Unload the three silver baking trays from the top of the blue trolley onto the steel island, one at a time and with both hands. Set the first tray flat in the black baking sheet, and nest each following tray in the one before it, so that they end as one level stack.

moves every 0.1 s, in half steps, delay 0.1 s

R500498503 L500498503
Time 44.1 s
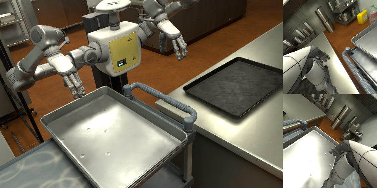C533 R421615447500600500567500425104t509490633i525612635m507613635r489613631e342622492 L525609495500600500433500575104t509510633i525388635m506387635r489387631e559567585

Li499500500m500502500
Li497500500m499521498r499511501
L501498504i494500500m498547484r499545493
Li493500500m500559458r500564468
Lm501543453r501555443
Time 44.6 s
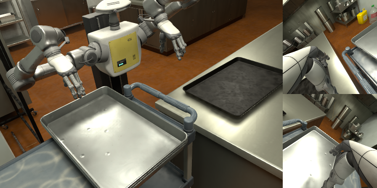C533 R421615447500600500567500425104t509490633i525612635m507613635r489613631e342622492 L525609495500600500433500575089t509510633i521388635m505422627r488416630e559567585

Li497500500m502519466r502526449
Lm501504486
Lm500501493
Lm500500495r500500497
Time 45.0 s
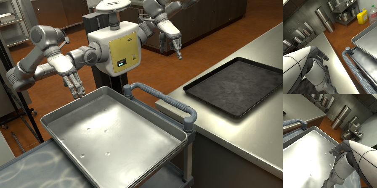C533 R421615447500600500567500425104t509490633i525612635m507613635r489613631e342622492 L525609495500600500433500575073t509510633i516388634m507453585r489456573e559567585

Ri499500500m500498500
Ri497500500m499479498r500489501
Ri494500500m498453484r499455493
Ri493500499m500441458r499436468
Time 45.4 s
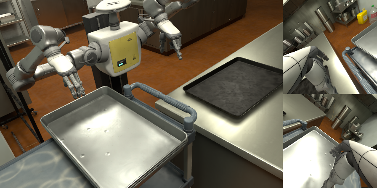C533 R421615447500600500567500425100t509490633i523612635m506600635r489607632e342622492 L525609495500600500433500575074t509510633i516388634m506453581r489457571e559567585

Rm501457453r500445443
Rm502481466r501474448
Rr501494475
Rm500498493r501499493
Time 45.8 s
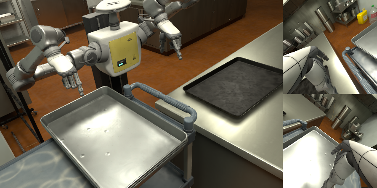C533 R421615447500600500567500425074t509490633i517612634m506548586r488543576e342622492 L525609495500600500433500575074t509510633i516388634m507453581r489457571e559567585

Rm500500495r501500497
Rm500500496
Rr500501498
L496502505499500506500
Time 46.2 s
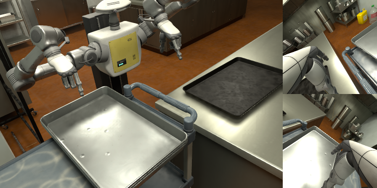C533 R421615447500600500567500425074t509490633i517612634m507547581r490543572e342622492 L525609495500600500433500575074t509510633i516388634m507453581r489457571e559567585

L490506510498498514500
L484510515497496525500e520516507
L477510520498494537500e528522514
L474508525498492547500e537530519
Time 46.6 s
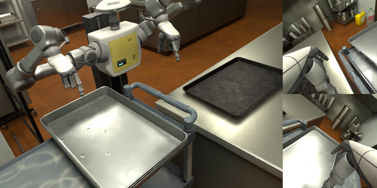C533 R421615447500600500567500425074t509490633i517612634m507547581r489543572e342622492 L521611497486599499432492573074t509510633i516388634m507453581r489457571e562569586

L467504530498490557500e547538525
L462494536499486568500e553544533
R501498504 L461482542502480579500e556552541
L468466547506474588500e559558548
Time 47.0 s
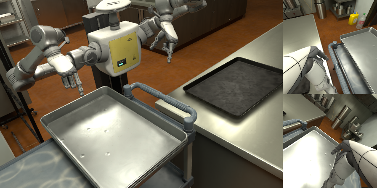C533 R421615447500600500567500425074t509490633i517612634m507547581r489543572e342622492 L512610503445583494436462567074t509510633i516388634m507453581r489457571e571576592

L476448551510470596500e561564557
L490430553516466604500e559566568
L510416553522462609500e555570576
L533404553531458614500e550572583
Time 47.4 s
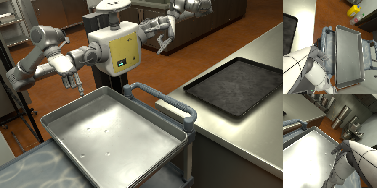C533 R421615447500600500567500425074t509490633i517612634m507547581r489543572e342622492 L506596512406529480465420549074t509510633i516388634m507453581r489457571e584588605

L560400553538458619500e544574592
L587404549545458622500e536570601
L611416544551460624500e527566605
L629434541557460625500e516560608
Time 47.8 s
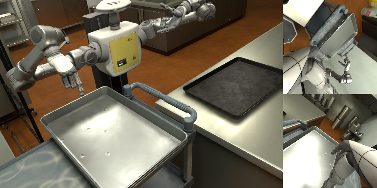C533 R421615447500600500567500425074t509490633i517612634m507547581r489543572e342622492 L521573521424461447534408520074t509510633i516388634m507453581r489457571e593601625

L643460540561464627500e506552611
L652488538562466629500e497544615
L661514537563464626500
L672536538560458625500
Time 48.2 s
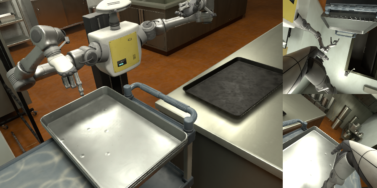C533 R421615447500600500567500425074t509490633i517612634m507547581r489543572e342622492 L555566527490454412594467506074t509510633i516388634m507453581r489457571e595611650

L685552546555448622500
L693570562552440619500
L683582582549434611500
L658592599546432603500e445454587
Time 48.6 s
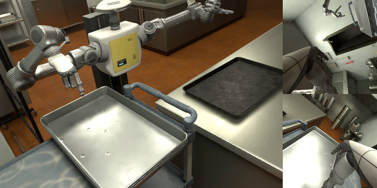C533 R422615447500600500567500425074t509490633i517612634m507547581r489543572e342622492 L597581538545511411579541545074t509510633i516388634m507453581r489457571e588611674

L623596610541434597500e446456574
L587600615539438591500e448454557
L556594613537440582500e449450546
L528584609536444573500
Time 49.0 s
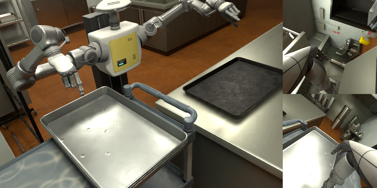C533 R422615447500600500567500425074t509490633i517612634m507547581r489543572e342622492 L622605562549569447511555583074t509510633i516388634m507453581r489457571e576601691

L506572601531448564500
L489562591529452555500e462456516
L480550580526460548500e467460510
L477538565522466539500e475468504
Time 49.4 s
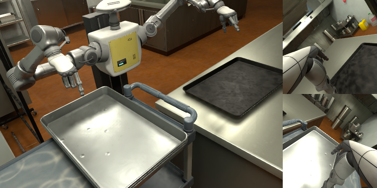C533 R422615447500600500567500425074t509490633i517612634m507547581r489543572e342622492 L622621584524595479459529586074t509510633i516388634m507453581r489457571e565589697

L477528552517472530500e481476502
L480520540514480522500e489484498
L485510526511488514500e496492498
L492504513506494508500e500498497
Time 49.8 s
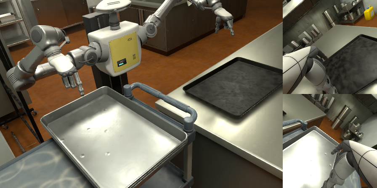C533 R422615447500600500567500425074t509490633i517612634m507547581r489543572e342622492 L617627594506600493440510579074t509510633i516388634m507453581r489457571e560582698

Le503502498
L500500503
hold
hold
hold
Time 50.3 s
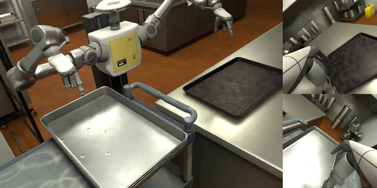C533 R422615447500600500567500425074t509490633i517612634m507547581r489543572e343622492 L616628595504600494438507578074t509510633i516388634m507453581r489457571e559581698

hold
L498498504
hold
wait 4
R501498502500498500500
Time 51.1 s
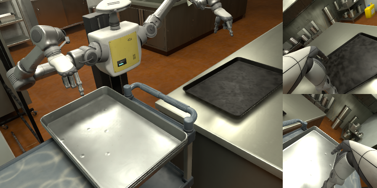C533 R422615447500600500567500425074t509490633i517612634m507547581r489543572e343622492 L616628595504600494438507578074t509510633i516388634m507453581r489457571e559581698

R505500504502494499500
R511500504502488496500e507508492
R518502507502482496500e510510490
R523502508504478495500e513508488
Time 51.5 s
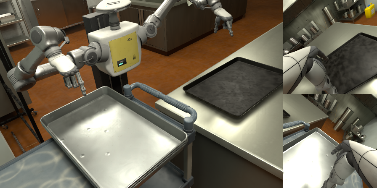C533 R424616448502600501571500430074t509490633i517612634m507547581r489543572e343622492 L616628595504600494438507578074t509510633i516388634m507453581r489457571e559581698

R530500510504474492500e518516481
R537498512504468489500e523516478
R544498515504462489500e528518474
R552494519504456485500 Le504506499
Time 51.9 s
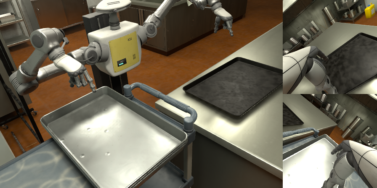C533 R431616450506600505585498447074t509490633i517612634m507547581r489543572e347625488 L616628595504600494438507578074t509510633i516388634m507453581r489457571e559581698

R560488523501452482500
R565486529500448480500
R570474533500446477500
R573476527503448478500
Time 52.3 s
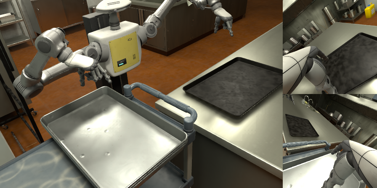C533 R445613455516598510597486481074t509490633i517612634m507547581r489543572e354627482 L616628595504600494438507578074t509510633i516388634m507453581r489457571e559581698

R573484510506452481500e572506456
R570504480514460489500e579502455
R575530456522470499500e593506454
R597544452525474503500e615504453
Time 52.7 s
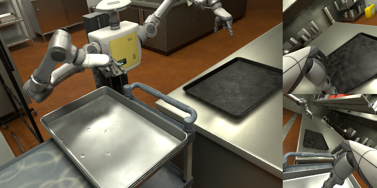C533 R461612454520595524596476513074t509490633i517612634m507547581r489543572e369628473 L616628595504600494438507578074t509510633i516388634m507453581r489457571e559581698

R634542469524474499500e635494456
R673532497519476496500e651486464
R697524524515480496500e662476478 Le506506501
R706518547509482498500e667460492 Le507506500
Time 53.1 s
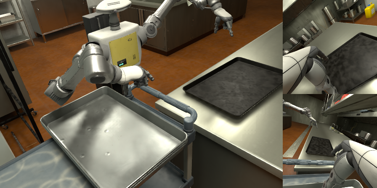C533 R493621450513589544592473527074t509490633i517612634m507547581r489543572e398627464 L616628595504600495438507578074t509510633i516388634m507453581r489457571e559581698

R701514564500484500500e663446510
R687510572492488503500e658436526
R674506577484492505500e650426542
R655502576476494505500e639420558
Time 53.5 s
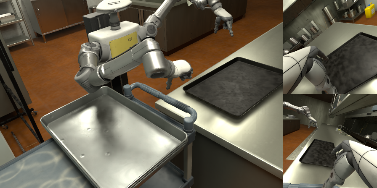C533 R535624463505589545589476539074t509490633i517612634m507547581r489543572e434615465 L616628595504600495438507578074t509510633i516388634m507453581r489457571e559581698

R634496571471496505500e625420569
R615488563467500503500e607422575
R598478554466502501500e597426582
R584468552464500499500e589434588 L496496501
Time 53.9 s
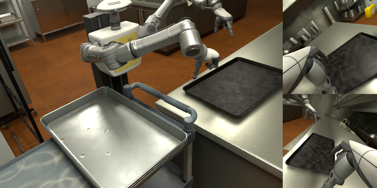C533 R563623477499597525588489545074t509490633i517612634m507547581r489543572e461598479 L616628596504600494438507578074t509510633i516388634m507453581r489457571e558581698

R565462563474494499500e581454587
R540466580492486503500e570480575
R515480579508482504500e555504549
R498492564515484506500e539514531
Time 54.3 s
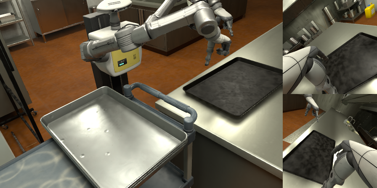C533 R576616491496599513585496553074t509490633i517612634m507547581r489543572e477587497 L616628596504600494438507578074t509510633i516388634m507453581r489457571e559581698

R491496547516486505500e531518521
R489496536514488505500e526516521
R491500527511492504500
R492500519507496502500
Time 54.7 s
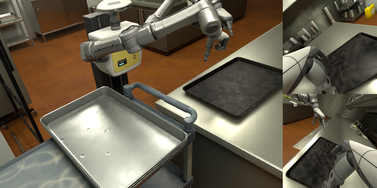C533 R575615501490597523579494561074t509490633i517612634m507547581r489543572e483590501 L616628595504600494438507578074t509510633i516388634m507453581r489457571e559581698

R493500508503498500500
hold
R494498502
hold
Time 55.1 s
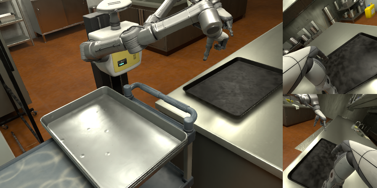C533 R575615502489596525578493562074t509490633i517612634m507547581r489543572e484590502 L616628596504600494438507578074t509510633i516388634m507453581r489457571e559581698

hold
hold
R494518502t500503501i499493502 L496512501t501497501i500505501
R494542502t501507501i499490502 L496530501t501493501i500509501
R493566500t502510501i500487501 L496546501t502490501i500511501
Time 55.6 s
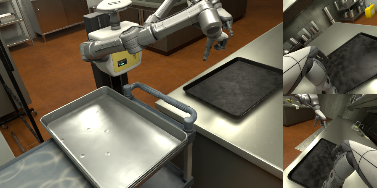C533 R575617503489596524578493562073t509490633i517611634m507547581r489543572e483591500 L616629596504600494438507578073t509510633i516389635m507453581r489457571e558581698

R493580500t502511500i500488500 L497558500t502489500i500511500
R493596500t501509500i500490500e485554464 L496572501t502491500i500510500
R494604502t502509500i500491500e490554470 L496578501t502491500i500511500
R494606502t502509500i500490500e492556476 L496582501t502491500i500511500
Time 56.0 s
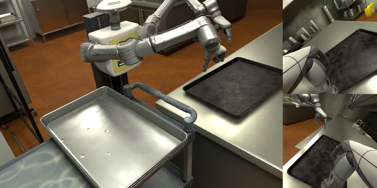C533 R574634502489596524578493562052t511503634i516595636m507547581r489543572e478601491 L616642595504600494438507578053t511497634i516403635m507453581r489457571e559581698

R496606501t502510500i500489500e494560482 L496584501t502490500i500511500
R496608501t502510500i500489500e498562487 L496586501t502490500i500511500
R496606501t502509500i500494500e500558493 L496586501t502490500i500510500
R496594501t501509500i500495500 L496580501t502491500i500505500
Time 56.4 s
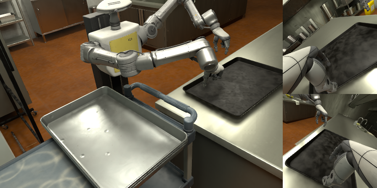C533 R574658503489596525578493562035t513514634i516583636m507547580r489543572e475613486 L616660595504600495438507578035t513486634i516417635m507453581r489457571e564586697

R496576501t501507500i500496500 L498568501t501493500i499504500
R494558502t499501500i500493499r500500499 L498554501t499499499i500506499m500500499
R496540501t501516497i502479495m500500497r500500497 L496538501t500485497i502521495m500500497r500500498
R496520501t500501500i500499500m500501500r501500500 L496518501t500500501i500501500m500500501r501500500
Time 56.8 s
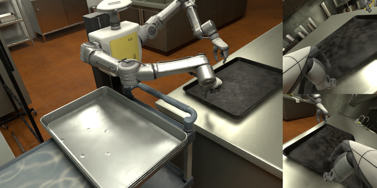C533 R574676503489596525578493562023t514523634i517577636m507547580r489543571e475623485 L616676595504600494438507578023t514477634i516423635m507453580r489457571e569595696

Rt500503499i500500501m500500501r500500501 Lt500498500i500499500m500500501
Rt499495501i499511502m500500502 L498498501502500499500t499505501i499489502r500500501
hold
hold
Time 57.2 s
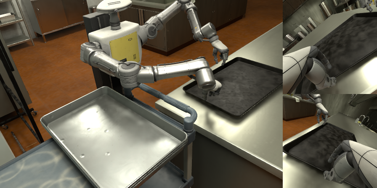C533 R574679503489596525578493562017t515527633i517572635m507547581r489543571e475625485 L616679595504600495438507578017t515474634i517428635m507453580r490457571e570597696

hold
hold
R496496501 L496496501
R494494502 L494496499
hold
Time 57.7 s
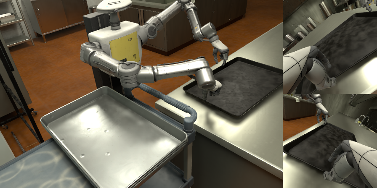C533 R574679503489596525578493562021t514525634i517576635m507547581r489543571e475625484 L616679595504600495438507579020t514475634i517425635m507453580r489457571e570597696

hold
R497498500
hold
R497504500t501504500i500498500 L497504502t500497500i499501500
R500518500t501506500i500496500 L497518502t501495500i500503500
R500530500 L497528502497500500500
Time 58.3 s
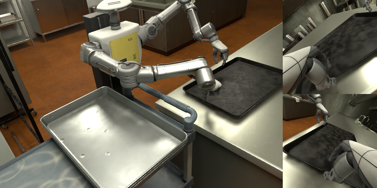C533 R574679503489596525578493562020t514526634i517576635m507547581r489543571e475625484 L615679595504600495438507578020t514475634i517425635m507453580r489457571e570598696

R500534500t501504500i500496500 L498532504t501496500i500503500
R497528500t500503500i499496500 L498526501t501497500i500503500
R496518501t500503500i499496500e510508507 L496520501t500497500i499503500
R496510501t501503500i500496500 L496512501t501497500i500503500
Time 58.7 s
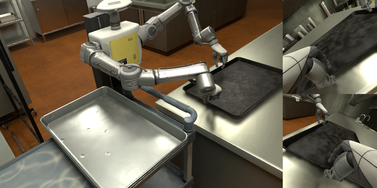C533 R574686503489596525578493562011t515532634i517571635m507547580r489543571e476630485 L616685596504600494438507578013t515469634i517428635m507453580r489457571e572602696

R496504501t501504500i501495500 Li500504500
Ri501495500 Lt500497500i500504500
Rt500504500i500495500 Lt500497500i500504500
Rt500499500i500495500 Li500504500
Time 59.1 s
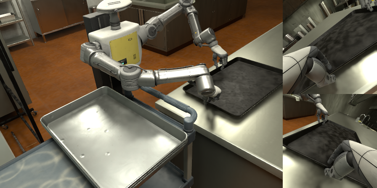C533 R574687503489596525578493562005t516535634i517566635m507547580r489543571e476630485 L615687596504600494438507578008t516466634i517432635m507453580r489457571e572603696

Ri500495500 Lt500497500i500504500
Ri501495500 Lt500497500i500504500
R495496504i501495500 L500498500500502500500t500497500i500504500
R489496506500504500500i501495500 L503498500500504500500t501497500i501504500
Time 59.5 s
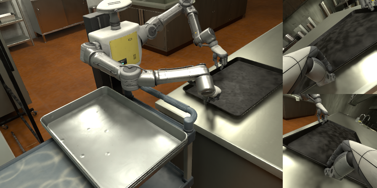C533 R574687503489596525578493562003t516535634i517560636m507547580r489543571e476630485 L615687596504600494438507578002t516463634i517436635m507453580r489457571e572603696

R484498509500508500500t501507499i501494498m500500499r500500499 L510496500502508499500t500501500i501505500
R478498514500512500500t501515496i502486494m500500497r500500497 L516496498502510499500i501505500
R470500520500516500500t502522492i504479489m500500496 L522498496500514500500i500505500
R465500527500518500500t502519493r500500497 L528496494500518500500t501493499i500502499
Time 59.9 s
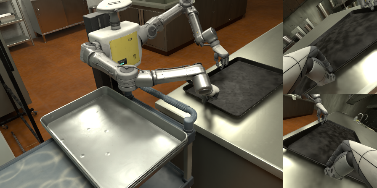C533 R572687505491596525582493557000t516537634i518559636m507547579r489544570e471628482 L618687595504600494443507582003t516466635i518442636m507453580r489457571e573604696

R464498532500520500500t502520493i504479491m500500497r500500497e459470473 L531494491499522498500t502485496i501507496m500500498r500500498e511516494
R465496534500522500500t502520493m500500497r500500497e464460479 L532496489499522498500t503478493i503513493m500500496r500500497e518526487
R468496534500522500500t502521493m500500497r500500497e471458485 L532496489500520500500t503476491i504518491r500500497e521532484
R471498535502520499500t502521492m500500497r500501497e478454491 L530494487502520499500t502477492m500500497r500500497
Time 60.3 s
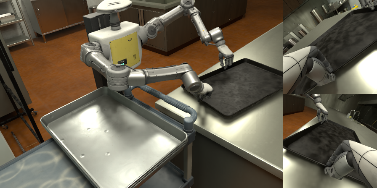C533 R565687511495597525589493544000t516537634i518556635m507547575r489544566e461622475 L625688594503600493456507589000t516464635i518444634m507453578r489457570e575608694

R474498532502518499500t502522492m500500497r500501497e489452498 L528494487500520497500t502478492i503517492m500500497r500500497
R479498528500516500500t502521492m500500497r500501497e498458504 L523494488500516500500t502478492m500500497r500500497
R484498522500512500500t502522492m500500497r500501497e502468506 L516492488500512500500t502478492m500500497r500500497
R488498517501508502500t502522492m500500497 L511494492502510499500t502478492m500500497r500499497
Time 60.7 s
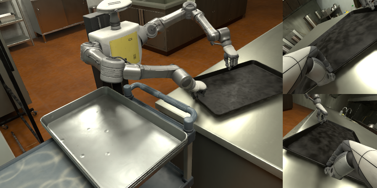C533 R561687517499596526595493531000t516537634i518556635m507547571r489545563e457611474 L631688591502600493468508595000t516464634i519445634m507453574r489456566e579613691

R491496512t502522492m500501498r500501499 L504492495t502478492m500500497r500499497
R495498506500502500500t502522492i504481492m500501498r500501499 Lt502478492m500500497r500499497
Rt502522492 L496494498t502478492m500500497r500499498
Rt502522492m500501499 Lt502478492m500499497r500499498
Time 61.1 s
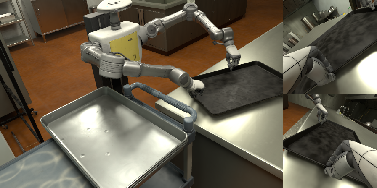C533 R560687520500596527596493527000t516537634i518556635m507548569r489546561e457607475 L633688590502600493473507596000t516464634i519445634m507453571r489455562e580615689

Rt502521492i504483492 Lt502479493i502516493r500499499
Rt501510497i502492497 Lt501490497i501508497m500499500
Rt500501500i500501500m500499500 Lt500501500i499500500m500501502r500501501
Rt500500499
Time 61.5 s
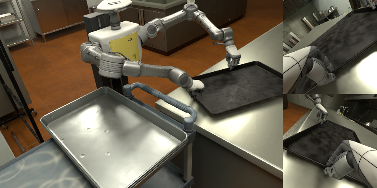C533 R559687520500596527596493527000t516536634i518555635m507549568r489546560e457607475 L633688590502600493472508596000t516464635i523445635m507452568r489454560e580615689

Rt500500499i500501500 Li499499500
R497498500i500501500 Lt500499499
Rt500499500i500502500 Lt500500499i500498499
Rt499496500i499506500m500500502r500499501 Lt500504499i499493499m500500501r500500501
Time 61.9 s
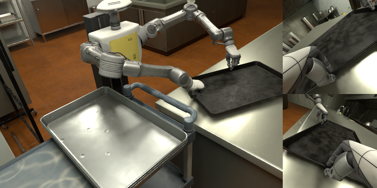C533 R559687520500596527596493527003t516534634i518558635m507548568r489546560e457607475 L633687590502600493473507596002t516467635i519443635m507453570r489455561e581615689

Rt499492500i498514499r500498505 Lt499507500i498485500m500500505r500501505
Rt498490500i498515500m500499507r500498508 Lt498510500i497484501r500501506
Rt499492500i499513500m500499505r500498508 Lt499507500i498488501m500500503r500501506
Rm500498505r500499506 Lt500502500i499494501m500500502r500500505
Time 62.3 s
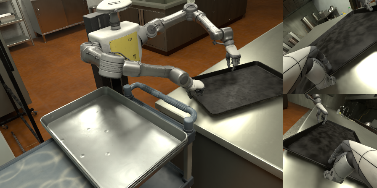C533 R559687520500596527596493527018t514526634i516572635m507547572r489544566e457607475 L633687590502600493472507596018t514474634i517428635m507453574r489457567e581615689

Rt500499500m500498504 Lm500500502
Rt500502500m500499504r500500502
Lm500500502r500500501
Rm500501502 Lm500500502r500500501
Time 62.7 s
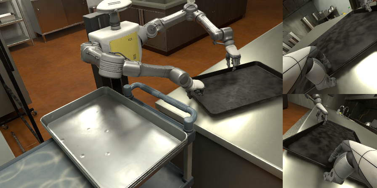C533 R559687520500596527596493527020t514525634i516576635m507545578r489543571e457607475 L633687590502600493472507596020t514475634i516424635m507453576r489456571e581615689

Lm500500502
Rm500501502 Lm500500502
R497486502 L498484501m500500502
R497466502 L498466501
R497444500 L497444500
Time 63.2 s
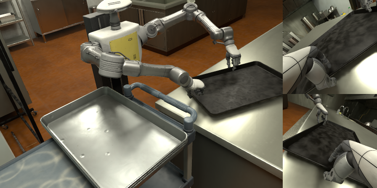C533 R560686520500596527596493527020t514525634i516576635m507546580r489543571e457606475 L633686590502600493472507596020t514475634i516424635m507453579r489456571e580615689

R497426500 L497424500
R497412502e488462504 L497410500
R497402502e488456507 L498400501
R497396502e488460507 L498394501
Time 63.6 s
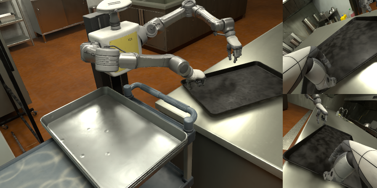C533 R560669520500596527596493527020t514525634i516576635m507546580r489543571e454599475 L633669590502600493472507596020t514475634i516424635m507453579r489456571e579609690

R497394500e490466507 L497392500
R497394500e493464510 L497394500
R497396500e497464512 L497396500
R498404501e498470511 L497404500
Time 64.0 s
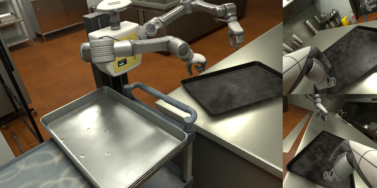C533 R559646520500596527596493527020t514525634i516576635m507546580r489543571e451590477 L633646590502600493473507596020t514475634i516424635m507453579r489456571e577603690

R497416500e501474512 L497416500
R497434500 L497434500
R497450500 L497450500
R497472500 L498468501
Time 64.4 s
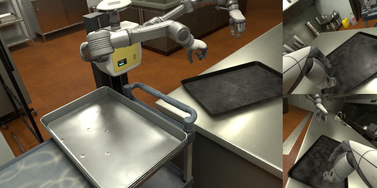C533 R560630520500596527596493527020t514525634i516576635m507546580r489543571e449583479 L633630590502600493473507596020t514475634i516424635m507453579r489456571e578602688

R497486502
hold
hold
R497500500
hold
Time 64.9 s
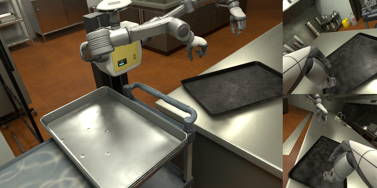C533 R560627520500596527596493527020t514525634i516576635m507546580r489543571e449582480 L633628590502600493473507596020t514475634i516424635m507453579r489456571e579602687

hold
R497500500
hold
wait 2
R495498496
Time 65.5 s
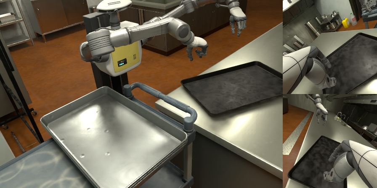C533 R560628520500596527596493527020t514525634i516576635m507546580r489543571e449582479 L633628590502600493473507596020t514475634i516424635m507453579r489456571e579602687

R491498484498504501500
R483498465498510501500
R473496445498518501500
R461494422498526504500e454502482
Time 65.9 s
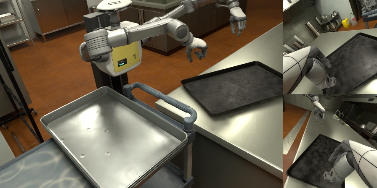C533 R558628514500597526597494522020t514525634i516576635m507546580r489543571e447582479 L634628590502600493473507596020t514475634i516424635m507453579r489456571e579602687

R449492403496532505500e440506477
R435494384496538505500e426508476
R419496370496546505500e410506478
R405498361498552504500e398506482
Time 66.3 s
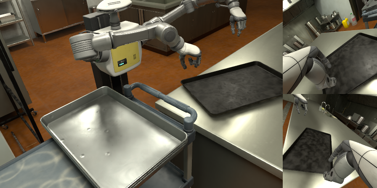C533 R546627491503597524600497496020t514525634i516576635m507546580r489543571e433582474 L633628590502600493473507596020t514475634i516424635m507453579r489456571e579602687

R387496354497558502500e388508487
R369498351497562502500e378512495
R353498355498566501500
R338500362499570498500
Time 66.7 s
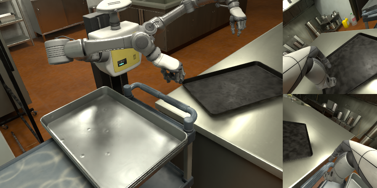C533 R521627460512597519588499453020t514525634i516576635m507546580r489543571e407584471 L633628590502600493473507596020t514475634i516424635m507453579r489456571e579602687

R325502372498572497500
R315504384498574494500
R310504401497574492500
R306504419494572489500
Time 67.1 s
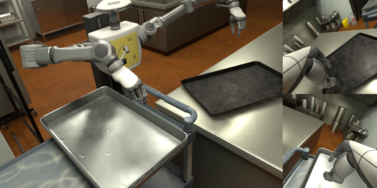C533 R484627432524597509551495414020t514525634i516576635m507546580r489543571e377589477 L633627590502600493473507596020t514475634i516424635m507453579r489456571e579602687

R306504436495570486500
R313502456495566486500
R324502470492562486500
R338502485492558486500e419524579
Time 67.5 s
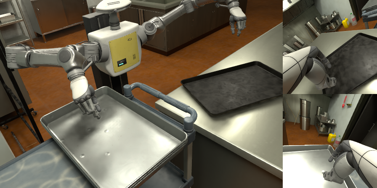C533 R443628419535593490501489401020t514525634i516576635m507546580r489543571e350594493 L633627590502600493473507596020t514475634i516424635m507453579r489456571e579602687

R350502498492552486500e431526577
R369500506490546487500
R386500511492540489500
R407498513492532489500
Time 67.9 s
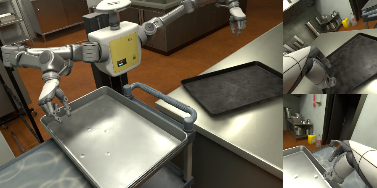C533 R412628418537588470463484408020t514525634i516576635m507546580r489543571e334599511 L633627590502600493472507596020t514475634i516424635m507453579r489456571e579603687

R427498513493526490500
R447498513495518494500
R467500510498512497500
R485498504
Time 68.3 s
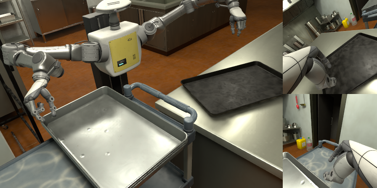C533 R398628420537584460447483417020t514525634i516576635m507546580r489543571e328601522 L633627590502600493473507596020t514475634i516424635m507453579r489456571e579603687

R496498501
hold
hold
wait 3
R501498504
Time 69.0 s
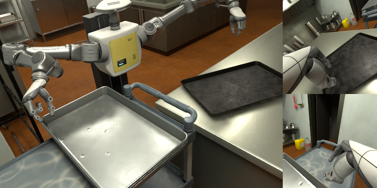C533 R397628420536584459446483417020t514525634i516576635m507546580r489543571e327601523 L633627590502600493473507596020t514475634i516424635m507453579r489456571e579603687

hold
hold
R498498501 L494498499
L483498488499504498500
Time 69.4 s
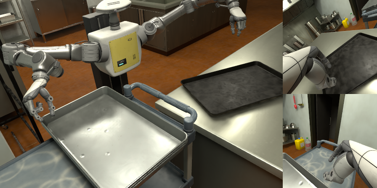C533 R397628420536584459446483417020t514525634i516576635m507546580r489543571e327601523 L633627590502600493472507596020t514475634i516424635m507453579r489456571e579603687

L471498472499508496500
L456498455498510494500
R498500501 L443498445497512492500
R498502501 L433498435497512492500
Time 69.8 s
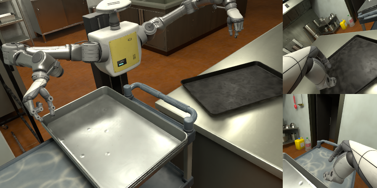C533 R397628420536584459446483417020t514525634i516576635m507546580r489543571e327601523 L626627582505600492478509597020t514475634i516424635m507453579r489456571e580604685

R498504501 L427500427497514492500
R498504501 L425500424496514491500e525516461
R500504503e499504498 L424500427496514491500
R500504503e499510496 L424500427497514492500
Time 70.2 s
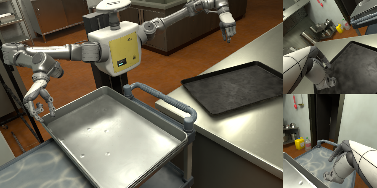C533 R397629420536584459446483417020t514525634i516576635m507546580r489543571e327601523 L611627566511599489489512599020t514475634i516424635m507453579r489456571e585607679

R498504501e499504498 L424500427497514492500
R498506501e502498499 L426500426497512492500
R500506503 L426502426497512492500
R500506503 L427502427497514492500
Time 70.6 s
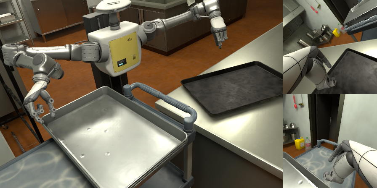C533 R397630420536584459446483417020t514525634i516576635m507546580r489543571e327602523 L595628549516598487499514599020t514475634i516424635m507453579r489456571e591612666

R500508503 L427502427497514492500
R500508503 L426502428497512492500
R500506503 L424502427497512492500
R498506501 L427502427497512492500
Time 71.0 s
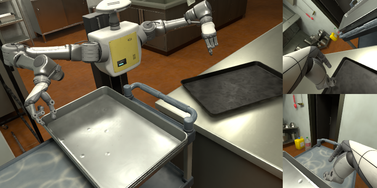C533 R397632420536584459446483418020t514525634i516576635m507546580r489543571e327602523 L579628533520597483510515598020t514475634i516424635m507453579r489456571e596616647

R498508501 L427504427495512494500
R500510503 L427506427495514494500
R501510504 L427506427497514492500e490504407
R500508503 L429504429497512492500
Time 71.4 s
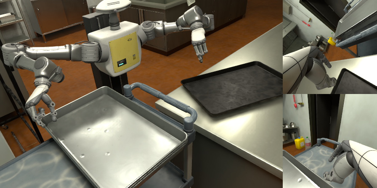C533 R397635420536584459446483417020t514525634i516576635m507546580r489543571e327602523 L563630516523595479520516597020t514475634i516424635m507453579r489456571e596619625

R500508503 L429506429497512492500
R500510503 L429508429496514491500
R501510504 L429508429496514491500
R501510504 L426508428495514494500
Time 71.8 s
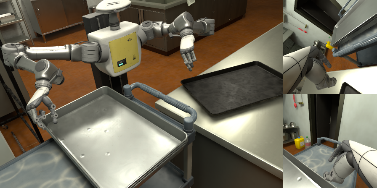C533 R397637420536584459446483417020t514525634i516576635m507546580r489543571e327602524 L548631499527593476530516594020t514475634i516424635m507453579r489456571e591619605

R500512503 L427510430495514494500
R500512503 L429512429496514491500
R500512503 L430514427496514491500
R500514503499500498500 L429516429496514491500
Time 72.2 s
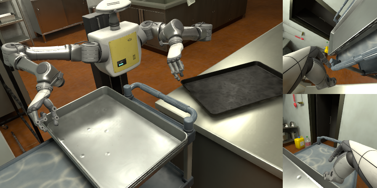C533 R397640420536584459446483418020t514525634i516576635m507546580r489543571e327602524 L532634483530591471541515590020t514475634i516424635m507453579r489456571e582620586

R501514504 L429516429496516491500
R501514504 L430520430494516489500e447500437
R500514503 L433524431494518489500e445504441
R500516503 L433528431494518489500
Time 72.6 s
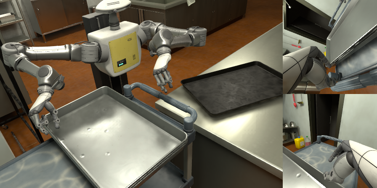C533 R397644420537583459446483418020t514525634i516576635m507546580r489543571e327602524 L516638467534588466552513585020t514475634i516424635m507453579r489456571e571620571

R500518503 L434532432494520489500
R500518503 L444532442494520489500
R501514504 L456532455494516492500
R501510504 L469528469495510494500
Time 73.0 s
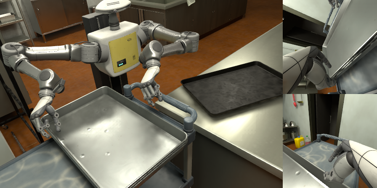C533 R397649420537583459446483418020t514525634i516576635m507546580r489543571e327602523 L502646452535584459564510576020t514475634i516424635m507453579r489456571e558622559

R501506504 L480522480498506497500
L490510490
hold
hold
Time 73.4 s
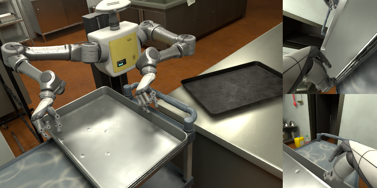C533 R397650420537583459446483418020t514525634i516576635m507546580r489543571e327602523 L498650448536583456567510574020t514475634i516424635m507453579r489456571e552625555

hold
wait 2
L502500503
L504500505
hold
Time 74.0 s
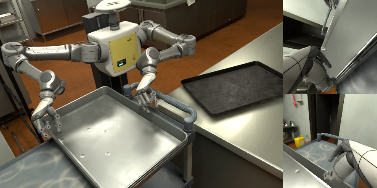C533 R397650420537583459446483418020t514525634i516576635m507546580r489543571e327602523 L499650448535583456567510573020t514475634i516424635m507453579r489456571e553625555

hold
R500498503
hold
R500506503t501503500i500498500 L501504504t501497500i500503500
R501520504t501504500i500496500e503506490 L500518503t501495500i500505500
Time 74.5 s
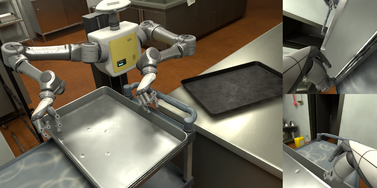C533 R397650420537583459446483418020t514525634i516576635m507546580r489543571e327602523 L499650448535583456567510573020t514475634i516424635m507453579r489456571e553625556

R501528504t501504500e504504489 L500530503
R501530502t501504500i500496500e506504485 L500532503497500500500t501496500i500505500
R500528503500500503500i500496500 L500526503t501496500i500505500
R500520503t501503500i500496500 L500518503i500505500
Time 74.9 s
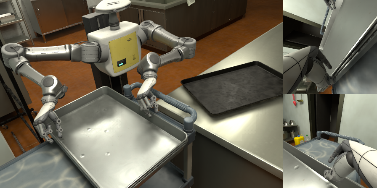C533 R397657420536583459446483418013t515530634i516572635m507546580r489543571e328603522 L499656448535582456567511573012t515469634i517429636m507453579r489456571e553629556

R500512503500500500500t500503500i500496500 L500510503t500497500i500505500
Rt500503500i500496500 Lt500497500i500505500
Rt500503500i500496500 Lt501496500i501505500
Rt500499500i500496500 L501498504i501506500
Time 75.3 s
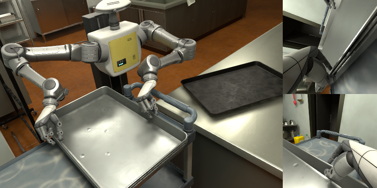C533 R397660420536584458446482418008t516533634i517567635m507546580r489543571e328603520 L499659448535582455567511573005t516466634i517436636m507453580r489456571e553631556

Ri501496500 Lt501496500i501506500m500500501
Ri501496500 Lt500496500i500506500
Rt500499500i501496500 Li500501499
Ri500496500 Lt500495498i501508497m500500499
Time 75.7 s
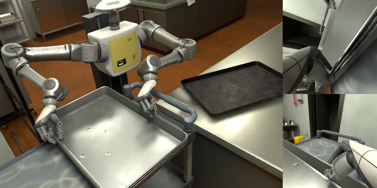C533 R397660420536584459446482418007t516532634i518563635m507546580r489543571e328603520 L499658448535582455567511573000t516463634i517439637m507453580r489456571e553631556

Ri500496500 Lt501485495i503518493m500500497r500500497
Ri500495500 Lt502476490i505527488m500500496
Rt500504499i500496498 Lt502475490i505528487r500500497
Rt501513497i502489495m500501498r500501498 Lt502474489m500500497r500500497
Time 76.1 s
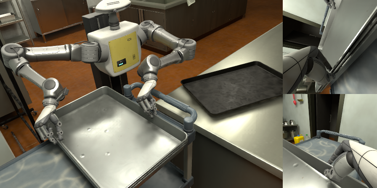C533 R397660420536584459446482418006t515532634i517559636m507546580r489543571e328603520 L499658448535582455567511573000t517461634i518441636m507453577r489456569e553631556

Rt502522493i504481490m500500496r500500497 Lt502474490i505527487m500500497r500500497
R501496504t503525491i505476488r500500497 Lt503475490m500500497r500500497
Rt502524491m500500497r500500497 Lt503475490m500500497r500499497
R502492503t502524491i502476488m500500497r500500497 L500496503t502475489m500500497r500499497
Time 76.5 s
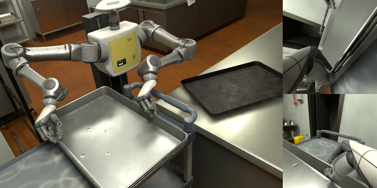C533 R397660420536584458446482418001t516535633i519558635m507547576r489543568e328603521 L499658448535582455567511573000t517461634i518441636m507453574r489456565e553631556

R500488503t502523491m500500497r500500497 L500490503t502475489m500500497r500499497
R500480503t502523492m500500497r500501497 L500480503t502474489m500500497r500499497
R500470503t502522492i504477489m500500497r500501497 L501468504t502474489m500499497
R498460504t502522492m500500497r500501497 L501458504t502475489r500499498
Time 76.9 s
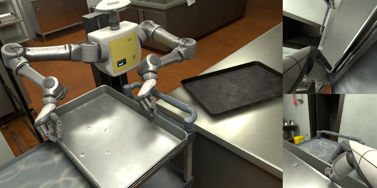C533 R397657420536584459446483418000t516537633i518557634m507547573r489544564e328603521 L499657448535582455567511573000t517461634i518442636m507453570r489455561e553630556

R499452506t501522492m500500497r500501497 L501450504t502475489m500499498r500499499
R499444506t501521492m500500497 L501444504t502475489m500499499
R498442504t501520492m500501498r500501498 L501444504t502475490
R498446504t501519493m500501498r500501499 L501448504t502475490
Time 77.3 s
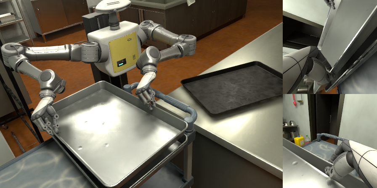C533 R397648420536584459446483418000t517539633i518556634m507547569r489545561e327602523 L499647448535582455567511573000t517460633i518443635m507452568r489454560e553625556

R500456503t501519492m500501499 L501458504502498499500t502476490e493464498
R500470503t501519493 L501470504t502476490
Rt501519493 Lt502476490
Rt501519493 Lt502476490
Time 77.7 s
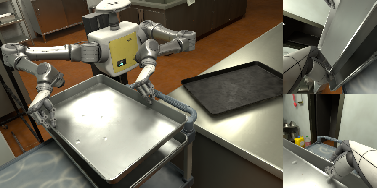C533 R397641420536584459446483417000t517539632i518555634m507548568r489546560e327602524 L499640448535582455567511574000t517459633i518443635m507451568r489454560e553618556

Rt501519493 Lt502476490
Rt501519492 Lt502476490
R506494505t501519492 L509496508t502476490
R518494507t501519492 L518496511t502476490
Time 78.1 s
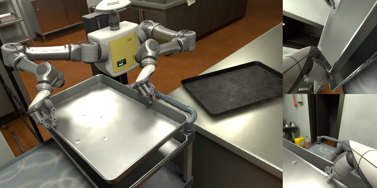C533 R397641420536584459446483417000t517539632i519555634m507548568r489546560e327602524 L499640448535582455567511573000t517459633i518443635m507451568r489454560e553618556

R533494507498498501500t501519493 L530496517502496499500t502476490
R543496507498496501500t501519493i504480490 L541496521t502476490
R554496509498494501500t501519493 L551494527502494499500t502476490
R564494509498494501500t501519492 L559496531502492499500t502476490
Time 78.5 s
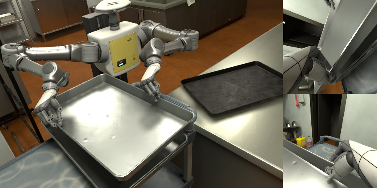C533 R405641421537584460448484416000t517539632i518555634m507548568r489546560e329601519 L506640451536582456566511575000t517459633i518443635m507451568r489454560e557619559

R577494509498492501500t501520492 L571496537502492499500t502476490
R590496510500490500500t501520492 L580494542504490499500t502476490
R597496509500488500500t501519492 L583496547504488499500t502476490
R602496508500488503500t501519492 L586496550504486499500t502476490
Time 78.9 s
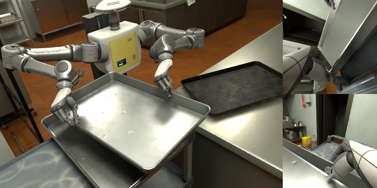C533 R423641422540584464453485413000t517539632i518555634m507548568r489546560e336599509 L522640459539583459560511579000t517459633i518443635m507451568r489454560e567620567

R604496509498486501500t501519492 L585496553504486499500t502476490e544492552
R604496509498486501500t501519493 L585494556503484498500t502476490
R602494508498484501500t501519493e569486438 L582494558502484499500t502476490
R603492507497484500500t501519492 L579494558502484499500t502476490
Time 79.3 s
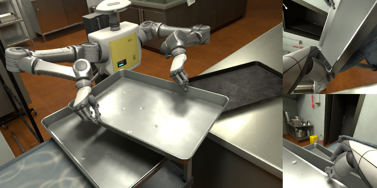C533 R446642423543585469462485409000t517539632i518555634m507548568r489546560e348597494 L540640470543583464552510585000t517459633i518443635m507451568r489454560e578620579

R603492510497484500500t501520492 L577498559503482500500t502476490
R603496510497484500500t501520492 L574498562503482500500t501476490
R603494510497482500500t501519492 L571494564503482498500t501476490
R602494513497482500500t501519492 L568494564503482498500t501476490
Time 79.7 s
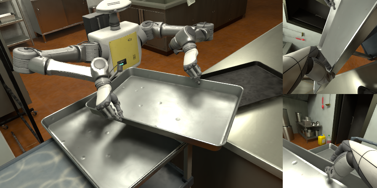C533 R470642425546585474474485405000t517539632i518555634m507548568r489546560e363594482 L557640482546583469541510591000t517459633i518443635m507451568r489454560e586621593

R601494514497482500500t501520492 L567494565502482499500t501476490
R602494516497482500500t500519492e582494466 L565496566502482499500t501476490
R602494518497482500500t500519493e585492470 L562496569502482499500t501476490
R602492518497482500500t500519492e585496473 L559496568503480500500t501476490
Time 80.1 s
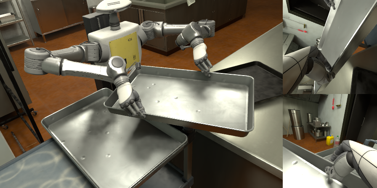C533 R493642427549585480487485402000t517539632i518555634m507548568r489546560e380593474 L572640496550583475529510595000t517459633i518443635m507451568r489454560e592622607

R601492521497482500500t500520492e583500477 L557496569503480500500t501476490
R601494524497482500500t500519492e586502480 L556496571503480500500t501476490
R601494527497482500500t500519492e586504485 L553496570503482498500t501476490
R599492528496482498500t500519492e584504489 L550494570503482498500t501476490
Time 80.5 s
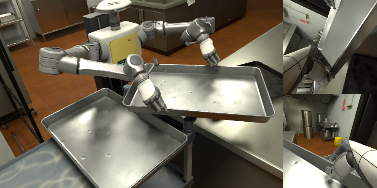C533 R515642432551585487500485401000t517539632i518555634m507548568r489546560e398592469 L585640511553583483516510598000t517459633i518443635m507451568r489454560e595621621

R599492531498482497500t500519493e584508492 L550496573503482500500t501476490
R595492533499482498500t500519493e585506496 L547494572503482500500t501476490
R595494536497482500500t500519493e586506500 L546496573503480500500t501476490
R596494538496482498500t500520492e586506505 L544496572502482499500t501476490
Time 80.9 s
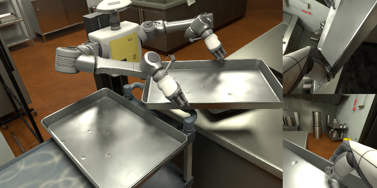C533 R537642439553585495513486402000t517539632i518555634m507548568r489546560e415593468 L596640526555583490503510599000t517459633i518443635m507451568r489454560e597619636

R593494540496484498500t500520492e586510508 L543496573502482499500t501476490
R593492543496484498500t500520492e587510512 L543494573503482500500t501476490
R591492544498484497500t500520492e585510516 L540494573503484500500t501476490
R589492545499484498500t500520492e583512520 L540496573503484500500t501476490
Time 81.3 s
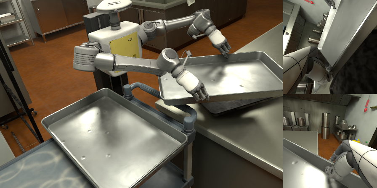C533 R559642448553585501525485404000t517539632i518555634m507548568r489546560e433593470 L606640542555583497490510599000t517459633i518443635m507451568r489454560e595617651

R587492549498486497500t500520492e584512524 L540496573503484500500t501476490
R587492552498486497500t500520492e585512529 L538496574503484500500t501476490
R585492553496486498500t500520492e583512533 L538494574503484500500t501476490
R584494554496486498500t500520492e583516537 L540494573504484499500t501476490
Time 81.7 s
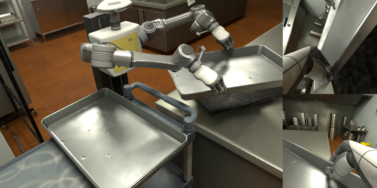C533 R579642460553585507536486408000t517539632i518555634m507548568r489546560e451595475 L615640558555583503479510597000t517459633i518443635m507451568r489454560e591613667

R582500556498488497500t500520492e581518541 L539502571504486499500t501476490
R579510555498488497500t500520492e581524544 L539512571503488500500t501476490
R574524554498490497500t500520492e577540542 L537528569503488500500t501476490
R568542554498490497500t500520492e573548543 L537544565503488500500t501476490
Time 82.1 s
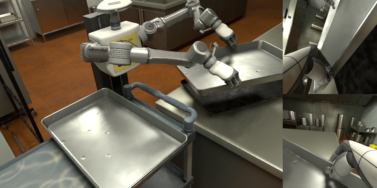C533 R598644472552585512545485412000t517539632i518555634m507548568r489546560e468598484 L625643574555583509470509595000t517459633i518443635m507451568r489454560e584608680

R561554547498492497500t500520492 L532554556503490500500t501476490
R550558540498494497500t500520492 L527558549t501476490
R538556534498496497500t500520492 L521556542500496500500t501476490
R529550528498496497500t500520492 L518552534500494500500t501476490
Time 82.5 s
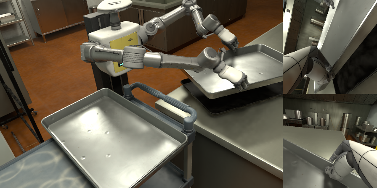C533 R611657483551585515549486414000t517539632i518555634m507548568r489546560e481608492 L633656585554583513465508593000t517460633i518443635m507451568r489454560e579605689

R523542520t500520492e533540530 L512544526t501476490
R518536517t500520492 L510536520503496500500t501476490
R511524512496498498500t500520492 L508526517t501476490
R506516508t499520492 L502518513t501476490
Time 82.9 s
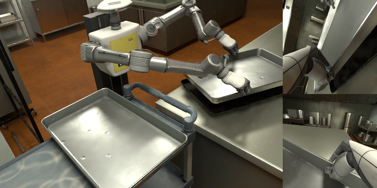C533 R617667488551585516551485415000t517539632i518555634m507548568r489546560e488616498 L636666591554583514462509592000t517460633i518443635m507451568r489454560e577606691

R501508504499500498500t499520492 L499506508t501476490
Rt499520492 Lt501476490
Rt499520492 Lt501476490
Rt499520492 L496496501t501476490
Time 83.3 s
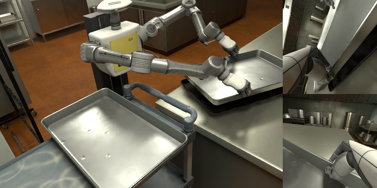C533 R618670489551585516551485415000t517539632i518555634m507548568r489546560e489619500 L637668592554583514462509592000t517460633i518443635m507451568r489454560e577606691

Rt499520492i504481491 Lt501476490
R494504499t499520492 L496506501t501476490
R493516498498500497500t499520492 L496518501t501476490
R492524496t499520492 L496526498500500500500t501476490
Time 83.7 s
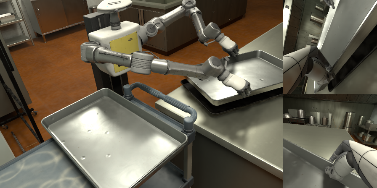C533 R618671488551585516551485415000t517539632i518555634m507548568r489546560e489619500 L637670592554583514462509592000t517460633i518443635m507451568r489454560e577607691

R494526495t499520492 L495528496t501476490
R495524496t499520492 L494528499t501476490
R494522499t499520492 L496524501502498499500t501476490
R493520500t499520492 L497522502t501476490
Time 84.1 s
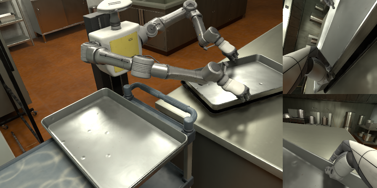C533 R618677488551584516551485415000t517539632i518555634m507548568r489546560e489624499 L637676591554583514462509592000t517459633i518443635m507451568r489454560e579611690

R494518499t499520492e504516509 L497518502t501476490
R494516499496500498500t499520492 L496516501t500476490
R494514499t499520492 L496514501t500476490
R494512499499500498500t499520492 L496512501t500476490
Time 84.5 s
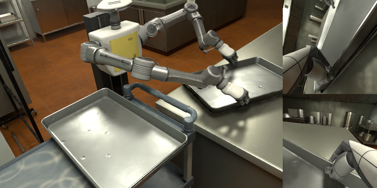C533 R618683488552584515551484416000t517539632i518555634m507548568r489546560e489627500 L637681591554583514462510592000t517460633i518443635m507451568r489454560e580614690

R496506498t499520492 L497508502t500476490
R494504499t499520492i504482491 L497504502t500476490
Rt499520492 Lt500476490
Rt499520492 Lt500476490
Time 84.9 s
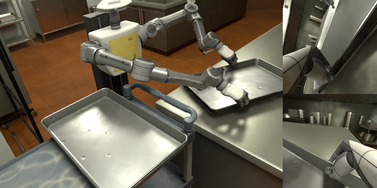C533 R618684488552584515551484416000t517539632i518555633m507548568r489546560e490629500 L636683591555583514462510592000t517459633i518443635m507451568r489454560e580616689

Rt499520492 Lt500476490
R496506501t499518493i503484493 L500500503500500500500t500478491i504523489
Rt499508497i501492497 Lt500490497i502511496
Rt500499500i500500501 Lt500501500i499500500
Ri500501500 L498500501i499499500
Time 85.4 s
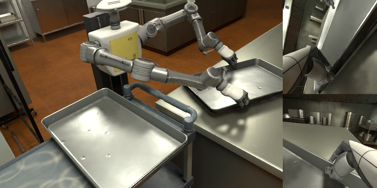C533 R617684488552584515551484416000t517538632i518555634m507548568r489546560e490630500 L636683591555583513463511592000t517460634i518443636m507451568r489454560e580616690

Lt500501500
Rt500501500i500500499 Li500500499
Rt500500499i500501499 Lt500502500i500499500
Rt500496500i499507500m500500502r500499502 Lt499506500i499494499m500501502r500501502
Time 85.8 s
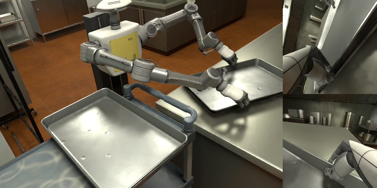C533 R617684487552584515551483416001t516536633i518557634m507548568r489546560e490630500 L636684591555583514462510592000t517461634i517440636m507451568r489454560e580616690

Rt498490501i498516501m500499505r500499505 Lt498511500i499487499m500499504r500501505
Rt498487501i498522501m500499504r500499506 Lt498515500i499483499m500501507r500501506
Rt498492501m500499507r500499506 Lt498511500i499487500m500501504r500501506
Rt500497501i500506501m499500505r500500502 Lt499505501i499494501m500503505r500501506
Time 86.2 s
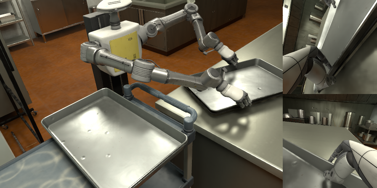C533 R618685488552584515551483416020t514525634i516575635m507547572r489545565e490630500 L637684591554583514462510592019t515474634i517426635m507452573r489455565e580616690

Rt500501501i500499501m499500506r500500503 Lt500499501i500499501m500502504r500501505
Ri500497501m500500504r500499504 Lt500498500m499500505r500501503
Rt500501500r500499504
Rr500499505 Li500501500m500499502
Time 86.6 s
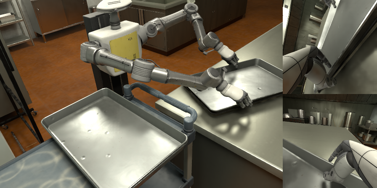C533 R617684488552584515551483416021t514525634i516577636m507547579r489544568e490630500 L636684591554583514462510592021t514475634i516423636m507454578r489456571e580616690

Rr500499506
Lm500500501
Rr500500505
hold
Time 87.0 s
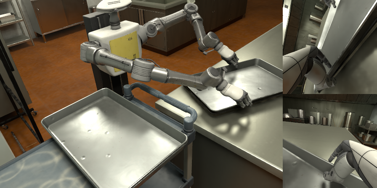C533 R617684488552584514551483416021t514525634i516577636m507547580r489543572e490630500 L636684591554583514462510592020t514475634i516424636m507453580r489457571e580616690

L496498498
hold
L498498497
Rr499501502
hold
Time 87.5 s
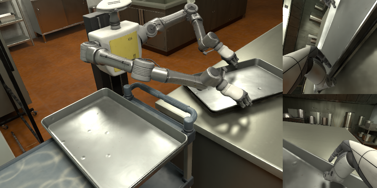C533 R617684488552585514551483416021t514525634i516577636m507547580r490543572e490629500 L636684591554583514462510592020t514475634i516424636m507453580r489457571e581616689

hold
R497488500r500501502 L497482500
R497468500 L497464500
R496444498r500500499 L496444501
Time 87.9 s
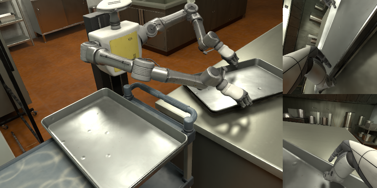C533 R617683488551584514551483416021t514525634i516577636m507547580r489544574e490629500 L636682591554583514462510592020t514475634i516424636m507453580r489457571e580615689

R490428497r500500498e496452495 L493428498e494484499
R475418484500502500500e484440482 L484416485500502500500e495470496
R461412472500504500500e470436470 L474412469500504500500
R450410460500504500500e461434465 L469408456500506500500
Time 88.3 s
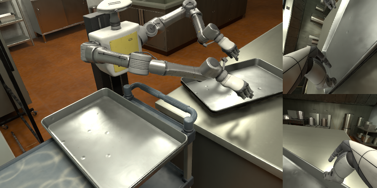C533 R615667485552584514550483415021t514525634i516577636m507547580r489544572e487619497 L634666588555583513463510592020t514475634i516424636m507453580r489457571e579609690

R445410457500506500500 L465414451500506500500
R439418453500506500500 L463418448500506500500
R433426451500506500500 L459426443500508500500
R423442445500508500500e437454463 L457442437500510500500
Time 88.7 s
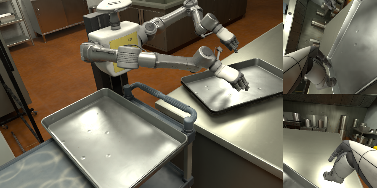C533 R603649475553584511546482413021t514525634i516577636m507547580r489544572e476605488 L627648577555583510468510594020t514475634i516424636m507453580r489457571e581607685

R415458441501510502500e432462463 L455458431499510498500
R410476438501512502500e428478462 L453476428499510498500
R407492437501514502500e425490461 L452490426500512500500
R404500440500514500500e425492464 L450496425500514500500
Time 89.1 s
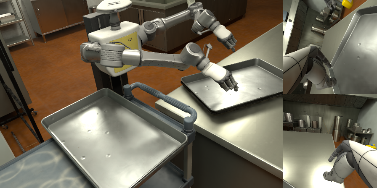C533 R585641463554584507539483409021t514525634i516577636m507547580r489544572e460597479 L618641562556583505475510596020t514475634i516424636m507453580r489457571e588611673

R402500444500514500500e423494468 L452496426500514500500
R401500445500514500500e421496472 L452496426499516498500
R399500446500514500500e421498475 L452496426499516498500
R397500450503516500500e419500479 L450498427500516500500
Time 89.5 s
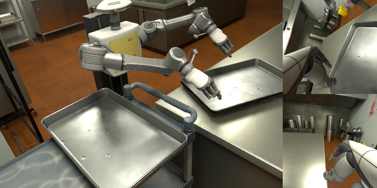C533 R564641450555583501529482406021t514525634i516577636m507547580r489544572e442595471 L608641545556583499486510599020t514475634i516424636m507453580r489457571e594615658

R397500453501516502500e421498485 L450498427500516500500
R396500456500516500500e422496489 L451498429499516498500
R396498458500518500500e422494494 L450496430499518498500
R394500462501518502500 L449496429498518501500
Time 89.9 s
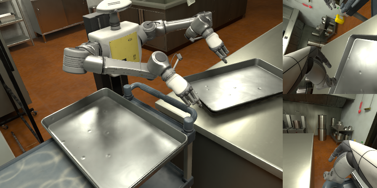C533 R543641440556583494517482403021t514525634i516577636m507547580r489544572e423594468 L597641529556582493498510599020t514475634i516424636m507453580r489457571e596619642

R392500464501518502500 L447498430498518501500
R393500465500518500500 L447498433499518498500
R393500471500518500500e422498509 L445498434499518498500e493504430
R391500475501518502500e422496514 L444496432498518501500
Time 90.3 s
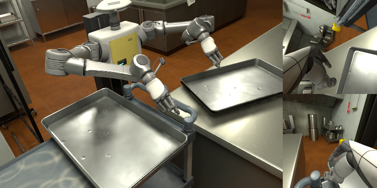C533 R520641432555583487504482402021t514525634i516577636m507547580r489544572e404594468 L586640513555582485511510599020t514475634i516424636m507453580r489457571e596621626

R390498478501518502500e422500516 L442496433498520501500
R392500479500520500500e424502520 L439498436497520500500
R391500482500520500500e425502524 L439498436499518498500
R391500485500518503500e425504527 L437496437500518500500
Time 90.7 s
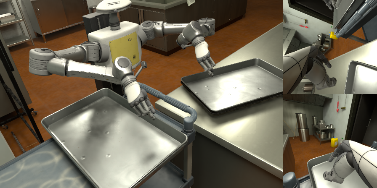C533 R496641427553583480490483402021t514525634i516577636m507547580r489544572e386593472 L573640498552582477525510596020t514475634i516424636m507453580r489457571e593621612

R389500489501518502500e426504531 L433498438498520501500
R390498490500520500500 L431498439497520500500
R392498494500518500500 L431498442497518500500
R391500495501518502500 L429498443498518501500
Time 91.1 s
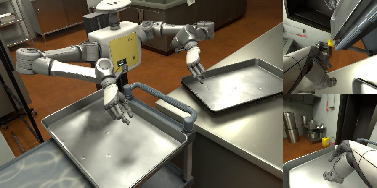C533 R472641424550583473476483404021t514525634i516577636m507547580r489544572e368594479 L558640483548582470539510592020t514475634i516424636m507453580r489457571e588621597

R389502496501518502500 L425502444498518501500
R390502498498518501500 L422504446500518500500
R393506498498516501500 L420506448500516500500
R394510500501516502500 L417510450498516501500
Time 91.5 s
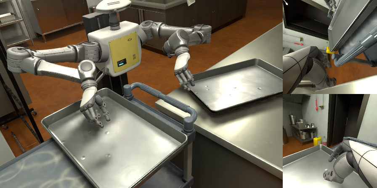C533 R448642422545583466464482408021t514525634i516577636m507547580r489544572e352596490 L541641470544583465550510586020t514475634i516424636m507453580r489457571e580621583

R393514501501516502500 L415512451497516500500e454504442
R393516501500514500500 L414516452497514500500
R394520500500512500500 L413520455498514501500
R398522497500512500500e456512558 L412524456498514501500
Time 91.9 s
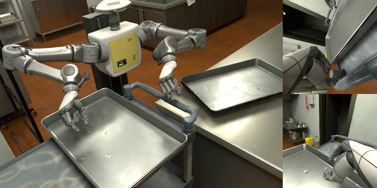C533 R424646422541583462454483413021t514525634i516577636m507547580r489544572e339598505 L522644459540583460559510580020t514475634i516424636m507453580r489457571e570622570

R402524496500512500500 L415526461498510501500
R416524498500510500500 L424524470497508500500
R429522499501508502500 L436522475499508498500
R446516498 L454516482
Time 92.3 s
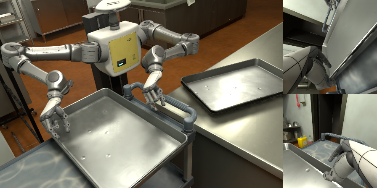C533 R404652421538583459448483417021t514525634i516577636m507547580r489544572e330600517 L505650450537582457565510575020t514475634i516424636m507453580r489457571e558625559

R462512499498502501500 L466512488498504501500
R478506501498502501500 L482506496
L494500502
hold
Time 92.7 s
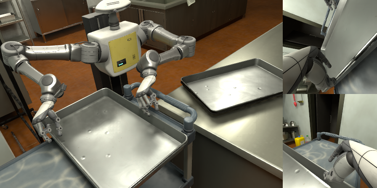C533 R397654420537583458446482417021t514525634i516577636m507547580r489544572e328600522 L498653448536582456567510574020t514475634i516424636m507453580r489457571e553627555

hold
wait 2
R502496503 L502498503
L504498505
L502498506
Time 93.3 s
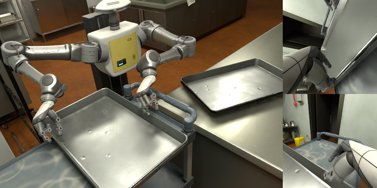C533 R397654420537583458446482418021t514525634i516577636m507547580r489544572e328600522 L498653448535582456567511573020t514475634i516424636m507453580r489457571e553627555

hold
R500496503
hold
R501502504t501503500i500496500 L500504503t501498500i500504500
R501516504t501505500i500494500 L501518504t501496500i500506500
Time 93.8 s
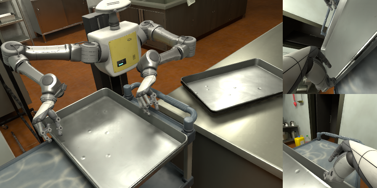C533 R397654420537583458446482418021t514525634i516577636m507547580r489544572e328600522 L499653448535582456567511574020t514475634i516424636m507453580r489457571e553627556

R501526504501502502500i500494500 L502528503
R501528504t501505500i500494500 L501532502t501497501i500506500
R501524504t500504500i500494500 L500528503t500497501i500506500
R498518504t501504500i501494500 L500520503t500496500i500506500
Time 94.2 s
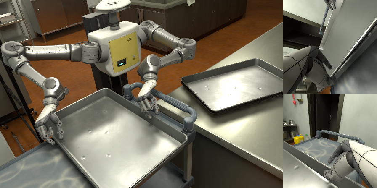C533 R397660420536584458446482418011t515531634i516570636m507547580r489544572e329600520 L499659448535582456567511574013t515471634i517430636m507453580r489457571e553631556

R498510504t501504500i501494500 L500512503t501495500i500506500
Rt501504500i501494500 Lt501494500i501506500
Rt500499500i500494500 Lt501495500i501506500
Ri501494500 Lt501495500i501507500
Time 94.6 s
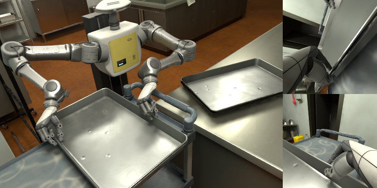C533 R397662421536583458446483418004t516535634i517562636m507547580r489544572e329600520 L499662448535582456567511573003t516465635i517438636m507453580r489457571e553633556

Ri501495500 Lt501495500
R501498502t501508498i501493497r500500499 Lt500499500i500504499
Rt502518495i503484493m500500497r500500497 Lt501492497i502509496m500500499
Rt503526491i504477488 Lt502483494i503517493m500500497r500500497
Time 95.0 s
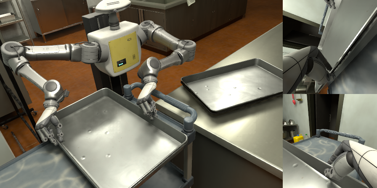C533 R397662420536584458445483418003t516534634i518559636m507547580r489544571e329600520 L499661448535582456567511573000t516464635i517441637m507453580r489457571e553633556

Rt502522493i503480491m500500496r500500497 Lt503473489i505525488m500500496
Rt502522492i503479490m500500497r500500497 Lt503471488i504526487r500500497
Rt502525491i502478489m500500497r500500497 Lt503471488i505525487m500500497r500500497
Rt503527489i500475487m500500497r500500497 Lt502479492i504520491m500500497r500500497
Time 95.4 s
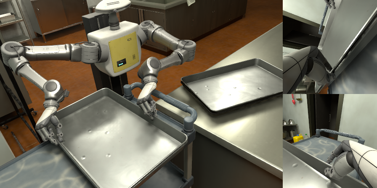C533 R397662421536584458445483418001t516535634i521558635m507547575r489544567e329600520 L499661448535582456567511573000t516462634i518442636m507453576r489457568e553633556

R500498503500498500500t503526490m500500497r500501497 Lt501488496i502512495m500500497r500500497
Rt503526490m500500497r500501497 Lt501488496m500500497r500499497
Rt503526490i505476488m500500497r500501497 Lt501488496m500500497r500499497
R500496503t503526490m500500497r500501497 L500494503t501488496m500500497r500499497
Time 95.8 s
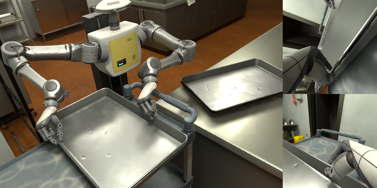C533 R397662420536583459446483418000t516536634i518558635m507547572r489545564e329600520 L499662448535582456567511573000t516462634i519441636m507453572r489456564e553633556

R500490503t503526490m500501497 L500490503
R500482503t503526490r500501498 L500480503t501488497m500499497r500499498
R500470503t503526490m500501498r500501499 L499468506t501485495i501516494
R500456503t503525490 L499456506t502482494i502518493r500498499
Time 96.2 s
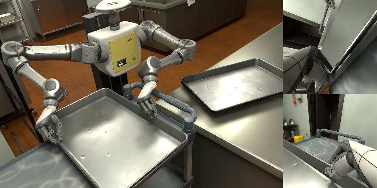C533 R397660420536584459446483418000t516537634i518557635m507548568r489546561e329600520 L499660448535583456567511573000t516462634i519442636m507453569r489455561e553632556

R499446506t502525490e494504509 L499446506t502480492i503520491m500499499e495458494
R499438506t502525490 L499440506t502477491i504522490
R500434503t502524490 L501436504t503475490i504525488
R500438503t502524491 L501440504t503473489i504525488
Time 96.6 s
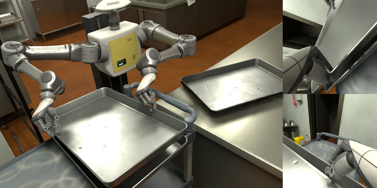C533 R397649420537584459446484418000t517538633i518557635m507549568r489546560e328600523 L498649448535582456567511573000t516462634i518443636m507451568r489453560e553625556

R500448503t502524491 L501448504t503473489
R499462506t502524491 L501462504t504473489
R499478506t502524491 L502480503t503473489
Rt502524490i505477489 L501492504t503473489
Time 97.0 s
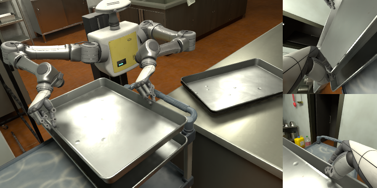C533 R397641421537584459446484418000t517538634i518557635m507549568r489546560e327600524 L499640448535582456567511573000t517462634i518443636m507451568r489453560e553618556

Rt502524490 L501496504t503473489
Rt502524490 Lt503473489
R500492503t501524490 L501492504502498499500t503473489
R500486503t501524491 L501486504t503473489
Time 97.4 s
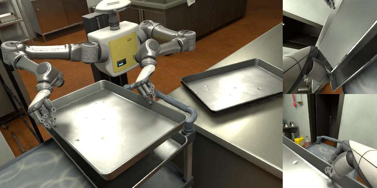C533 R397640420537584459446484418000t517538633i518557635m507549568r489546560e327600524 L499640448535582456567511574000t517462634i518442636m507451568r489453560e553618556

R504482505501500502500t501524491 L505482506503500500500t503473489
R515482506501498502500t501524490 L517482512503500500500t503473489
R535486506501496502500t501524490 L534484519503496500500t503474489
R556492508501494502500t501524490 L552492526502494499500t503474489
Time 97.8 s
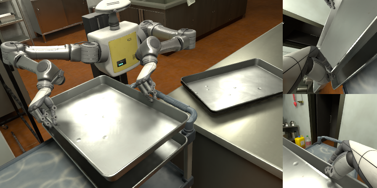C533 R400638421537584461446485417000t517538633i518557635m507549568r489546560e328599523 L501637449535583458566510574000t517461634i518442636m507451568r489453560e553616556

R574496509501492502500t501524490 L570496533502492499500t503474489
R587498509501492502500t501524490 L580500540504492499500t504474489
R597498509501490502500t501524490 L587498545506490501500t504474489
R602500508503488500500t501524490 L590498550506488501500t504474489e553498550
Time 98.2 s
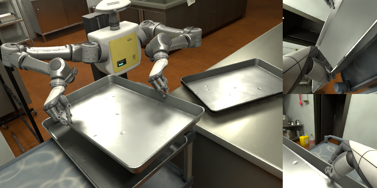C533 R417639422538585464451486414000t517539633i518557635m507549568r489546560e333598513 L516637456538584461562508578000t517462634i518442636m507451568r489453560e562617563

R606498508503486500500t501523490 L590498552504486499500t504474489e550494553
R606496508501484502500t501524490e561496429 L587496555504484499500t504474489
R605496506500484500500t500523490e567490432 L585496556503484500500t504474489
R606494508498484501500t500523490 L583494560503484500500t504474489
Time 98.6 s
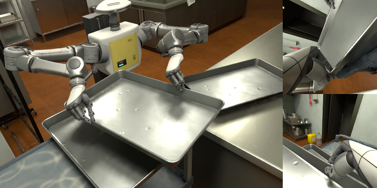C533 R440639423541586471460488409000t517539633i518558635m507549568r489546560e345597498 L535638466541585467553507584000t517461634i518442636m507451568r489453560e574617574

R606496508498482501500t500524490 L581498561502484499500t504474489
R606496508497482500500t500524491 L576496560502484499500t504474489
R604494509497482500500t500524491 L574496562502482499500t504474489
R604494509499482498500t500524491 L571496564502482499500t504474489
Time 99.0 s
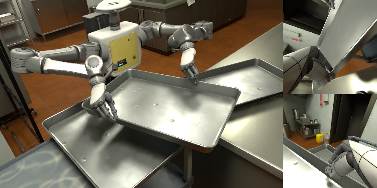C533 R464640424544586476472488405000t517539633i518557635m507549568r489546560e360595485 L553638479544585472543507590000t517461634i518442636m507451568r489453560e583618588

R604494512499482498500t500524490 L569496565502482499500t504474489
R605494513497482500500t500524490e583496460 L567496565502480499500t504474489
R605492516497482500500t500524490e582494466 L563494567502480499500t504474489
R605492516497480500500t500524490e584498469 L562494569500482500500t504474489
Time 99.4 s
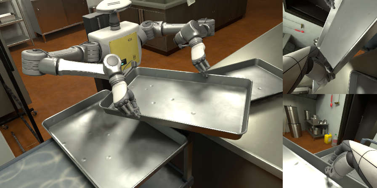C533 R487640426547586482484488402000t517539633i518557635m507549568r489546560e376595475 L568638493548585479530507595000t517461634i518442636m507451568r489453560e590618602

R604492519497480500500t500524490e585502473 L559494568500482500500t504474489
R604494522499480498500t500524490e586502478 L557496569503480500500t504474489
R602494523499480498500t499524490e586504480 L554496572503480500500t504474489
R602492526497480500500t499524490e588506484 L551496571502482499500t504474489
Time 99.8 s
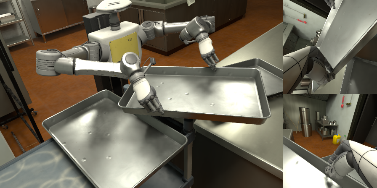C533 R510640430549586490499489401000t517539633i518557635m507549568r489546560e394594470 L581638507550585486517507598000t517461634i518442636m507451568r489453560e594618616

R600492530497482500500t499524490e587506489 L550496573502482499500t504474489
R601494531498482497500t499524490e588506494 L550496573502482499500t504474489
R601494534498482497500t499524490e589504498 L547496572503480500500t504474489
R599492535497482500500t499524490 L544494572503482500500t504474489
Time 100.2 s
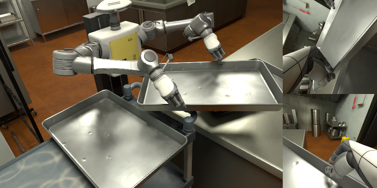C533 R533640436550586496512489401000t517539633i518558635m507549568r489546560e412595467 L593638523552585492503507600000t517461634i518442636m507451568r489453560e596617631

R597492539497480500500t499524490 L543494573500482500500t504474489
R597494542499482498500t499524490 L541494574500482500500t504474489
R595494543498482497500t499524490e589506515 L541496574502482499500t504474489
R595494546496482498500t499524490 L540496573502484499500t504474489
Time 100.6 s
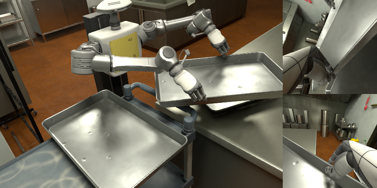C533 R555640445550587503525489404000t517539633i518557635m507549568r489546560e430596468 L603638538552586499490507599000t517462634i518442636m507451568r489453560e596615646

R592492548498484497500t499524490 L540496573503484500500t504474489
R591492551498484497500t498524490 L538494574503484500500t504474489
R590494552499484498500t498524490e588510534 L538492574502484499500t504474489
R587492555499486498500t498524490e586504540 L538496574503484500500t504473489
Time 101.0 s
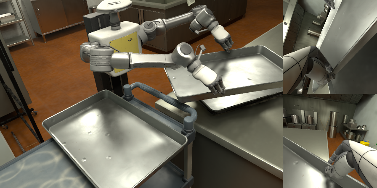C533 R576640456549587509537489408000t517539633i518558635m507549568r489546560e449598473 L612638555552585506478507597000t517461634i518442636m507451568r489453560e593612661

R585492556498486497500t498524490e585510543 L538498574503486500500t504473489
R583500557498486497500t498524490e585520546 L539502571502486499500t504473489
R581512557498488497500t498524490e582528548 L539512571502488499500t504473489
R576528558498490497500t498524490e579536551 L539530568502490499500t504474489
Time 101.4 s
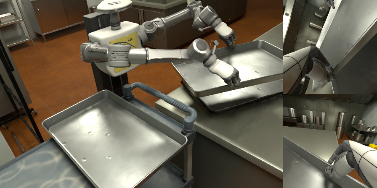C533 R596641469548586514546489412000t517539633i518558635m507549568r489546560e466599482 L622640570551585512468506595000t517462634i518442636m507451568r489453560e587608675

R568542554496490498500t498524490e573546550 L535544563500490500500t504473489
R558550547498492497500t498524490e562550546 L531552554500492500500
R547552539498494497500t498524490e553550543 L525552546502494499500
R537550532499496498500t498524490e547546542 L519550538503494500500
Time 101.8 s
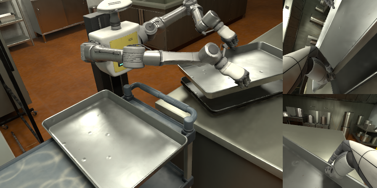C533 R611652480547586517552489415000t517539633i518558635m507549568r489546560e481607492 L630650583550585515462506592000t517462634i518442636m507451568r489453560e580605686

R528544527499496498500t497524490e538540537 L516544531
R521536522t497524490 L514536525500496500500
R515528516498498497500t497524490 L509528518
R508518511t497524490 L504518515
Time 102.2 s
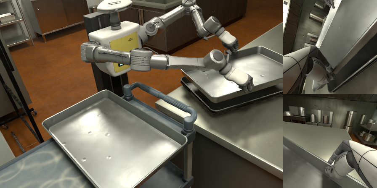C533 R618662486547586518554489416000t517539633i518558635m507549568r489546560e489615499 L634661590549585517459506591000t517462634i518442636m507451568r489453560e578605690

R502510506t497524490 L500510510
Rt497524490
Rt497524490
R494494499t497524490
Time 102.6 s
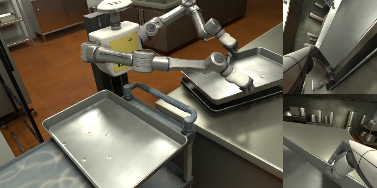C533 R619665488547586518554488417000t517539633i518557635m507549568r489546560e491618501 L635663591549585516459506591000t517462634i518442636m507451568r489453560e577605691

Rt497524490
R494500499498498501500t497524490 L497500500
R494512499500498503500t497524490 L497512500501500502500
R494522499500500503500t497524490 L497522500501500504500
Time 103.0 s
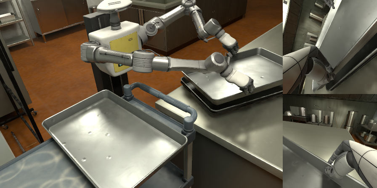C533 R619666487547587518554488417000t517539633i518557635m507549568r489546560e491619502 L635664591549585517459506591000t517462634i518442636m507451568r489453560e577605691

R494526499500500503500t496524490 L499526498502500506500
R494524499500500503500t496524490 L497526500
R494522499t496524490 L496522501501500502500
R493520500t496524490 L496518501
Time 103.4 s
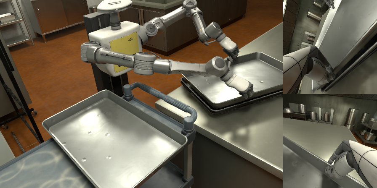C533 R619672487544588519554491417000t517539633i518557635m507549568r489546560e492622503 L635671591546587517459504591000t517462634i518442636m507451568r489453560e579608689

R493518500t496524490 L496518501
R494516499t496524490 L496518501
R494514499t496524490e509512516 L497516502e505512494
R494512502t496524490i504477489 L497510502e505506494
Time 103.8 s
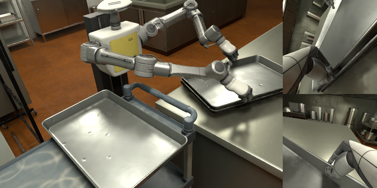C533 R619678487544588519554491417000t517539633i518557635m507549568r489546560e493626504 L635676591546587517459504591000t517462634i518442636m507451568r489453560e580611689

R493506500t496524489 L497506502
R494504499t496524490 L496502501
Rt496524490i504478490
Rt496525490i503478490
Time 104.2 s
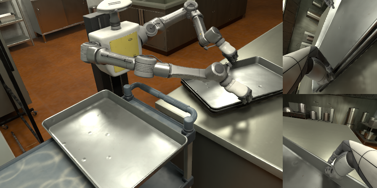C533 R619679487545588519554490417000t517539633i519558635m507549567r489546560e493627504 L635678591546587517459504591000t517462634i518442636m507451568r489453560e580611689

Rt496525490
R494500499498500501500t496525489
Rt496525489
Rt496525489
Rt495525489
Rt495524489
Rt495524490 L496496498
Rt495524490 L495496496
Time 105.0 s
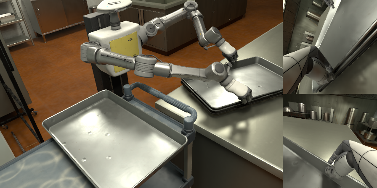C533 R619679487544588519554490416000t517539633i518557635m507548567r489546560e493627504 L635678591546587517459504591000t517462634i518442636m507451568r489453560e580611688

Rt495525490
Rt495524490
Rt495525490
Rt496523490i504479490 Lt505474489i504523489
R497504500t497511496i502490496 L497498500500500500500t502487496i501511496
Rt500499500i500499500 Lt500501500i501500500
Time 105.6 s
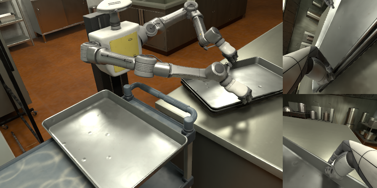C533 R619679487544588518554490416000t517539633i518557635m507548567r489546560e493627504 L635678591546587517459504591000t516462634i518443636m507451568r489453560e580612688

R496502501i500501500 L497496500i500499500
Ri500501500
Rt500501499 Lt500500499i500499500
Rt500500499i500501500 Li500498500
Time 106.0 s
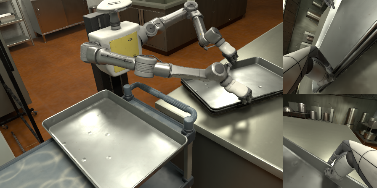C533 R619680487544588518554490417003t516535633i518559635m507548567r489546560e493627505 L635678590546587517459504591002t516465635i518441636m507451568r489453560e580612688

Rt499497500i499506500m500500501r500499501 Lt500503499i500494500m500500501r500501501
Rt498492500i498513499m500499505r500498505 Lt499507500i499490500m500502504r500502505
Rt498487501i498517499r500499506 Lt498510500i498487500m500503506r500501506
Rt498490501i499512500m499499508r500499506 Lt498510500i498487500m500500506r500501506
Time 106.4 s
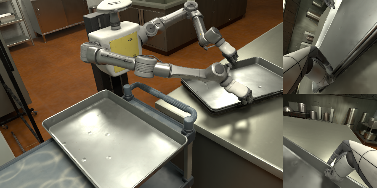C533 R619680487544588518554490417008t516532633i517565635m507548569r489545562e493627505 L635678590546587517459504591008t516468634i518436636m507452569r489454562e580612688

Rt499496501i500505501m499500505r500499506 Lt499505500i499492500m500500504r500501506
Rt500501500m500500507 Lt500501500
Rm500499504r500499503 Lt500498500m500500502r500501503
Rt500502500m500500502 Lm500500502
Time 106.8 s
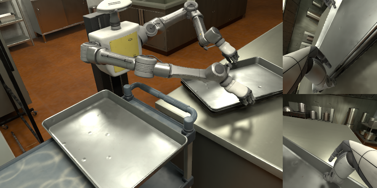C533 R619680487544588518554490417023t514523634i516577635m507547577r489544570e493627505 L635678590546587517459504591022t514476634i516424636m507453575r489456570e580612688

Rm500500501 Lt500499500m500500502
Rr500500501 Lm500500502r500500501
Lm500500502
Lm500500502
Lm500500502
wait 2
R492498499
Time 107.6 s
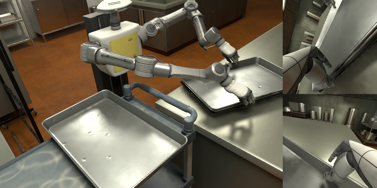C533 R619680487544588518554490417020t514525634i516576636m507547579r489543572e493627505 L635678590546587517459504591020t514475634i516424636m507453579r489456571e580612688

R490498500
hold
hold
R497482502 L497482500
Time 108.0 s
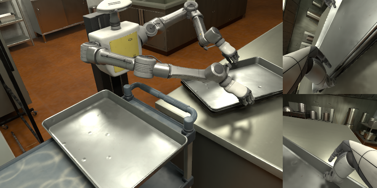C533 R618680487544588518554490417020t514525634i516576636m507547579r489543572e492627503 L635678590546587517459504591020t514475634i516424636m507453579r489456571e580612688

R496462501 L497462500
R493444500 L496444501
R489432496e496458498 L492432496
R475420484500502500500 L483422480500502500500
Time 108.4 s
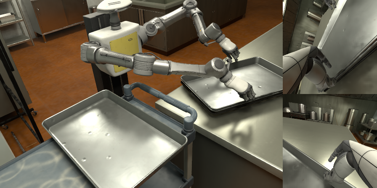C533 R618671487544588518554490417020t514525634i516576636m507547580r489543572e492623503 L635670590546587517459504591020t514475634i516424636m507453579r489456571e579609689

R459416469500504500500 L473414465500504500500
R445414457502506499500 L468412454500506500500
R439416453502506499500e449444456 L463416448500506500500
R433424451500506500500e446444458 L461424445500508497500
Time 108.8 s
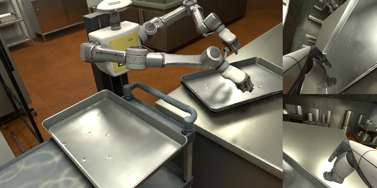C533 R610654479546587517551490415020t514525634i516576636m507547580r489543572e484611495 L629652582547587515462504592020t514475634i516424636m507453579r489456571e580606686

R427434447500508500500 L458434441500510497500
R419452443500510500500 L456452435500510500500
R411468439500510500500 L454468429499510498500
R406484438500512500500e422484454 L454484427499512498500
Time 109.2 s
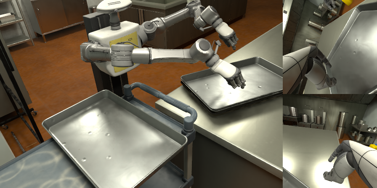C533 R594641468547587513545489412020t514525634i516576636m507547580r489543572e470600484 L621640569548587512469505595020t514475634i516424636m507453579r489456571e586607677

R404496440499514498500e420488458 L453494425499514498500e528518431
R405500444499514498500e421494462 L453498428498514497500
R401500445502514499500e418498464 L453500428498514497500
R400500448502514499500e416502468 L454500429499516496500
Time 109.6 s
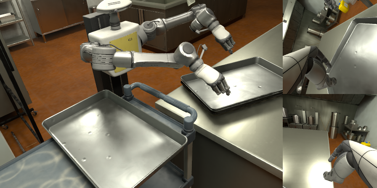C533 R574640455550587507536487407020t514525634i516576636m507547580r489543572e451597474 L611639552551586506479506597020t514475634i516424636m507453579r489456571e592611662

R399502449499516498500e418500474 L453500428498518497500
R397502453499516498500e419500479 L451500429498518497500
R396500456499516498500e417500483 L451498429498516497500
R395500457499518498500e418502487 L451500429499516498500
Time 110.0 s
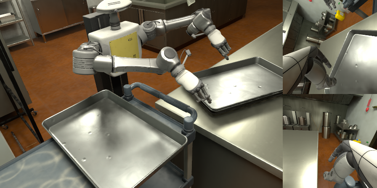C533 R552640444552585501524486404020t514525634i516576636m507547580r489543572e432596468 L601639536553585499491507599020t514475634i516424636m507453579r489456571e595615648

R394502460499518498500e418502492 L451500429499518498500
R393502465499518498500e419504496 L451500432496520498500
R393502468499518498500e418500502 L449498433496520498500
R393500471500518500500 L447498433498520497500
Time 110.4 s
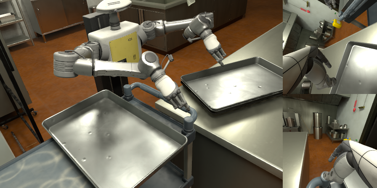C533 R530640435553584493511485402020t514525634i516576636m507547580r489543572e413596467 L591640520553584490505508600020t514475634i516424636m507453580r489456571e596618633

R391500472500518500500 L444498432496518498500
R392502476500520500500 L442500433496518498500
R390502480499520498500 L443500435497520500500
R391500482497518500500e421498522 L442500436497520500500
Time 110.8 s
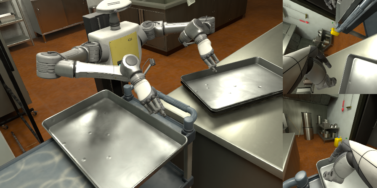C533 R507640429553584485497484401020t514525634i516576636m507547580r489543572e394597469 L579640505553583482519510598020t514475634i516424636m507453580r489456571e595620618

R391500485498518501500e425494527 L439498436497520500500
R390500488500520500500 L437498437499518498500
R392500489500520500500 L434500439499518498500
R393498491501518502500 L433498441497518500500
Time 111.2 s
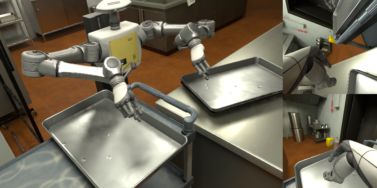C533 R483641425551583476482483403020t514525634i516576636m507547580r489543572e375596475 L565640490550583474532510594020t514475634i516424636m507453580r489456572e591621603

R392498494501518502500 L431498442498518501500
R391500495500518503500 L428498444498518501500e467498437
R392500496498518501500 L425502444497518500500e467500440
R392504499500516500500 L422506446497518500500
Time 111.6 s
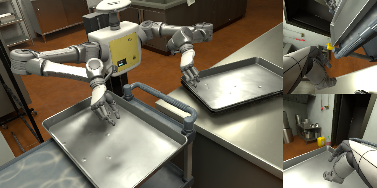C533 R459641423546583470470483406020t514525634i516576636m507547580r489543572e359597485 L549640476546583467545510589020t514475634i516424636m507453580r489456572e584621589

R392510499501516502500e438506557 L420510448498518501500
R394516500501516502500 L417514450498516501500
R394518500500516500500 L415516451500516500500
R394520500500514500500 L415520454500514500500
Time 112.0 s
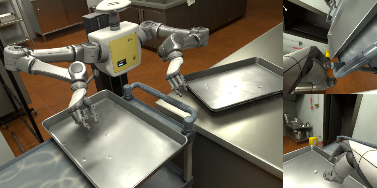C533 R435644422543583464459483411020t514525634i516576636m507547580r489543572e344597498 L531643464541583462555510583020t514475634i516424636m507453580r489456572e575622576

R394524500500512500500e457504560 L415526457497512500500e449512446
R399528499500512500500 L413530458497512500500
R406530498500512500500 L417530463498512501500
R418530497501510502500 L427530470498510501500
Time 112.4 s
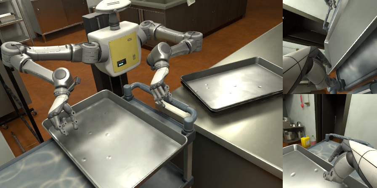C533 R412650422539583461450483415020t514525634i516576636m507547580r489543572e334597512 L512649454538583458563510577020t514475634i516424636m507453580r489456572e564624564

R433524498 L439526476498506501500
R447520500498504501500 L454522482498504501500
R462514499500504500500 L467516490499504498500
R480506500 L482508496
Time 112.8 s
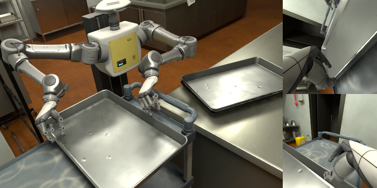C533 R398656421537583459447483417020t514525634i516576636m507547580r489543572e330597521 L500655448536583457566510574020t514475634i516424636m507453580r489456572e554628557

hold
hold
hold
hold
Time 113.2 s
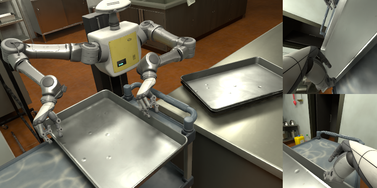C533 R397656420537583459446483417020t514525634i516576636m507547580r489543572e329597522 L498656448536582456567510574020t514475634i516424636m507453580r489456572e553629555

hold
R504498505 L502498506
R505496504 L503498508
hold
hold
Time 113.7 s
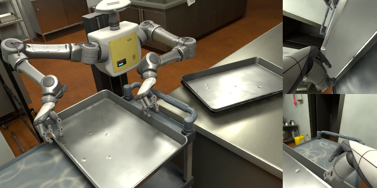C533 R398656420537583459446483417020t514525634i516576636m507547580r489543572e329597522 L499656448536582456567510574020t514475634i516424636m507453580r489456572e553629556

R500498503
Ri500499500 Li500502500
R500508503498500501500t501504500i500495500 L500508503t501496500i500505500
R500522503t501505500 L500522503i500506500
R500530503i500494500 L500530503500500503500t501496500i500506500
R500532503t501504500i500494500 L500530503t501496500i500506500
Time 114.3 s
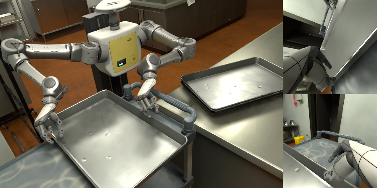C533 R397659420536583459446482417016t515528634i517573636m507547580r489543572e330597521 L499658448536582456567510574015t515472634i517428636m507453580r489456572e553631556

R501526504t501504500i500494500 L501526504i500506499
R501518504i500494500 L501518504t500496500i500506499
R500508503t501504500i501494500 L500508503t501497500i501506500m500500501
Rt501504500i501494500m500500501 Lt500496500
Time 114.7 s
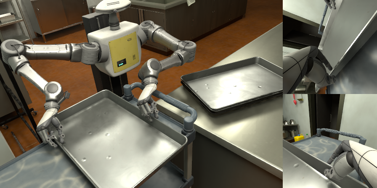C533 R397665420537583459446483417008t516533634i517566636m507547580r489543572e331597518 L499664448535583456567511574008t515468634i517435635m507453580r489456572e553635557

Rt501504500i501494500 Lt501496500i501504500
Rt500499500i501494500 Li500505500
Rt500501500i500494500 Lt500496500i500505500
Rt501510497i502490496m500500498r500500498 Lt501496500i499500500
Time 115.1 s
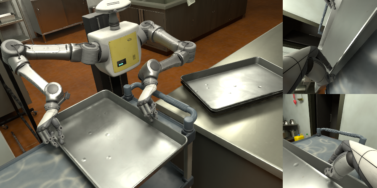C533 R397665420537583459446483417003t516535634i518560636m507547580r489543572e331597518 L499664448535583456567511574001t516464634i518439636m507453580r489456572e553635556

Rt502520494i503483492m500500496r500500497 Lt500499500i500502499
Rt503526490i504478488 Lt501490496i502513495m500500498r500500498
Rt503526489i504477488m500500496r500500497 Lt502481492i504524490m500500496r500500497
R500494503498500501500t503525490i504476488m500500497r500500497 Lt503475490i506529487r500500497
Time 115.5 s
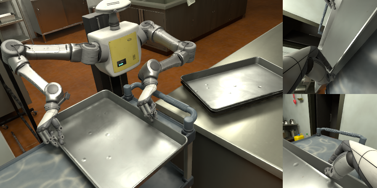C533 R397666420537584459446483417000t516537634i518558635m507547577r489543569e331597518 L499664448535583456567511574000t517462634i517441636m507453580r489456571e553635556

Rt502524490m500500497r500500497 Lt502476490i505527487m500500496r500500497
Rt502524491m500500497r500501497 Lt502476490m500500497r500500497
Rt502524490m500500497r500501497 Lt502475490m500500497r500500497
R498488504t502524490m500500497r500501497 L504492505t502475490m500500497r500500497
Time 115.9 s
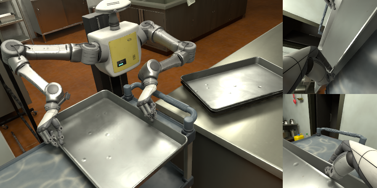C533 R398666420536584459446483417000t517539633i518557635m507547573r489544565e331597518 L498664448534583456567511573000t517461634i518443635m507453575r489456567e553636557

R498482504t502524490m500500497r500501497 L502484503t503475490m500500497r500499497
R498472504t502524490m500500497r500501497 L501472504t503475489m500500497r500499497
R498462504t502523491m500501497r500501498e494504509 L501460504t503475489m500500497r500499497
R498448504t502523491r500501499 L502448506t503475489m500500497
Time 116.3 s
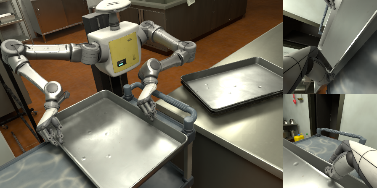C533 R398663420536584459446483417000t517539633i518557635m507547570r489545562e330597519 L498662448534583456567512573000t517461634i518443636m507453572r489455563e553634556

R498438504t502524491m500501499r500501499 L501438504t503475490m500499498r500499498e496454495
R498432504t502524491 L501432504t503475490m500499498e495448494
R498428504t502524490 L502428503t503475490m500499499r500498499
R498434504t502524490 L502434503t503475490m500499499
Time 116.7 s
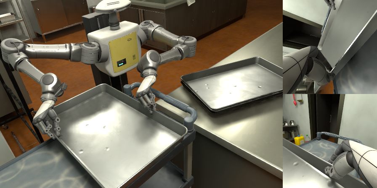C533 R398652420537584459446483417000t517539633i518557635m507548568r489546560e329596523 L498651448534583456567512573000t517461634i518443636m507452569r489454561e554626556

R500442503t502524490 L502440503t503475490
R498460504t502524490 L501458504t503475490
R498480504t502523490 Lt503475489
Rt502523490 Lt503475489
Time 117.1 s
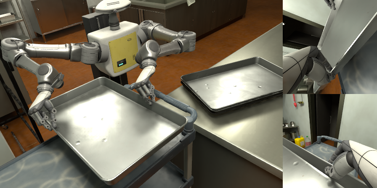C533 R397641420536584459446483417000t517539633i518557635m507548568r489546560e328596525 L498641448534583456567512573000t517461634i518443636m507451568r489453560e553619556

Rt502523491 Lt503475490
Rt502523491 Lt503475490
R508492507t502523491 L510492507500498497500t503475490
R519492506498498501500t502524491 L521492512t503475490
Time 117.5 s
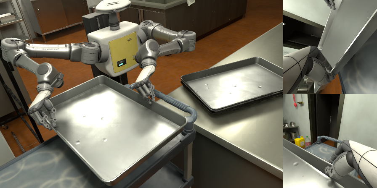C533 R397641420536584459446483417000t517539633i518557635m507548568r489546560e328596525 L498640448534583456567512573000t517461634i518443636m507451568r489453560e553619556

R533492507498496501500t502524491 L533492517500496500500t503475490
R543492507498496501500t502524490 L544492522500496500500t503475490
R558492507500494500500t502524490 L555490526502494499500t503475489
R569492508500494500500t502524490 L564490532503492498500t503475489
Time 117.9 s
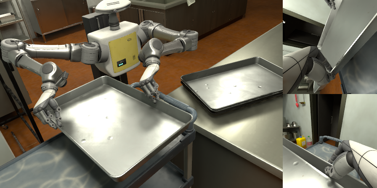C533 R404641421537584460448483416000t517539633i518557635m507548568r489546560e330596521 L504640451535583456565512575000t517461634i518443636m507451568r489453560e557619559

R582492508501492502500t502524490 L575490539504492499500t503475490
R592490508501490502500t502524490 L584490544504490499500t503475490
R602492508501486502500t502524490 L590490550504488499500t503475490e550490550
R606492508501486502500t502524490 L591490554504486499500t503475490e551490554
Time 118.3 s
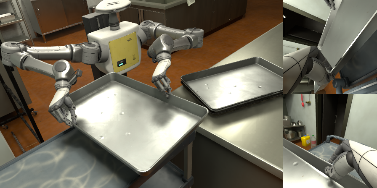C533 R421641422539585464453485413000t517539633i518557635m507548568r489546560e337596509 L520639458538584460561510579000t517461634i518443636m507451568r489453560e567619567

R609492508501486502500t502524490 L591490557504484499500t503475490e547490555
R610492507500484500500t502524490 L589490558503482500500t503475490
R609492508498482501500t501524490 L586492560502482499500t503475489
R609490508497482500500t501523491e571498439 L584490562502484499500t503475489
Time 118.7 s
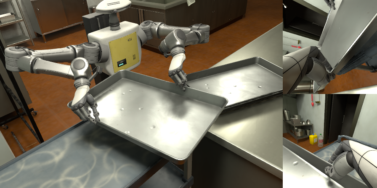C533 R445641423542586470462486408000t517539633i518557635m507548568r489546560e349597493 L539639469541585466552509585000t517461634i518443636m507451568r489453560e578619579

R608494511497482500500t501524490 L581494564502484499500t503475489
R608492511497482500500t501524490 L577494565502482499500t503475490
R608494511497482500500t501524490 L573494567502480499500t503475490
R608492514497482500500t501524490 L572494568502480499500t503475490
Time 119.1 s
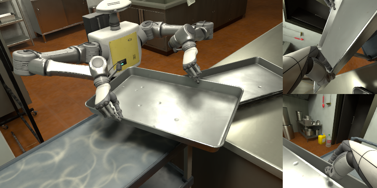C533 R469640424546586476475486404000t517539633i518557635m507548568r489546560e365597481 L556639482545585471541509591000t517461634i518443636m507451568r489453560e586619593

R608494516497480500500t501524490 L570494570502480499500t503475490
R608492516497480500500t501524490e583500464 L566494571502480499500t503475490
R609492518497480500500t501524490e587498469 L564494572502480499500t503475490
R607492522499482498500t501524490e588502474 L561494571502480499500t503475490
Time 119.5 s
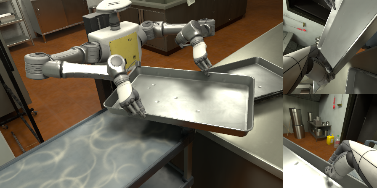C533 R493640427548586482488486402000t517539633i518557635m507548568r489546560e382598472 L571638496549585478527509596000t517461634i518443636m507451568r489453560e592620608

R607494525499482498500t501524490e588508476 L558496574502480499500t503475489
R605492526497480500500t501524490e586510480 L557494575502482499500t503475490
R605492529496480498500t501524490e588506486 L554494575503482500500t503475490
R604492532496480498500t501524490 L551496574503480500500t503475490
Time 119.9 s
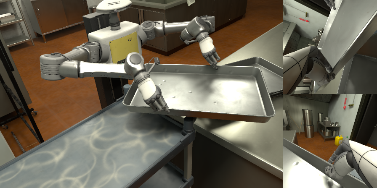C533 R516640432550586490502487401000t517539633i518557635m507548568r489546560e400598467 L584638511551584485514509599000t517461634i518443636m507451568r489453560e596619623

R604492534497480500500t501524490 L550494575502480499500t503475490
R602492536497482500500t501524490 L548494577502480499500t503475490e499482566
R600492540498482497500t501524490e589506505 L548494577502482499500t503475490e499482566
R598492544498482497500t501524490e586508508 L545496576503482500500t503475489
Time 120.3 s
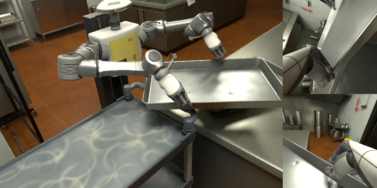C533 R539640439551586497516487402000t517539633i518557635m507548568r489546560e419599466 L595638527553584492500509600000t517461634i518443636m507451568r489453560e596617638

R597494545497482500500t501524490e590508512 L544496577503482500500t503475489
R598494546497482500500t501524490e589508518 L542494576502482499500t503475490
R595494549498484497500t501524490e587508522 L542494576502482499500t503475490
R594492552498484497500t501524490e588510526 L542494576503484500500t503475490
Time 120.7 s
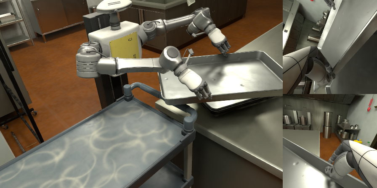C533 R561640448551586504529487405000t517539633i518557635m507548568r489546560e437600469 L605638543554584499487509599000t517461634i518443636m507451568r489453560e594614653

R591492554498484497500t501524490e589510531 L541494577503484500500t503475490
R589492555498486497500t501524490e588510536 L541496577502484499500t503475489
R589494558496486498500t501524490e587512542 L541496577502486499500t503475489i505525487
R586498560497486500500t501524490e586514548 L541498577500486500500t503475489
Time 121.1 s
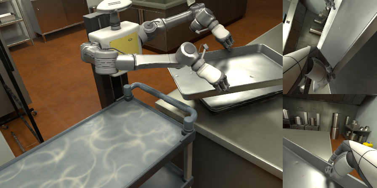C533 R582640460551585510539487409000t517539633i518557635m507548568r489546560e455601475 L615639560553584506476509597000t517461634i518443636m507451568r489453560e590610669

R583510560499488498500t501524490e583522550 L541510574501486502500t503475490
R579524561498488497500t501524490e581532551 L541524571503488500500t503475490
R572536556498490497500t501524490e574538552 L538538567502490499500t503476490i505526488
R561546551498492497500t501524490e567544549 L533546560502492499500t503475490
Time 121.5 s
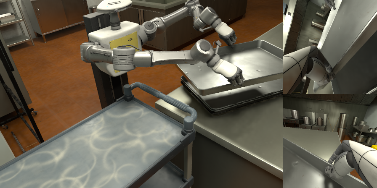C533 R601644474549586514548487413000t517539633i518557635m507548568r489546560e473605485 L625642576552585511466508594000t517461634i518443635m507451568r489453560e583605682

R550546543498494497500t501524490e554544545 L527548549500494500500t503475490
R539544535498496497500t501524490e546544541 L524546542501494502500t503475490
R531538527498496497500t500524490e541538537 L518542534t503475489i505526487
R522532523t500524490 L515534526502496499500t503475490
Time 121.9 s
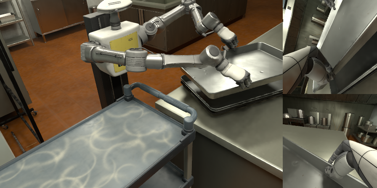C533 R614655483549586517552487416000t517539633i518557635m507548568r489546560e484613494 L632653587551585513462509592000t517461634i518442636m507451568r489453560e577603690

R515524516499498498500t500524490 L510526520t503475490
R508516511t500524490 L505518514t503475489
R502506506t500524490 L502508509t503475489
Rt500524490 Lt504475489
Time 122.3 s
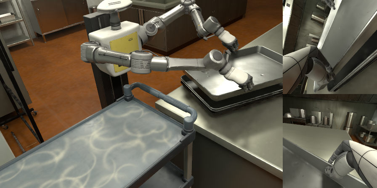C533 R618662488549585518553487416000t517539633i518557635m507548568r489546560e489618499 L635660591552584515460508591000t517461634i518443636m507451568r489453560e576603692

Rt500524490 Lt504475490
Rt500524490 Lt504475490
Rt500524490 L496496501t504475490
R495502496t500524490 L497506500t504475489
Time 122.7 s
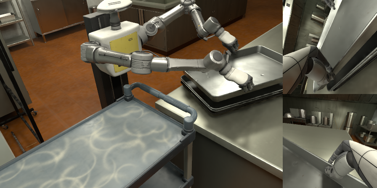C533 R619662488549585518553487416000t517539633i518557635m507548568r489546560e489619500 L635660591552584515460509591000t517461634i518443636m507451568r489453560e576603692

R494514495t500524490 L496518498t504475489
R494524495t500524490 L496526498t504475489
R494526495t500524490 L495528496500500500500t504475490
R494522495498500497500t500524490 L496526498t504475490
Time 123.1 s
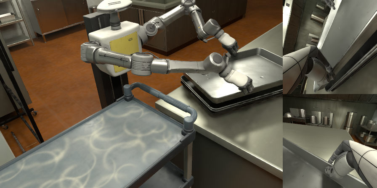C533 R619666488549585518553487416000t517539633i518557635m507548568r489546560e489621499 L635664591552584515460509591000t517461634i518443636m507451568r489453560e577605691

R493520498t500524490 L496524501t504475490
R494520499t500524490 L496520501t504475490
R496516498t500524490 L496520501t504475489
R496514498t500524490 L497518500t504475489
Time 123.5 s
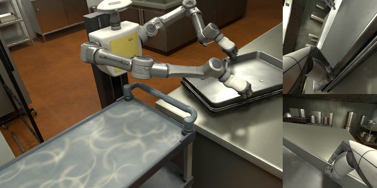C533 R619672487550585517553486416000t517539633i518557635m507548568r489546560e489626499 L635670591552584514460509591000t517461634i518443636m507451568r489453560e578608691

R493512498t500524490e505508506 L498514501t504475489
R493510498t500524490 L497512502t504475490
R494504499t500524490 L496508501t504475490
R494500499t500524490 L496504501t504475490
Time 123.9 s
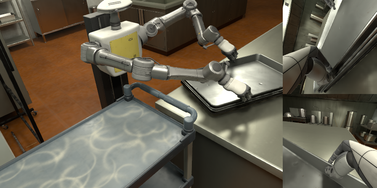C533 R619676487550585517553486417000t517539633i518557635m507548568r489546560e490628500 L635674591552584514460509591000t517461634i518443636m507451568r489453560e579610690

Rt500524490 Lt504475490
Rt500524490 Lt504475490
Rt500524490 L497496500t504475490
Rt500522491i504479490 Lt503477491i504523489
R495498496t500510497i502490496 Lt502489497i502511496
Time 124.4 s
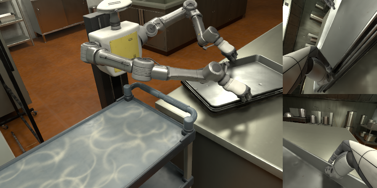C533 R618676487550585517553486416000t517539633i518557635m507548568r489546560e490628500 L635675591552584514460509591000t517461634i518443636m507451568r489453560e579610690

Rt500499500i500500501 Lt500501500i499500500
Ri500501500 Li499500500
Li500500499
R496496501t500501499i500500499 Lt500499499i500499499
Rt500500499i500501499 Lt500500499i500498499
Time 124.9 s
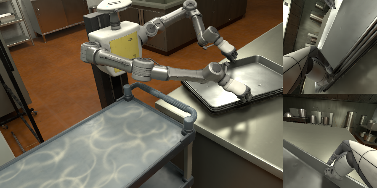C533 R618676487550585517553485417003t516535634i518560635m507548568r489546560e489628500 L635675591552584515460509591002t516464634i518441636m507451568r489453560e579610690

Rt499497499i499506499m500500502r500499502 Lt499504499i499493500m500500502r500501502
Rt499492500i499512499m500499505r500499505 Lt499508500i499489501r500502505
Rt498488500i499516500m500499504r500498508 Lt498512500i499487500m500502507r500501506
Rt498492501i499511501m500499507r500498507 Li499488500m500503507r500501506
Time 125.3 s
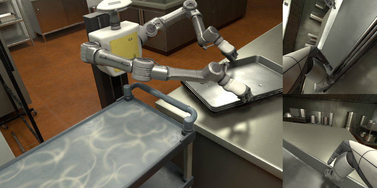C533 R618676487550585517553485417012t515530633i517568634m507548571r489545563e489628500 L635675591552584515460509591011t515469634i517433636m507451570r489455563e579610690

Rt499497501r500499505 Lt499505500m500501507r500501505
Rm499500506r500499504 Lt500500501m500500505r500502504
Rm499500502 Li500499500m500499504r500501503
Rm500500502 Lt500498500r500501502
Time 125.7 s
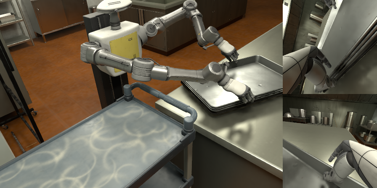C533 R618676487550585517553485417021t514525634i516577635m507547578r489543570e489628500 L635675591552584515460508591022t514476634i516423635m507453578r489456570e579610690

Rm500500502
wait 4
R496498501
R493498500 L494496499
R492498499
hold
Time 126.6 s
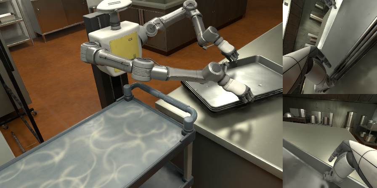C533 R618676487550585517553485417021t514525634i516577635m507547580r489543571e489628499 L634675591551584515460508591020t514475634i516423635m507453580r489457571e579610690

L497498500
hold
R497494502 L498496501
R496482501 L497482500
R496464501 L497464500
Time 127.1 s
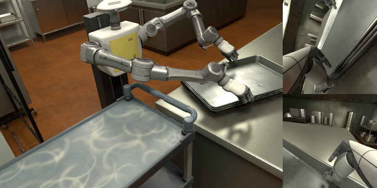C533 R618676487550585517553485417021t514525634i516577635m507547580r489543571e489628499 L634675590551584515460508591020t514475634i516423635m507453580r489457571e579610690

R496444501 L496444501
R494430502 L494430502
R486416505e495444496 L488414504
R478408507 L479406508
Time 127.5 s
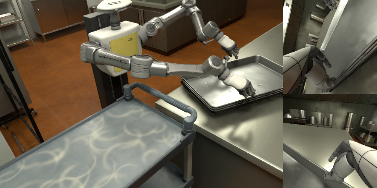C533 R618666487550585517553485417021t514525634i516577635m507547580r489543571e488622498 L634665590552584515460509591020t514475634i516423635m507453580r489457571e577606691

R462422513 L465422514
R452448519 L453448518
R453472518 L455472517
R462488513 L462486513
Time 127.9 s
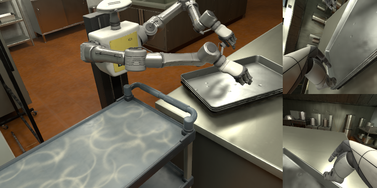C533 R611650489550585516553485417021t514525634i516577635m507547580r489543571e482611492 L627649593552584514460509591020t514475634i516423635m507453580r489457571e571597695

R479498508 L479496508
hold
hold
hold
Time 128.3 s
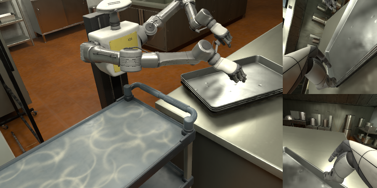C533 R606649491550585516553485417021t514525634i516577635m507547580r489543571e478609489 L623648595552584515460509591020t514475634i516423635m507453580r489457571e568594697

R496496501
hold
hold
hold
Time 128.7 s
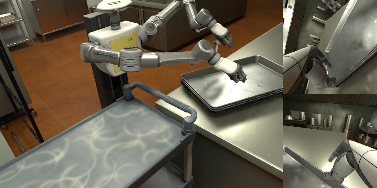C533 R606649491550585517553485417021t514525634i516577635m507547580r489543571e478609489 L623648595552584515460509591020t514475634i516423635m507453580r489457571e568594697

hold
hold
hold
hold
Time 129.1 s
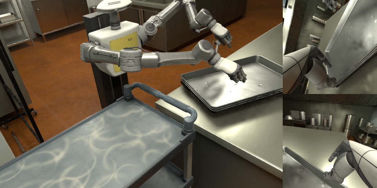C533 R606649491550585517553485417021t514525634i516577635m507547580r489543571e478609489 L623648595551584515460508591020t514475634i516423635m507453580r489457571e568594697

hold
hold
hold
hold
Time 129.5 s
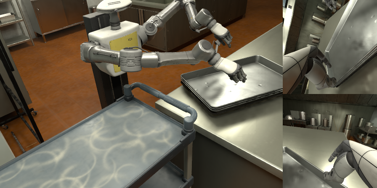C533 R606649491550585517553485417021t514525634i516577635m507547580r489543571e478609489 L623648595551584515460508591020t514475634i516423635m507453580r489457571e568594697

done
